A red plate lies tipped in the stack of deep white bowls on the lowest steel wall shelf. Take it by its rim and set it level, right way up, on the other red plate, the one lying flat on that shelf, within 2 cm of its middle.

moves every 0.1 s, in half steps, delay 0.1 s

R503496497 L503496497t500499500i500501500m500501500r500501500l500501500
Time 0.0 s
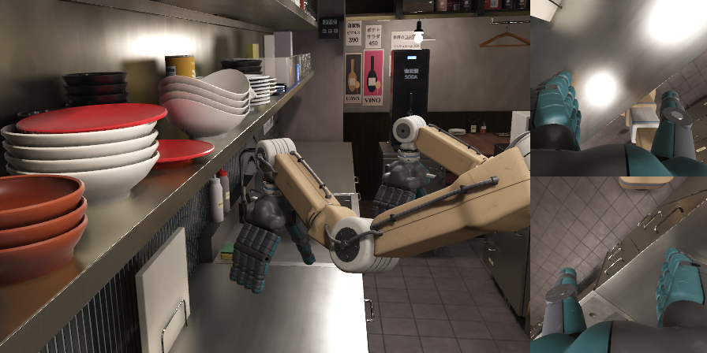C513 R600620622500600501421501439157t500404681i543593684m514593684r486593684l457593684e656580564 L506622545501600500579500561156t500597680i543407683m514407683r486407683l457407683e545583477

L501496496501500504500t500494500i500506500m500506500r500506500l500506500
L496498493500502513500t500488500i500512500m500512500r500512500l500512500
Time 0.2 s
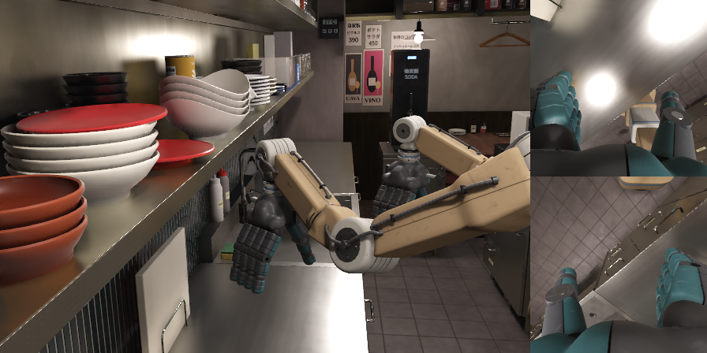C513 R601620622500600501421501439157t500404681i543593684m514593684r486593684l457593684e656580564 L506622545500600499579500561156t500596680i543407684m514407684r486407684l457407684e545583477

L492498485500502521500t500488500i500512500m500512500r500512500l500512500
L491498481500502527500t500489500i500511500m500511500r500511500l500511500
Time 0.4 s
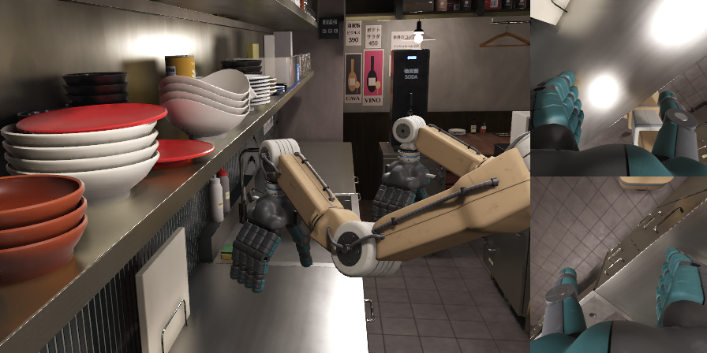C513 R600620622500600501421501439157t500404681i543593684m514593684r486593684l457593684e656580564 L505622545495600500580505560148t500589681i543415684m514415684r486415684l457415684e546585476

L489496474499504531500t500490499i500511500m500511500r500511500l500511500
L487492467498504537500t500490500i500511500m500511500r500511500l500511500
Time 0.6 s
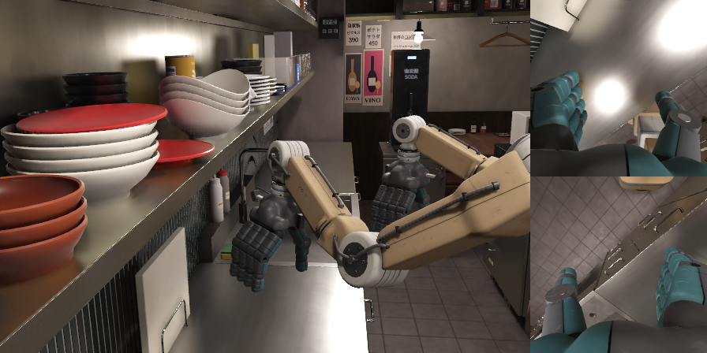C513 R600620622500600501421501439157t500404681i543593684m514593684r486593684l457593684e656580564 L504622543484599500579513559136t500583681i543421684m514421684r486421684l457421684e548589475

L487484459497502539500t500490500i500511500m500511500r500511500l500511500
L489474451497502539500t500490500i500511500m500511500r500511500l500511500
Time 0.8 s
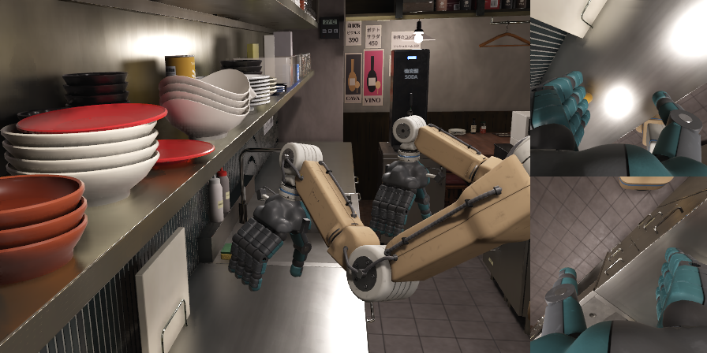C513 R600620622500600501421501439157t500404681i543593684m514593684r486593684l457593684e656580564 L502621539470596500578524558124t500578681i543428684m514428684r486428684l457428684e552594473

L495462440495502540500t500490500i500511500m500511500r500511500l500511500
L499448433493502540500t500490500i500511500m500511500r500511500l500511500
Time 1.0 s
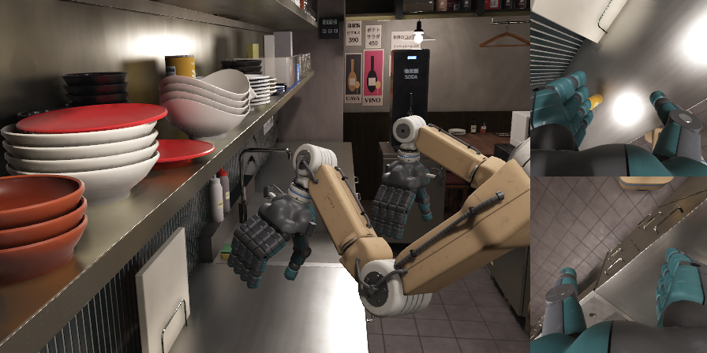C513 R601620622500600501421501439157t500404681i543593684m514593684r486593684l457593684e656580565 L500618533457590500574535557112t500573681i543434684m514434684r486434684l457434684e557600470

L505438426491502537500t500490500i500511500m500511500r500511500l500511500
L508430423490500535500t500490500i500511500m500511500r500511500l500511500
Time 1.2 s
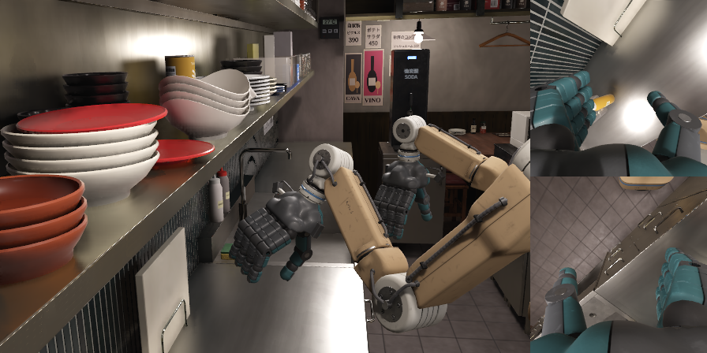C513 R601620622500600501421501439157t500404681i543593684m514593684r486593684l457593684e656580565 L500612526445583499569546556101t500568681i543441684m514441684r486441684l457441684e563606467

L510428422489498530500t500490500i500511500m500511500r500511500l500511500
L512426424490496526500t500490500i500512500m500512500r500512500l500512500
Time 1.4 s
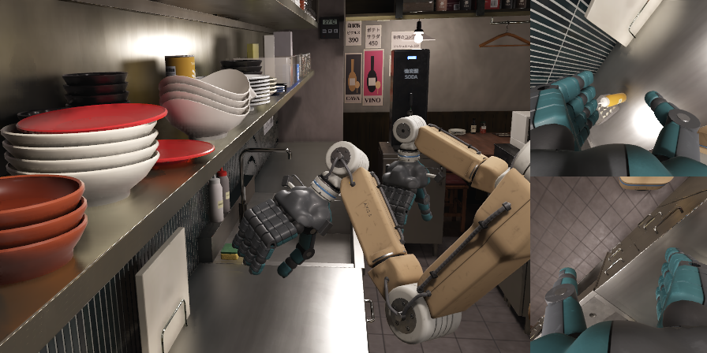C513 R601620622500600501421501439157t500404681i543593684m514593684r486593684l457593684e656580565 L501604518435576497563556554090t500563681i543447684m514447684r486447684l457447684e568610465

L512426424489494524500t500490500i500512500m500512500r500512500l500512500
L514424425487494523500t500490500i500512500m500512500r500512500l500512500
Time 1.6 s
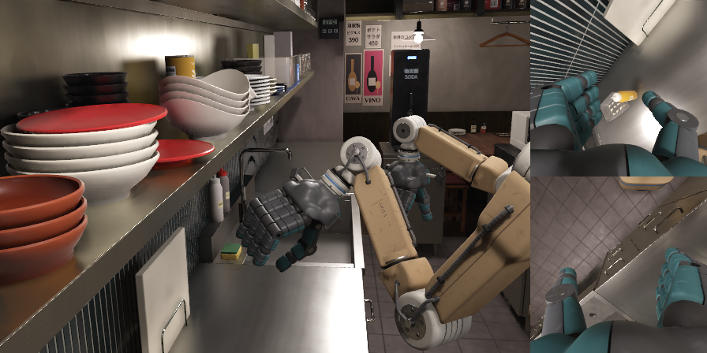C513 R601620622500600501421501439157t500404681i543593684m514593684r486593684l457593684e656580565 L501597510428570494557563553078t500558681i543454684m514454684r486454684l457454684e572612464

L514424425488492521500t500489500i500513500m500513500r500513500l500513500
L514422425488492519500t500489500i500513500m500513500r500513500l500513500
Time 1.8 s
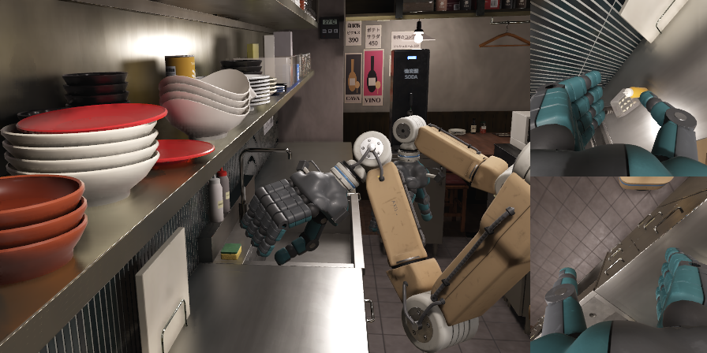C513 R600620622500600501421501439157t500404681i543593684m514593684r486593684l457593684e656580565 L503589502423563490551569551066t500553681i543461684m514461684r486461684l457461684e575613464

L513422427486492519500t500488499i500506499m500506499r500506499l500506499
L512420431484492520500t500488499i500505499m500505499r500505499l500505499
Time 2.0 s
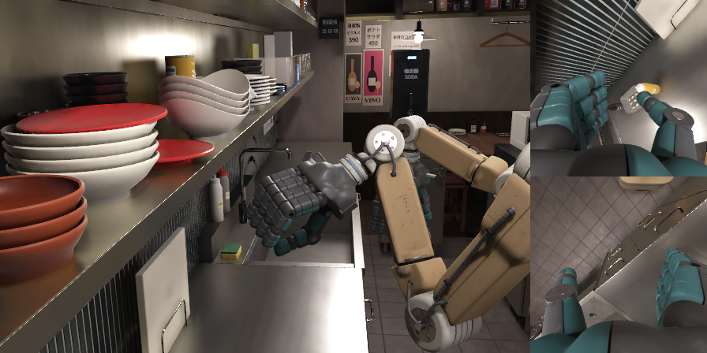C513 R601620622500600501421501439157t500404681i543593684m514593684r486593684l457593684e656580565 L504581493419557486544574550053t500547681i543469684m514469684r486469684l457469684e577613465

L506414435482490520500t500487500i500503500m500503500r500503500l500503500
L501410440480490519500t500492500i500500501m500500501r500500501l500500501
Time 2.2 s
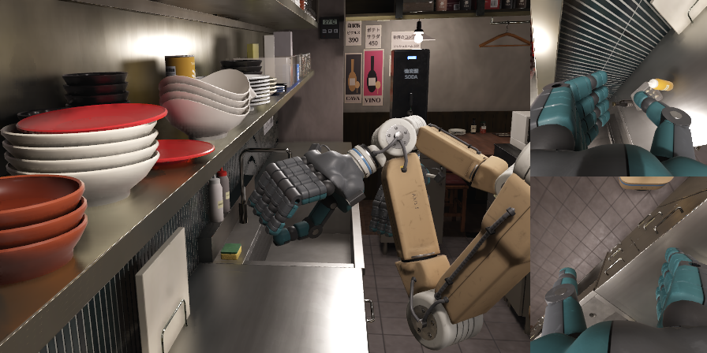C513 R601620622500600501421501439157t500404681i543593684m514593684r486593684l457593684e656580565 L505573486416551481538580546045t500541680i543470683m514470683r486470683l457470683e578613466

L495406446479492521500t500495499i500503500m500503500r500503500l500503500
L489404453477492522500t500498500i500501500m500501500r500501500l500501500
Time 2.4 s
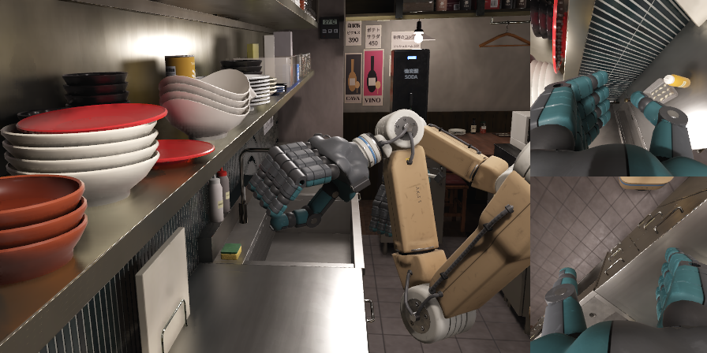C513 R601620622500600501421501439157t500404681i543593684m514593684r486593684l457593684e656580565 L504563480413543475531586542039t500536681i543471684m514471684r486471684l457471684e575611468

L485400460477492522500t500497499i500502499m500502499r500502499l500502499
L478400467475492520500t500490498i500504499m500504499r500504499l500504499
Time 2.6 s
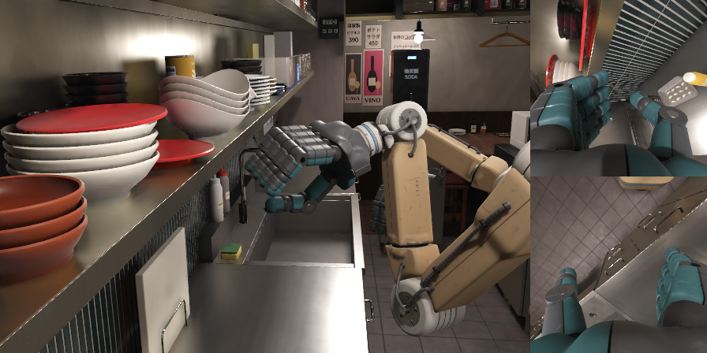C513 R600620622500600501421501439157t500404681i543593684m514593684r486593684l457593684e656580565 L503553475411534470523591535037t500535680i543472684m514472684r486472684l457472684e571608469

L470400473475492520500t500498500i500499500m500499500r500499500l500499500
L466402475475492520500t500497500i500501500m500501500r500501500l500501500
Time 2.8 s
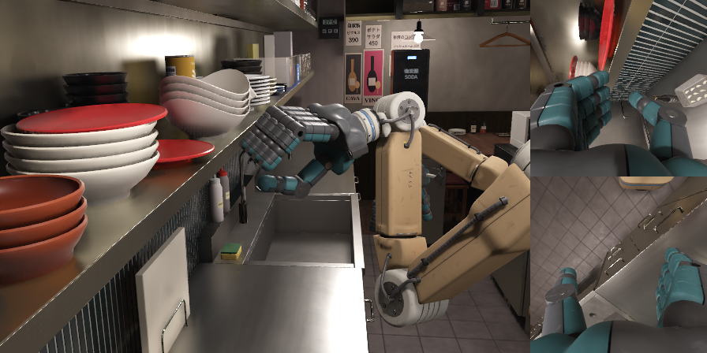C513 R601620622500600501421501439157t500404681i543593684m514593684r486593684l457593684e656580565 L500542472410525465515595527032t500532680i543474683m514474683r486474683l457474683e564604470

L462404474476494518500t500500501i500498501m500498501r500498501l500498501
L458406471477494516500i500499500m500499500r500499500l500499500
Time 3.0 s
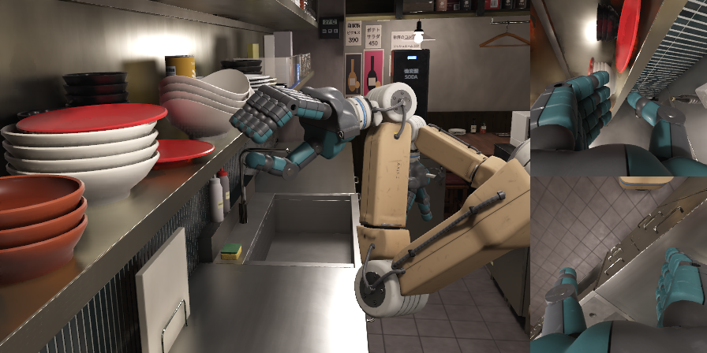C513 R600620622500600501421501439157t500404681i543593684m514593684r486593684l457593684e656580565 L496532470409515461508598519032t500531680i543473683m514473683r486473683l457473683e555600468

L451410467477494514500
L446416463480494513500
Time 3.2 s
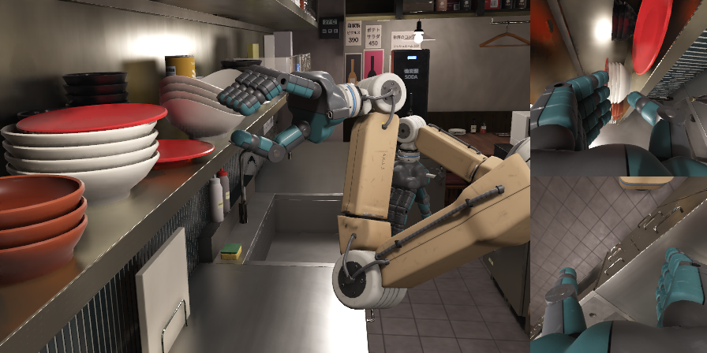C513 R600620622500600501421501439157t500404681i543593684m514593684r486593684l457593684e656580565 L490522467410507458503599510032t500531680i543473684m514473684r486473684l457473684e545594465

L445428461483496510500
L449440462488498507500
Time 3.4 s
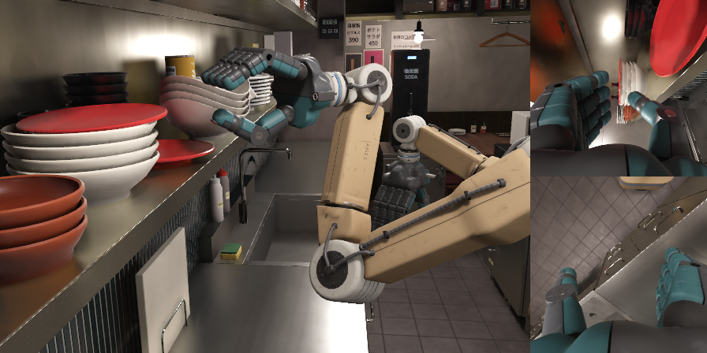C513 R600620622500600501421501439157t500404681i543593684m514593684r486593684l457593684e656580565 L484514463411500455498600503032t500531680i543473683m514473683r486473683l457473683e534587457

L455456468492498506500
L464472475
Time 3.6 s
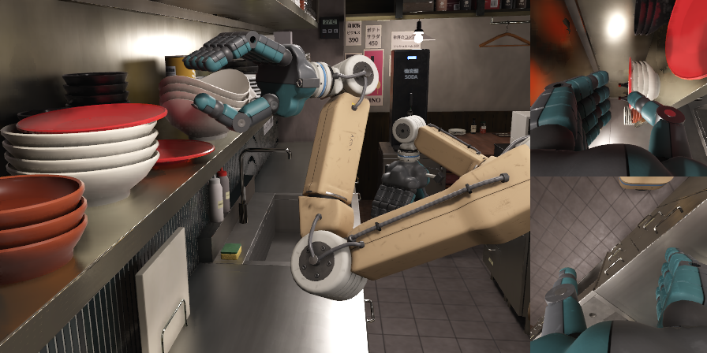C513 R600620622500600501421501439157t500404681i543593684m514593684r486593684l457593684e656580565 L478508459411496454496600499032t500531680i543472683m514472683r486472683l457472683e526580449

L479484486498502501500
L495492494
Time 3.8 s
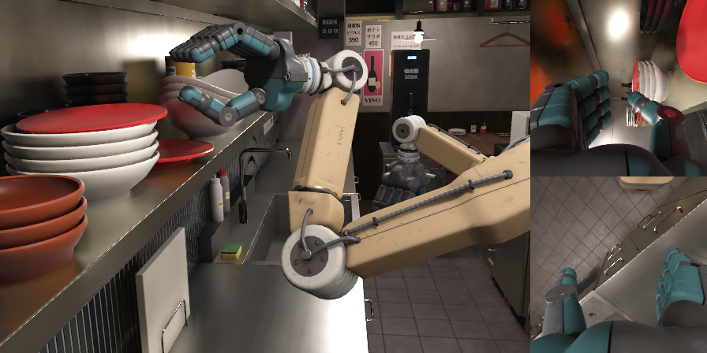C513 R600620622500600501421501439157t500404681i543593684m514593684r486593684l457593684e656580565 L474506457412495453495600498032t500531680i543472683m514472683r486472683l457472683e522576442

hold
hold
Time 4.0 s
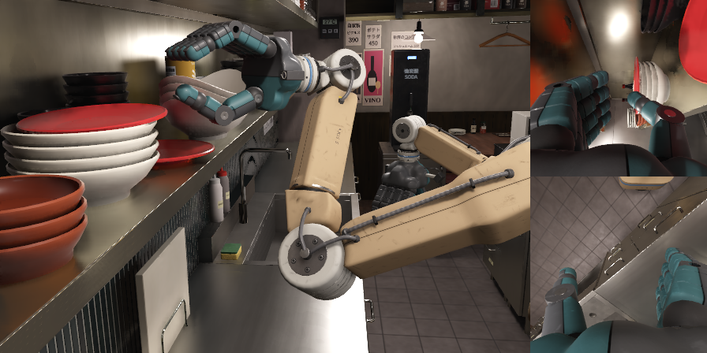C513 R600620622500600501421501439157t500404681i543593684m514593684r486593684l457593684e656580565 L473506457411494454495600497032t500531680i543472683m514472683r486472683l457472683e521575440

hold
hold
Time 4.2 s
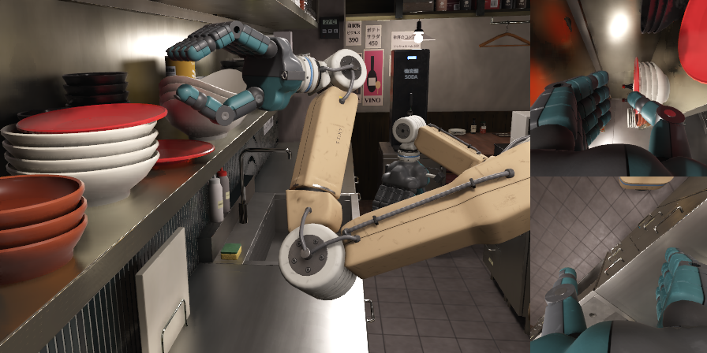C513 R600620622500600501421501439157t500404681i543593684m514593684r486593684l457593684e656580565 L473506457411494454495600497032t500531680i543472683m514472683r486472683l457472683e521575440

hold
L507494496
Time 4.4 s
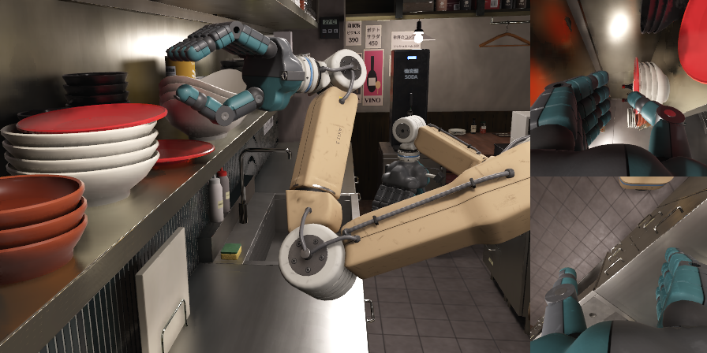C513 R600620622500600501421501439157t500404681i543593684m514593684r486593684l457593684e656580565 L473506457411494454495600497032t500531680i543472683m514472683r486472683l457472683e521575439

hold
hold
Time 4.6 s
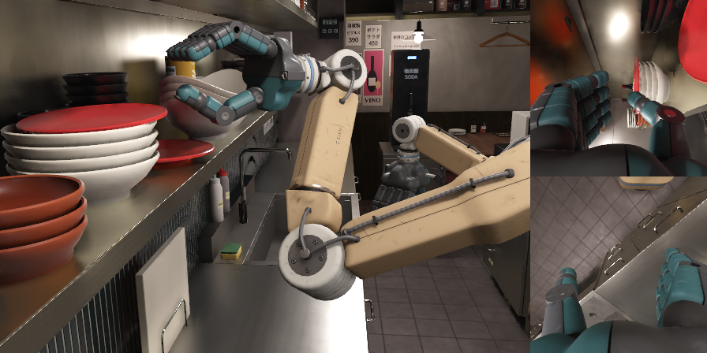C513 R600620622500600501421501439157t500404681i543593684m514593684r486593684l457593684e656580565 L474505457411494455495600497032t500531680i543472683m514472683r486472683l457472683e521575439

hold
hold
L493508496502498501500
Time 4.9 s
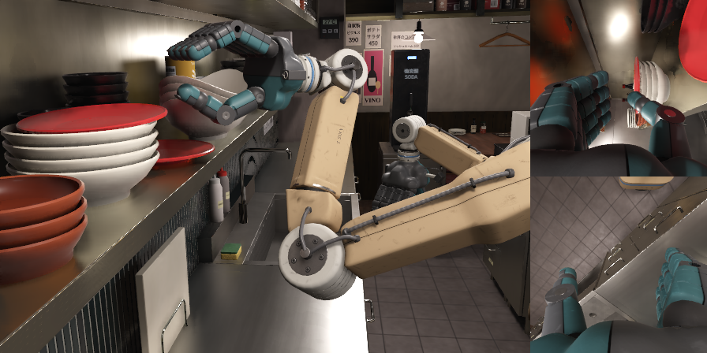C513 R600620622500600501421501439157t500404681i543593684m514593684r486593684l457593684e656580565 L474505457411494455495600497032t500531680i543472683m514472683r486472683l457472683e521574439

L481520492
L470528489504498499500
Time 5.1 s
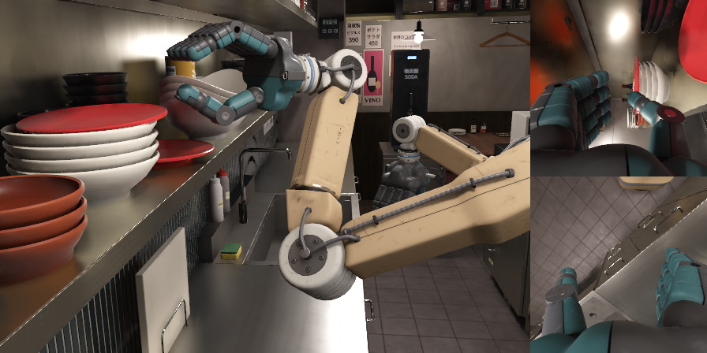C513 R600620622500600501421501439157t500404681i543593684m514593684r486593684l457593684e656580565 L473506457411495454495600498032t500531680i543472683m514472683r486472683l457472683e521575439

L465532486505496497500
L463530483505496497500
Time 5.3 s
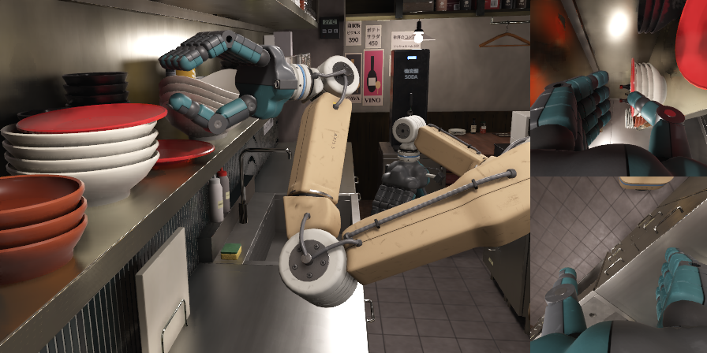C513 R600620622500600501421501439157t500404681i543593684m514593684r486593684l457593684e656580565 L469510456412495453495600499032t500531680i543472683m514472683r486472683l457472683e520576435

L463526483504496499500t500497500i500502500m500502500r500502500l500502500
L470518483504496499500t500495500i500504500m500504500r500504500l500504500
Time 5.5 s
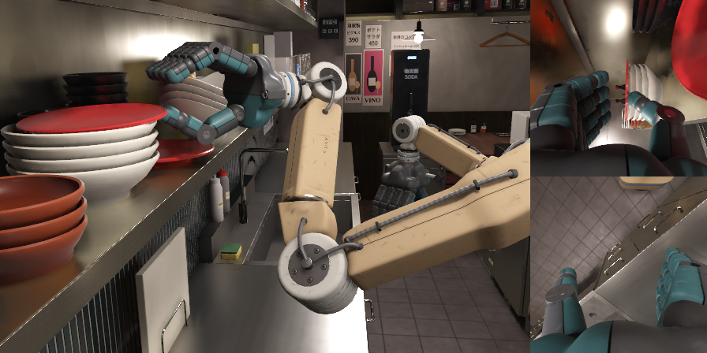C513 R600620622500600501421501439157t500404681i543593684m514593684r486593684l457593684e656580565 L465514454413497451497600500032t500531680i543472683m514472683r486472683l457472683e520576431

L475510484505498497500i500504500m500504500r500504500l500504500
L484502485504498499500t500495499i500502500m500502500r500502500l500502500
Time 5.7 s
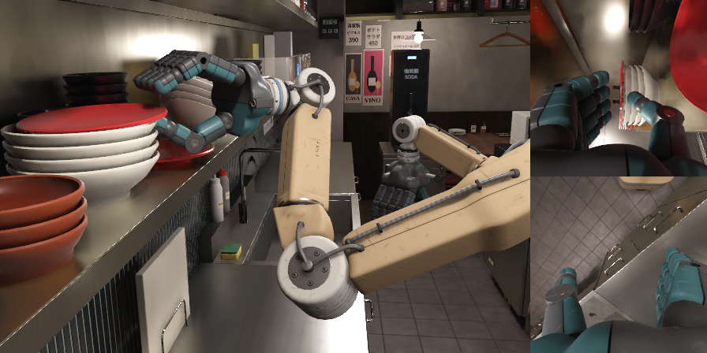C513 R600620622500600501421501439157t500404681i543593684m514593684r486593684l457593684e656580565 L461516452414498450497600502029t500529680i543474683m514474683r486474683l457474683e520575427

L491498489502498499500t500498500i500501500m500501500r500501500l500501500
Lt500495499i500502500m500502500r500502500l500502500
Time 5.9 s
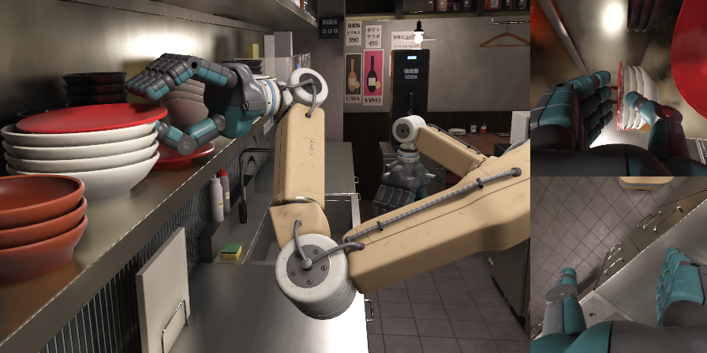C513 R600620622500600501421501439157t500404681i543593684m514593684r486593684l457593684e656580565 L458517451414499449497600504025t500527680i543476683m514476683r486476683l457476683e519574425

Lt500489497i500504499m500504499r500504499l500504499
Lt500498500i500501500m500501500r500501500l500501500
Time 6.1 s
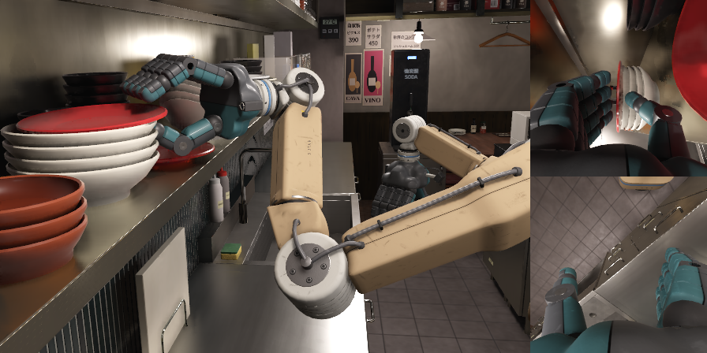C513 R600620622500600501421501439157t500404681i543593684m514593684r486593684l457593684e656580565 L457517450414500449498600504023t500526680i543476683m514476683r486476683l457476683e519573424

L505496497t500494498i500503499m500503499r500503499l500503499
Lt500499502i500503501m500503501r500503501l500503501
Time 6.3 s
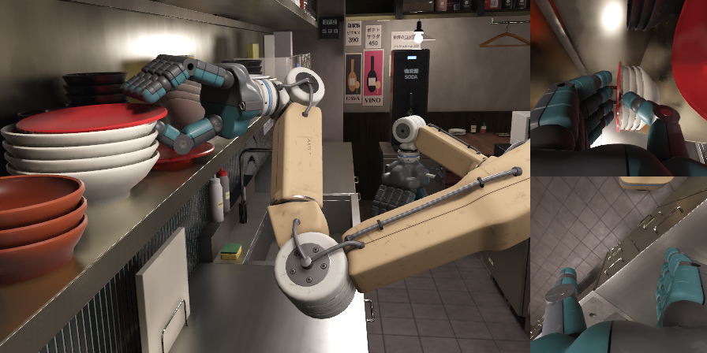C513 R600620622500600501421501439157t500404681i543593684m514593684r486593684l457593684e656580565 L458517450414500449498600504016t500521679i543478683m514478683r486478683l457478683e519573424

hold
Lt500498502i500503501m500503501r500503501l500503501
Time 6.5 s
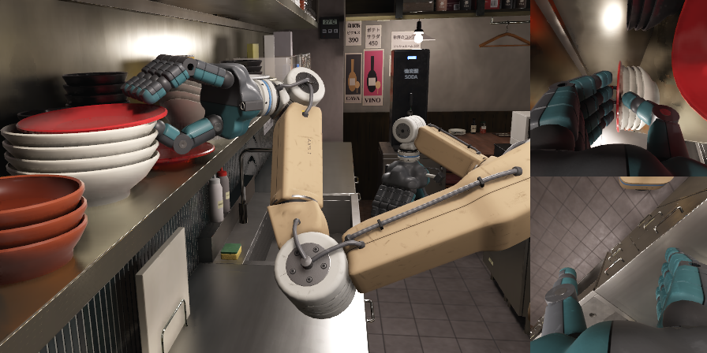C513 R600620622500600501421501439157t500404681i543593684m514593684r486593684l457593684e656580565 L458517450414500449498600504014t500520679i543480683m514480683r486480683l457480683e518573424

Lt500496500i500505500m500505500r500505500l500505500
Lt500495500i500505500m500505500r500505500l500505500
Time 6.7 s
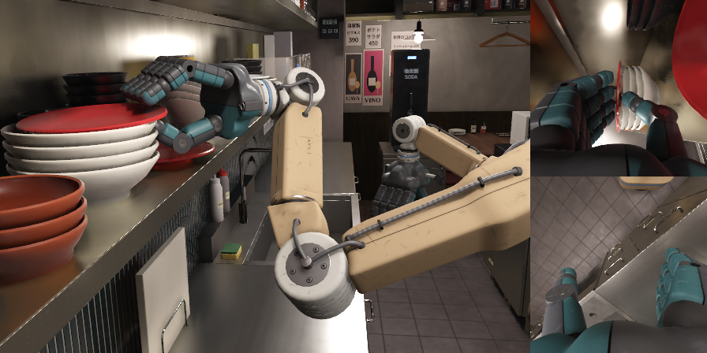C513 R600620622500600501421501439157t500404681i543593684m514593684r486593684l457593684e656580565 L458517450414500449498600504013t500520680i543481684m514481684r486481684l457481684e518573424

Lt500495500i500505500m500505500r500505500l500505500
Lt500495500i500505500m500505500r500505500l500505500
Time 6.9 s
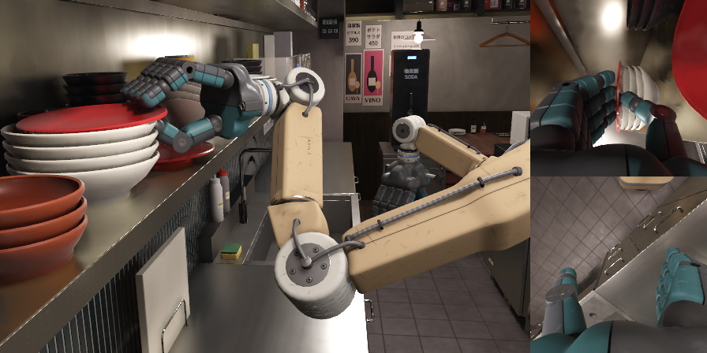C513 R600620622500600501421501439157t500404681i543593684m514593684r486593684l457593684e656580565 L458517450414500449498600504007t500518680i543484684m514484684r486484684l457484684e519573424

Lt500495500i500505500m500505500r500505500l500505500
Lt500500499i500505500m500500499r500505500l500505500
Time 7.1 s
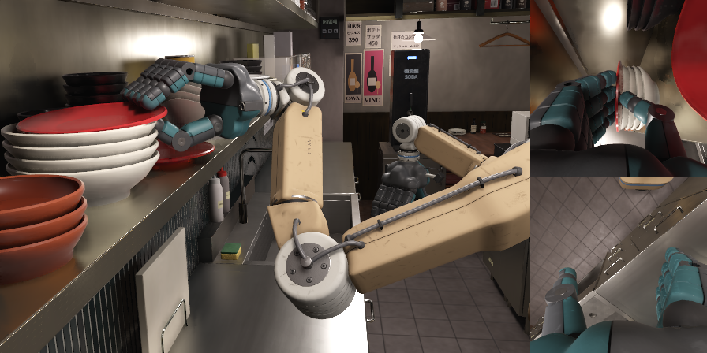C513 R600620622500600501421501439157t500404681i543593684m514593684r486593684l457593684e656580565 L458517450414500449498600504003t500516681i543487684m514487684r486487684l457487684e518573424

Lt500495498i500502499m500502499r500502499l500502499
Lt500486493i500505497m500504497r500505497l500505497
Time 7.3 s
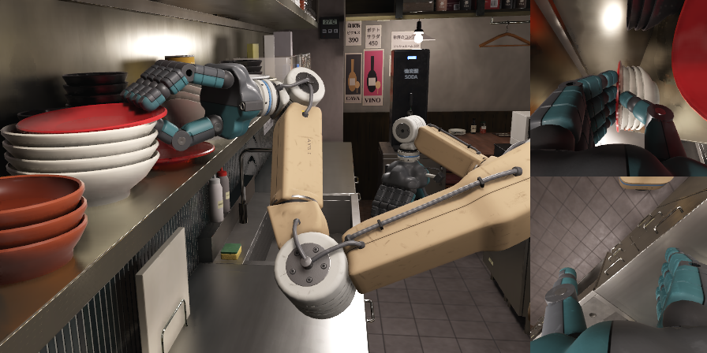C513 R600620622500600501421501439157t500404681i543593684m514593684r486593684l457593684e656580565 L458517450414500449498600504001t500515681i543488684m514488684r486488684l457488684e518573424

Lt500478489i500508496m500507496r500508496l500508496
Lt500478489i500508496m500508496r500508496l500508496
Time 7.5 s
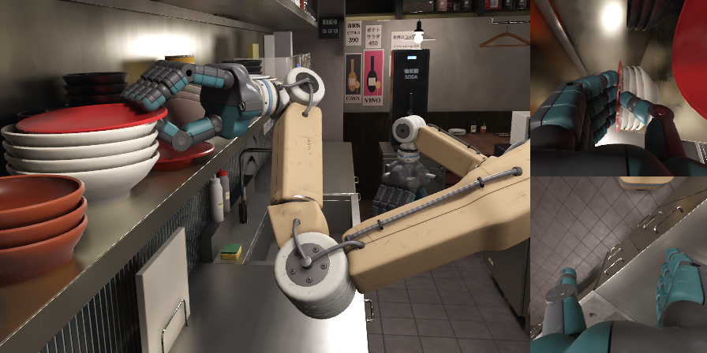C513 R600620622500600501421501439157t500404681i543593684m514593684r486593684l457593684e656580565 L457517450414500449498600504000t500514680i543489683m514489683r486489683l457489683e518573424

L505490497499500502500
L503482497496500505500
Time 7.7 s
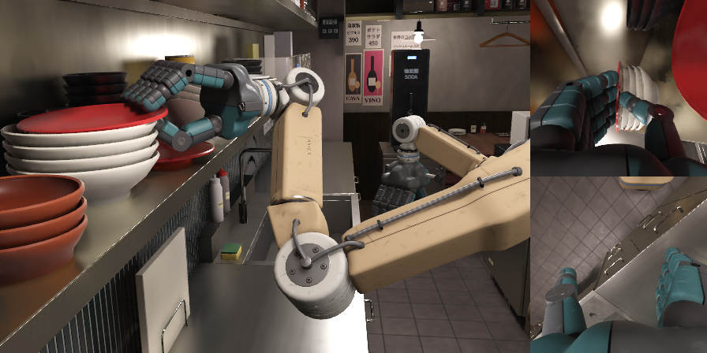C513 R600620622500600501421501439157t500404681i543593684m514593684r486593684l457593684e656580565 L457517450414500449498600504000t500514679i543490683m514489683r486490683l457490683e519573424

L504470495491500510500l500508497
L502460494485500514500
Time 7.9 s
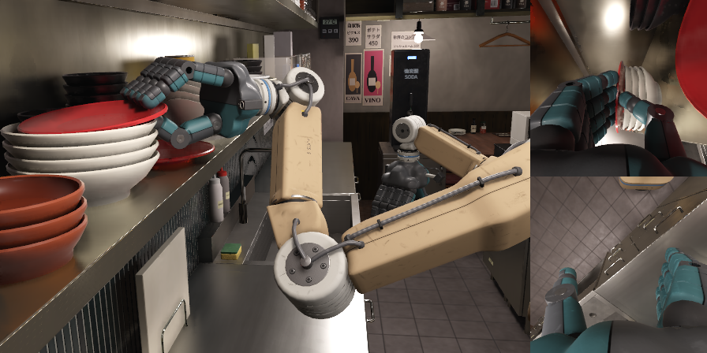C513 R600620622500600501421501439157t500404681i543593684m514593684r486593684l457593684e656580565 L457516450414498449496600503000t500513679i543489683m514489683r486489683l457489683e518573424

L504454493485502516500
L510448495485506516500
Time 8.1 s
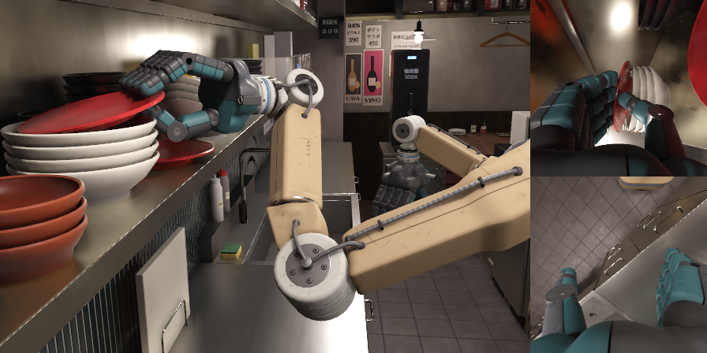C513 R600620622500600501421501439157t500404681i543593684m514593684r486593684l457593684e656580565 L457512450414491449490600498000t500513679i543488683m514488683r486488683l457488683e518573423

L514450494487512515500t500481492m500510496r500510496l500511496
L519456493490516512500
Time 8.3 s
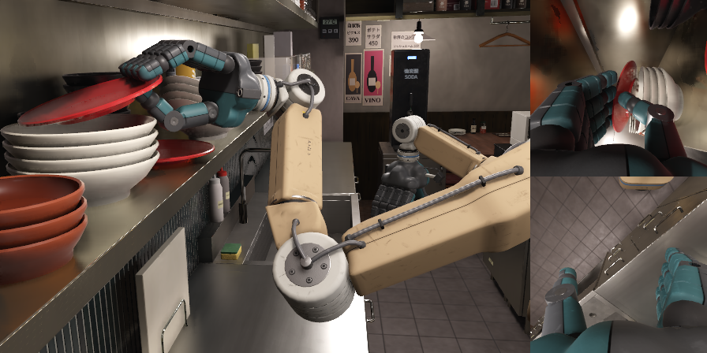C513 R600620622501600501421501439157t500404681i543593684m514593684r486593684l457593684e656580565 L457507449414484452485599494000t500513679i543487684m514487684r486487684l457487684e518572420

L516470494494512507500
hold
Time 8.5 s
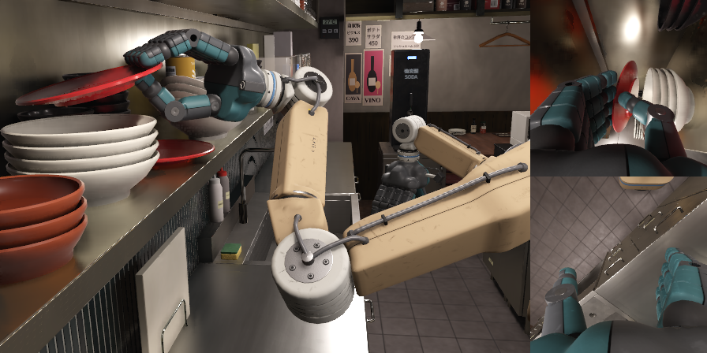C513 R600620622500600501421501439157t500404681i543593684m514593684r486593684l457593684e657580565 L459503449412480458481598492000t500513679i543487684m514487684r486487684l457487684e517568414

hold
L502496501498500501500
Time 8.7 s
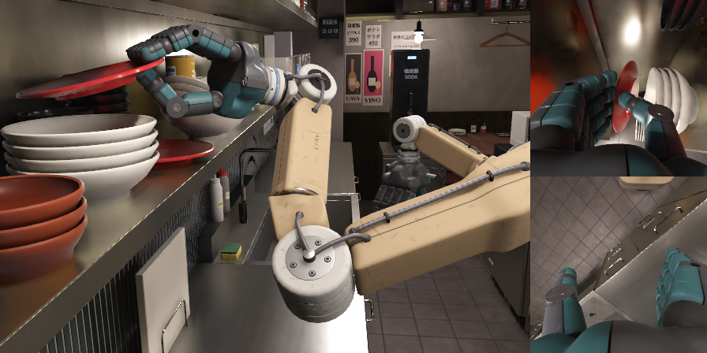C513 R600620621500600501421501439157t500404681i543593684m514593684r486593684l457593684e657580565 L459502449411480459481598492000t500513679i543487684m514487684r486487684l457487684e517567412

hold
hold
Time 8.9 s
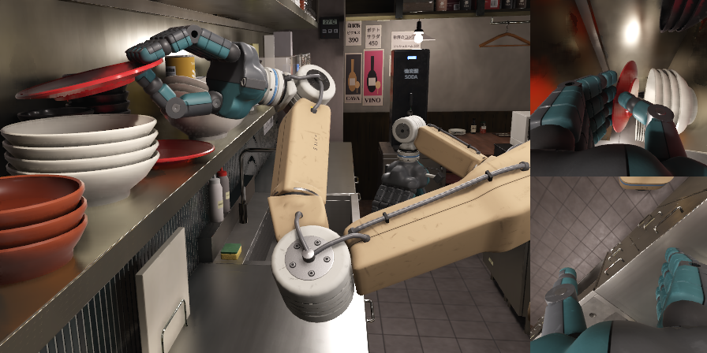C513 R600620622501600501421501439157t500404681i543593684m514593684r486593684l457593684e656580565 L459503449411480459481598492000t500513679i543487684m514487684r486487684l457487684e517567412

L517492507497508503500
L528494525497516503500t500482492l500512494
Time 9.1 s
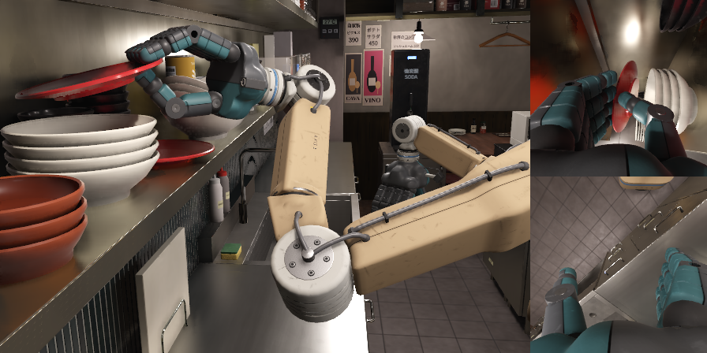C513 R600620622500600501421501439157t500404681i543593684m514593684r486593684l457593684e656580565 L459503449411480459481598492000t500513679i543487684m514487684r486487684l457487684e517567412

L540494547498524501500
L549496566499530502500
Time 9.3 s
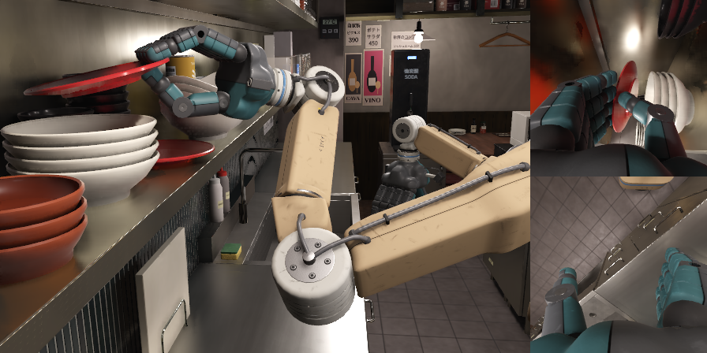C513 R600620621500600501421501439157t500404681i543593684m514593684r486593684l457593684e657580565 L462503453408479466480598493000t500513679i543487684m514487684r486487684l457487684e517567411

L552498578499534502500
L552504580498534501500
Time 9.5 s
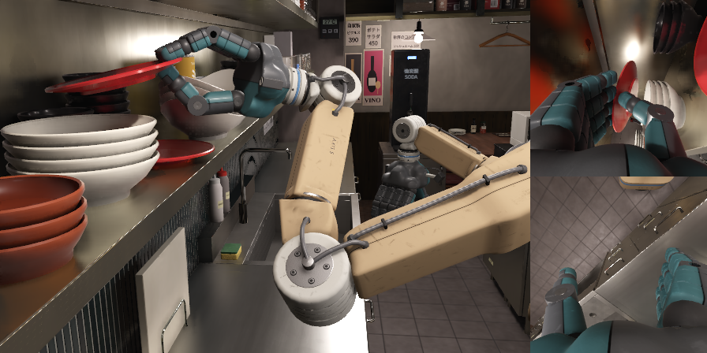C513 R600620622501600501421501439157t500404681i543593684m514593684r486593684l457593684e656580565 L468503461405479477480598496000t500513679i543487684m514487684r486487684l457487684e518570416

L550506577497534503500
L548512572499534504500
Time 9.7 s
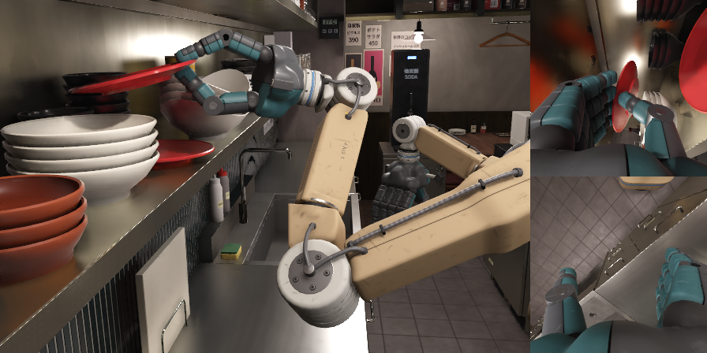C513 R600620622500600501421501439157t500404681i543593684m514593684r486593684l457593684e656580565 L473504470403479489480598498000t500513679i543487684m514487684r486487684l457487684e519575422

L544518565499536502500
L540526555498534501500
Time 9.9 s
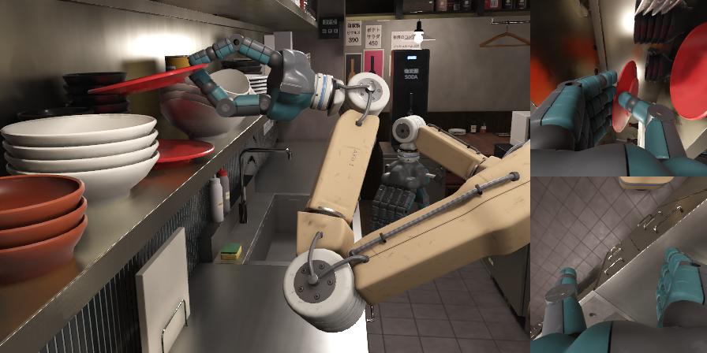C513 R600620622500600501421501439157t500404681i543593684m514593684r486593684l457593684e656580565 L477506478402479501479598501000t500513679i543487684m514487684r486487684l457487684e522580427

L531532544497524503500
L521538535499514504500t500483493i500510496m500511495l500513494
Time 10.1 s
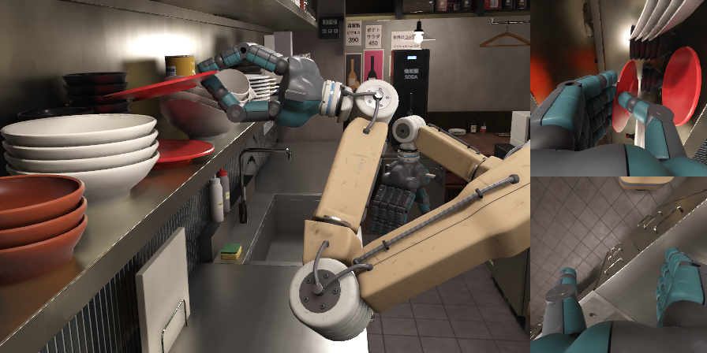C513 R600620622500600501421501439157t500404681i543593684m514593684r486593684l457593684e656580565 L481509484403479512479598502000t500513679i543487684m514487684r486487684l457487684e524584427

R504498499 L511536526
L506528514
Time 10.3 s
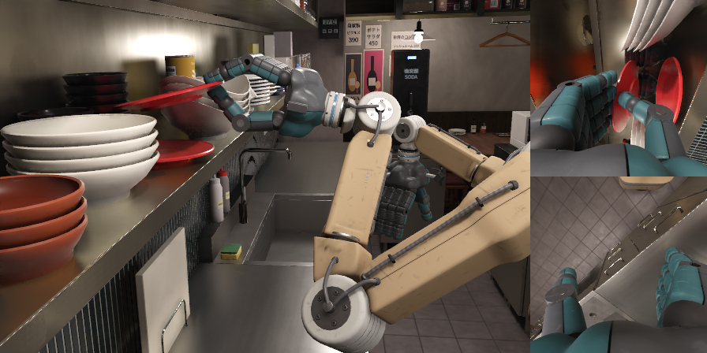C513 R600620622500600501421501439157t500404681i543593684m514593684r486593684l457593684e656580565 L483514487404479516479598504000t500513679i543487684m514487684r486487684l457487684e529591429

L505514504
hold
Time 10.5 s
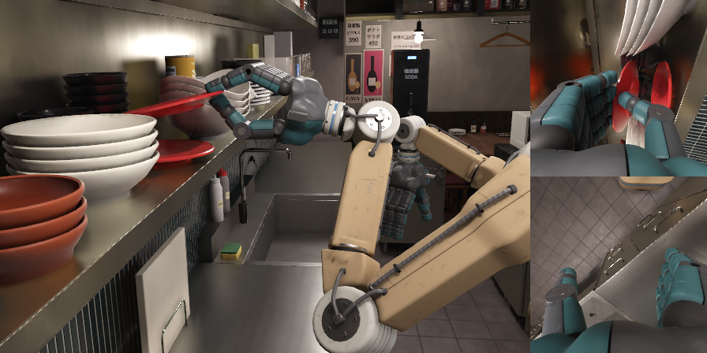C513 R600620622500600501421501439157t500404681i543593684m514593684r486593684l457593684e656580565 L483517489404479516479598503000t500513679i543487684m514487684r486487684l457487684e533596431

hold
hold
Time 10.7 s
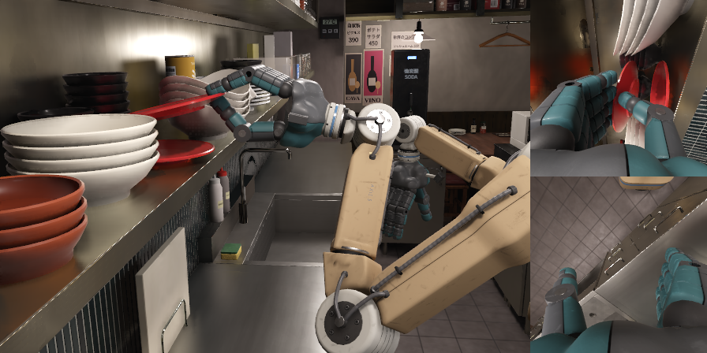C513 R600620622500600501421501439157t500404681i543593684m514593684r486593684l457593684e656580565 L483518488404479516479598503000t500513679i543487684m514487684r486487684l457487684e534597431

hold
hold
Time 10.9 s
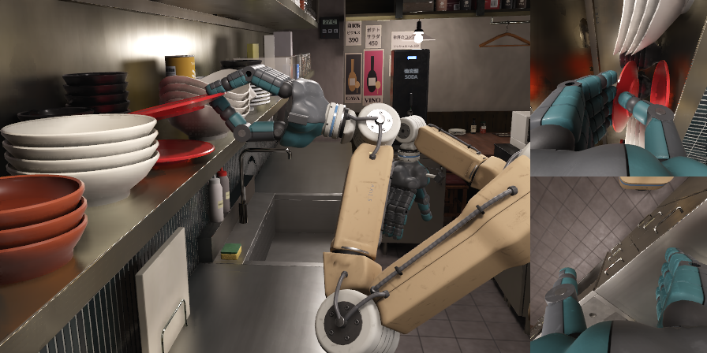C513 R600620622500600501421501439157t500404681i543593684m514593684r486593684l457593684e656580565 L483518488404479516479598503000t500513679i543487684m514487684r486487684l457487684e534597431

hold
L504492501t500484493r500511495l500514493
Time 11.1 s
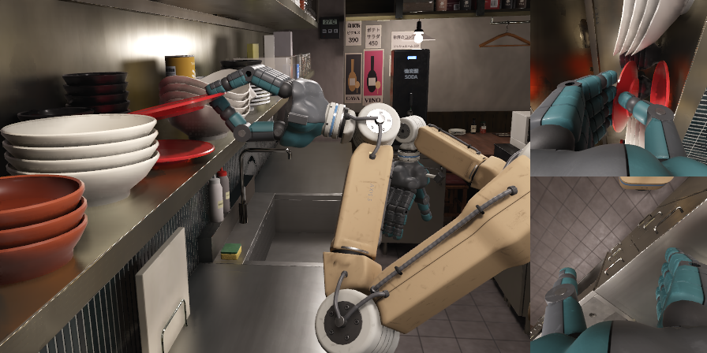C513 R600620622500600501421501439157t500404681i543593684m514593684r486593684l457593684e656580565 L483518489404479516479598503000t500513679i543487684m514487684r486487684l457487684e534597431

hold
hold
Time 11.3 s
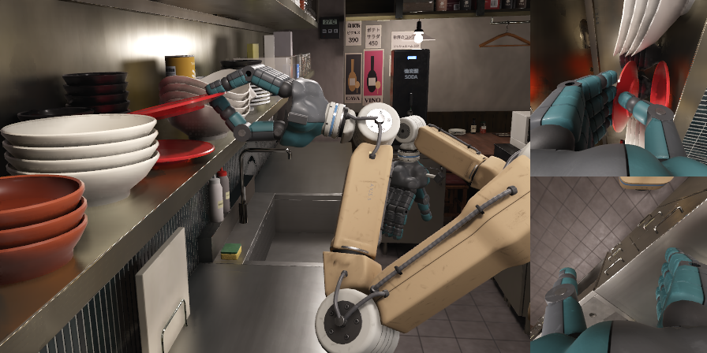C513 R600620622500600501421501439157t500404681i543593684m514593684r486593684l457593684e656580565 L483518489404479516479598503000t500513679i543487684m514487684r486487684l457487684e534597431

hold
L503514497499500498500
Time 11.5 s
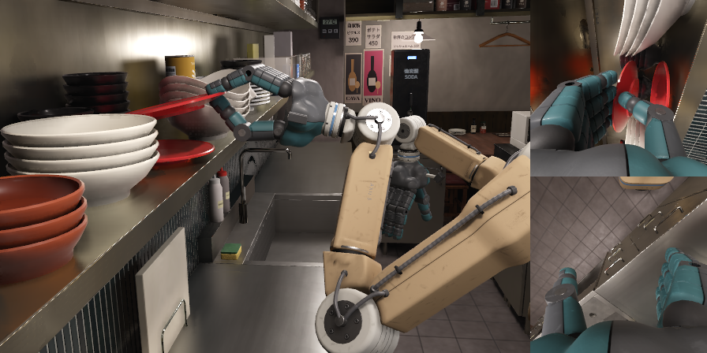C513 R600620622500600501421501439157t500404681i543593684m514593684r486593684l457593684e656580565 L483517489404479516479598503000t500513679i543487684m514487684r486487684l457488684e534597431

L501532498499500489500
L501538502497500482500
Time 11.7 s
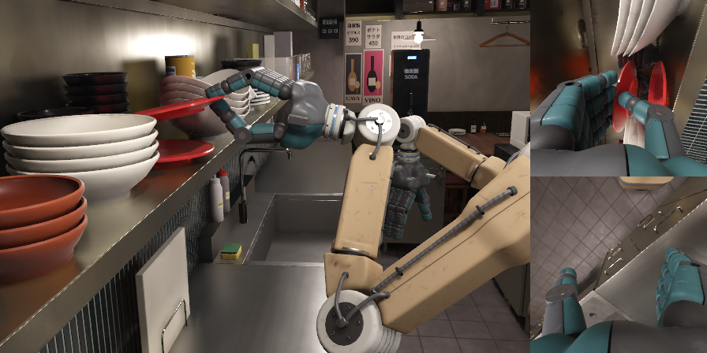C513 R600620622500600501421501439157t500404681i543593684m514593684r486593684l457593684e656580565 L483520489403482516482598503000t500513679i543488684m514488684r486488684l457488684e535598431

L503532505496500478500
L504528507495500476500
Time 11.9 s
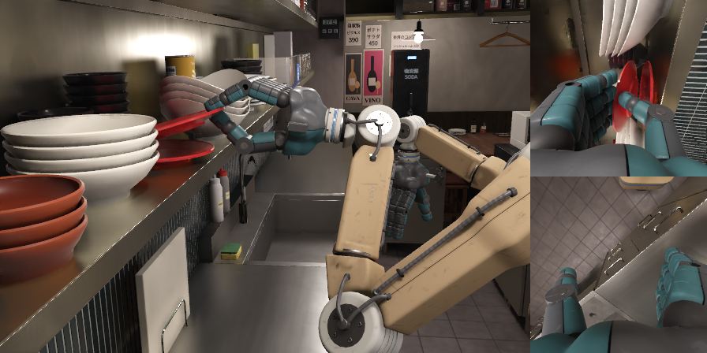C513 R600620622500600501421501439157t500404681i543593684m514593684r486593684l457593684e656580565 L482525489402489516490599502000t500513679i543488684m514488684r486488684l457488684e536599432

L504524507494500477500
L505520506495500480500
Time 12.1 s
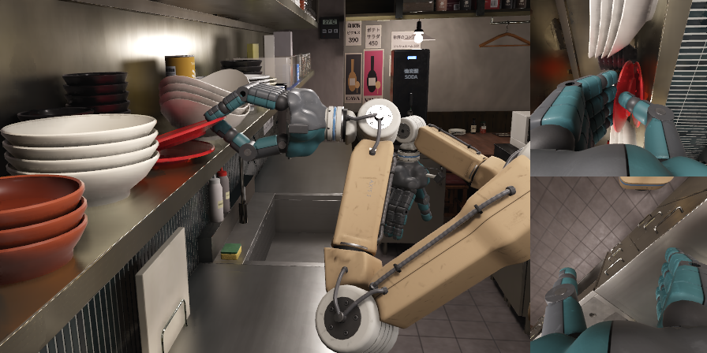C513 R600620622500600501421501439157t500404681i543593684m514593684r486593684l457593684e656580565 L483529490401499517499600500000t500513679i543488683m514488683r486488683l457488683e535597435

L505516504498500485500
L506510502497500489500
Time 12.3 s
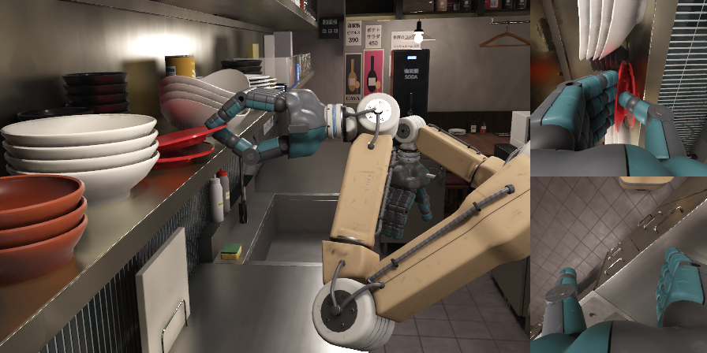C513 R600620622500600501421501439157t500404681i543593684m514593684r486593684l457593684e656580565 L483531491402506516506600499000t500513679i543489683m514489683r486489683l457489683e534595437

L506508500499500489500t500487496i500506498m500507498r500506498l500510496
L506500500500500492500t500496499i500502500m500502500r500502500l500503499
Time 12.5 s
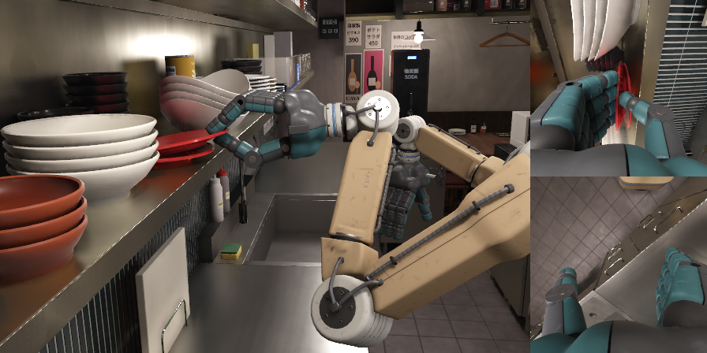C513 R600620622500600501421501439157t500404681i543593684m514593684r486593684l457593684e656580565 L483533491402511516510599498000t500514679i543490683m514490683r486490683l457490683e533595438

L504496499t500500499i500499500m500499500r500499500l500499500
Lt500501499i500498500m500498500r500498500l500498500
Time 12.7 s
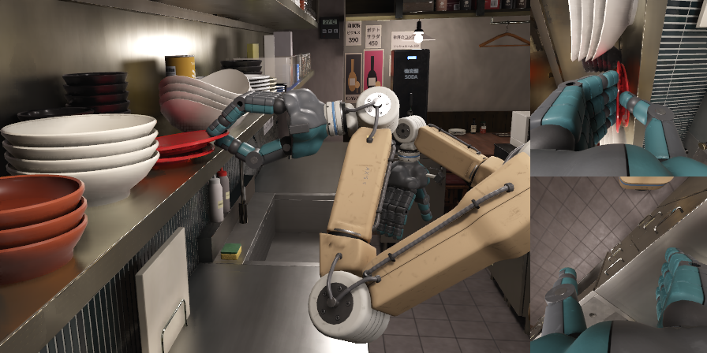C513 R600620622500600501421501439157t500404681i543593684m514593684r486593684l457593684e656580565 L483534491402513516513599499000t500515680i543489683m514489683r486489683l457489683e532593439

Lt500501499i500497500m500497500r500497500l500497500
Lt500501500i500497500m500497500r500497500l500497500
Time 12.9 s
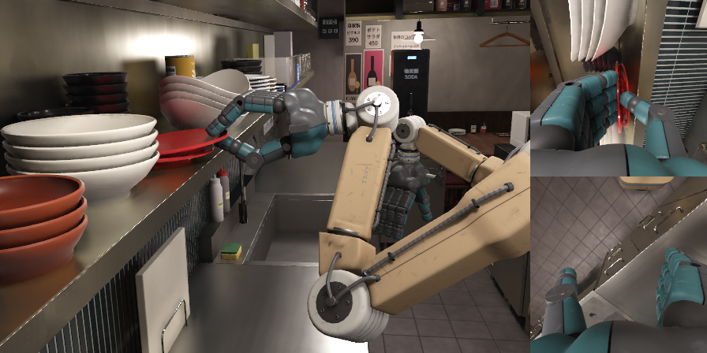C513 R600620622500600501421501439157t500404681i543593684m514593684r486593684l457593684e656580565 L483534491402513516513599499002t500516680i543488683m514488683r486488683l457488683e532593439

Lt500505500i500494500m500493500r500494500l500494500
Lt500512500i500490500m500490500r500490500l500490500
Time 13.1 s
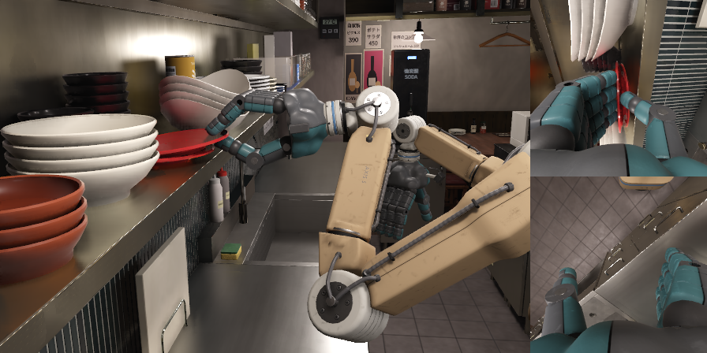C513 R600620622500600501421501439157t500404681i543593684m514593684r486593684l457593684e656580565 L483534491402513516513599498005t500517680i543486683m514486683r486486683l457486683e532593439

Lt500513500i500491500m500491500r500491500l500491500
Lt500512500
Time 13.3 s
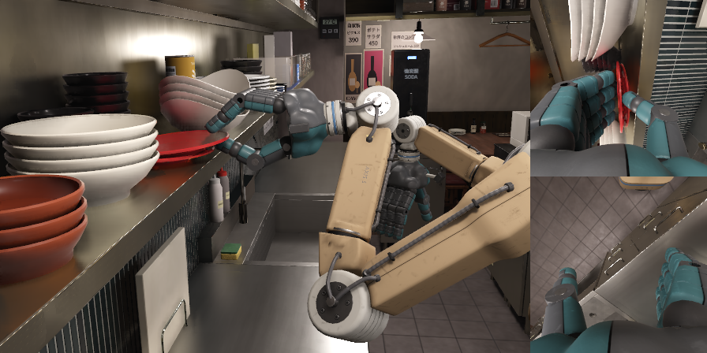C513 R600620622500600501421501439157t500404681i543593684m514593684r486593684l457593684e656580565 L483534491402513516513599498016t500523680i543480683m514480683r486480683l457480683e532593439

Lt500506500
Lt500501500
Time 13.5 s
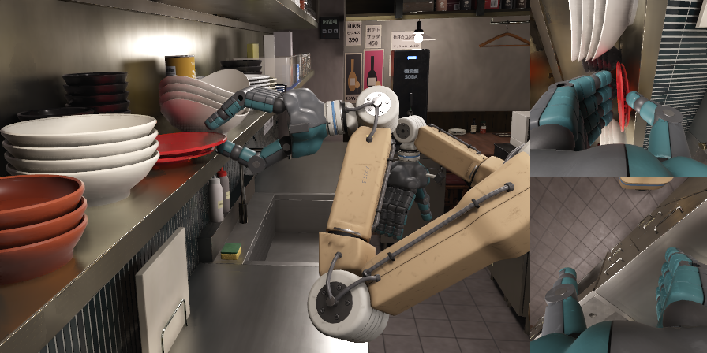C513 R600620622500600501421501439157t500404681i543593684m514593684r486593684l457593684e656580565 L483533491402513516513599498026t500529680i543477683m514477683r486477683l457477683e532593439

Lt500498500i500499500m500499500r500499500l500499500
hold
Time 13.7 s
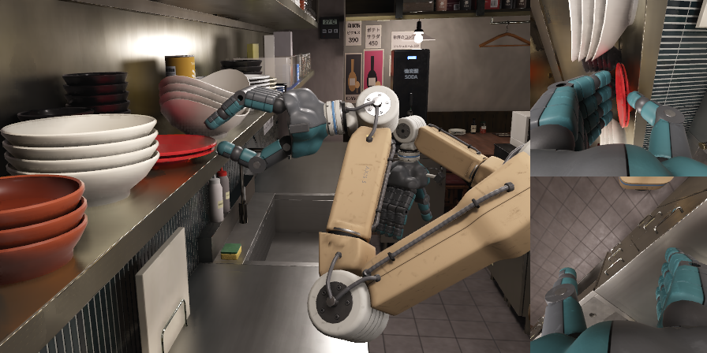C513 R600620622500600501421501439157t500404681i543593684m514593684r486593684l457593684e656580565 L483533491402513516513599498028t500530680i543476683m514476683r486476683l457476683e532593439

hold
hold
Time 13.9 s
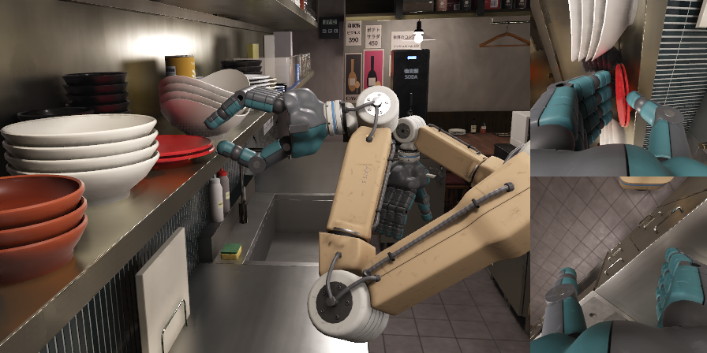C513 R600620622500600501421501439157t500404681i543593684m514593684r486593684l457593684e656580565 L483533491402513516513599498027t500529680i543476683m514476683r486476683l457476683e532593439

hold
L503498497
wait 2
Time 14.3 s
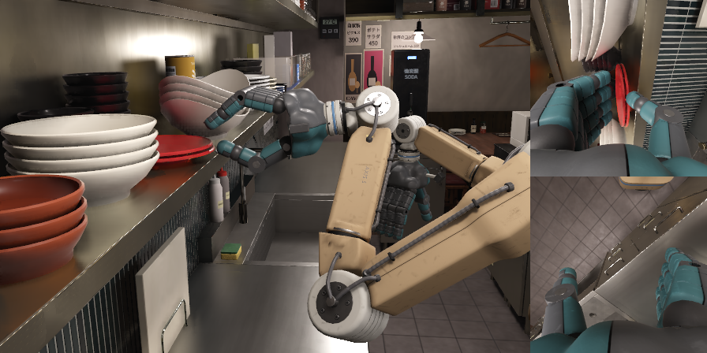C513 R600620622500600501421501439157t500404681i543593684m514593684r486593684l457593684e656580565 L483534491402513516513599498026t500528680i543476683m514476683r486476683l457476683e532593438

hold
L518492503
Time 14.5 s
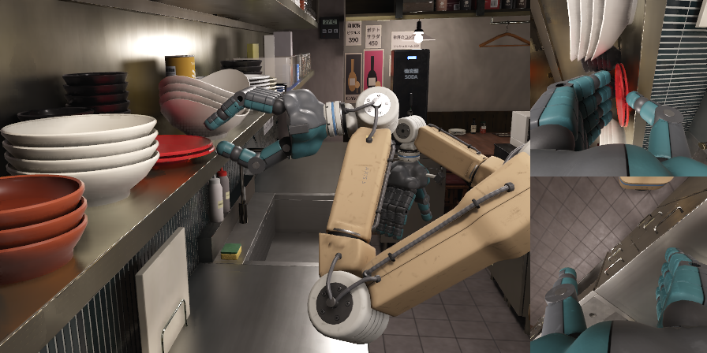C513 R600620622500600501421501439157t500404681i543593684m514593684r486593684l457593684e656580565 L483534491402513516513599498026t500528680i543476683m514476683r486476683l457476683e532593438

L533488508
L549484512499500502500
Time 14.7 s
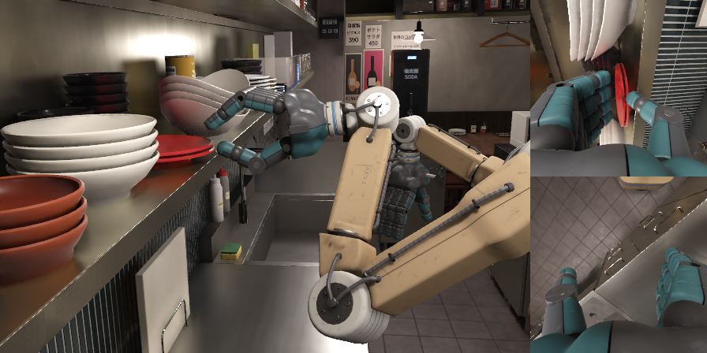C513 R600620622500600501421501439157t500404681i543593684m514593684r486593684l457593684e656580565 L484534491402513516513599498026t500528680i543476683m514476683r486476683l457476683e533594440

L554480514499500504500
L555470512500500506500
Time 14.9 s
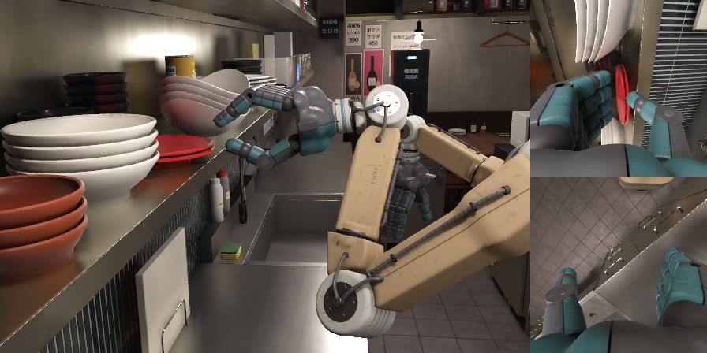C513 R600620622501600501421501439157t500404681i543593684m514593684r486593684l457593684e656580565 L488532493402513517513599498026t500528680i543476683m514476683r486476683l457476683e538596448

L550462508502498507500
L537464502502498507500
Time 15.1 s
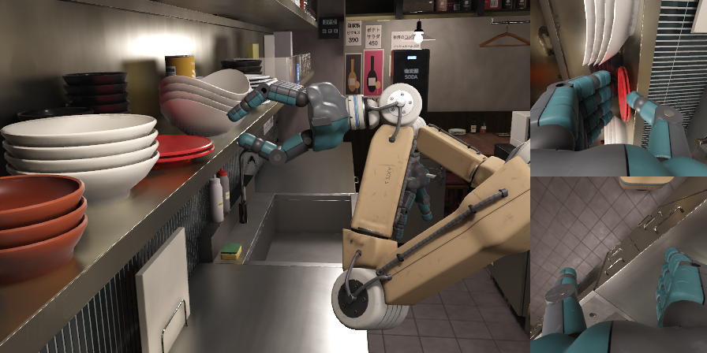C513 R601620622500600501421501439157t500404681i543593684m514593684r486593684l457593684e656580565 L494530494402511517511599498026t500528680i543476683m514476683r486476683l457476683e545599458

L523472498
L511482497
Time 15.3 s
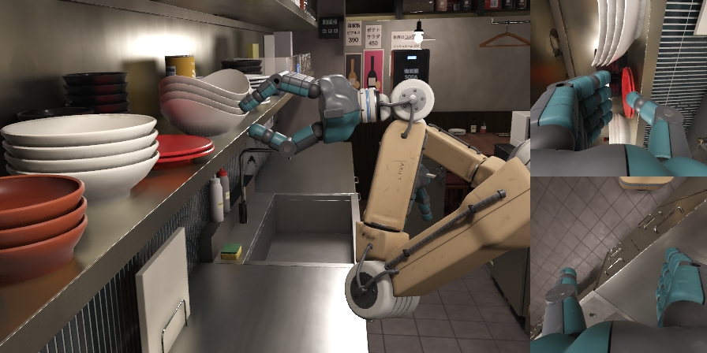C513 R601620622500600501421501439157t500404681i543593684m514593684r486593684l457593684e656580564 L498526495402509517509600499026t500528680i543476683m514476683r486476683l457476683e551599466

L503492497
hold
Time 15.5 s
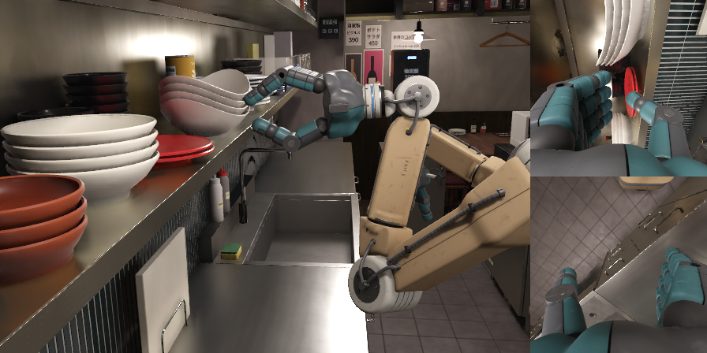C513 R601620622500600501421501439157t500404681i543593684m514593684r486593684l457593684e656580564 L500524495402508517508600499026t500528680i543476683m514476683r486476683l457476683e552598468

hold
hold
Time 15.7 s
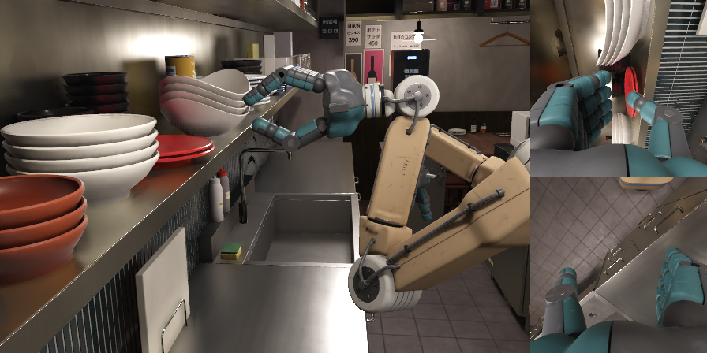C513 R601620622500600501421501439157t500404681i543593684m514593684r486593684l457593684e656580565 L499524495402508517508600499026t500528680i543476683m514476683r486476683l457476683e552597468

hold
hold
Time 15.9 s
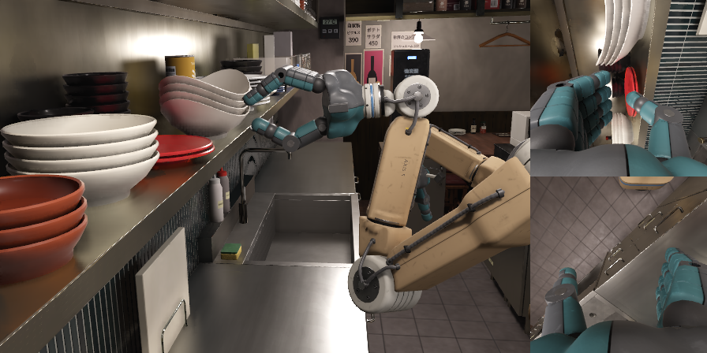C513 R601620622500600501421501439157t500404681i543593684m514593684r486593684l457593684e656580565 L499524495402508516508600499026t500528680i543476683m514476683r486476683l457476683e552598468

hold
hold
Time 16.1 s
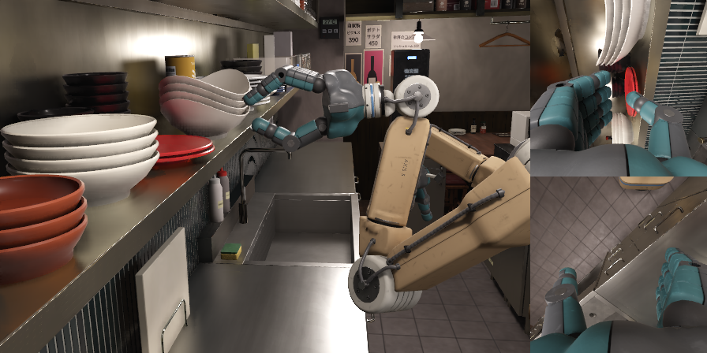C513 R601620622500600501421501439157t500404681i543593684m514593684r486593684l457593684e656580565 L500524495402508516508600499026t500528680i543476683m514476683r486476683l457476683e552598468

hold
hold
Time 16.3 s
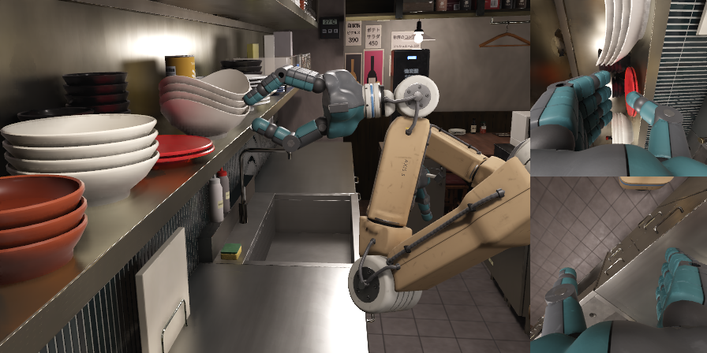C513 R601620622500600501421501439157t500404681i543593684m514593684r486593684l457593684e656580565 L499524495402508516508600499026t500528680i543476683m514476683r486476683l457476683e552598468

hold
hold
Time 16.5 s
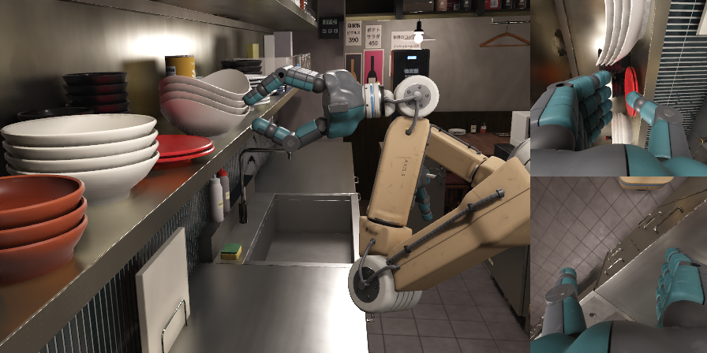C513 R601620622500600501421501439157t500404681i543593684m514593684r486593684l457593684e656580565 L499524495402508516508600499026t500528680i543476683m514476683r486476683l457476683e552598468

done
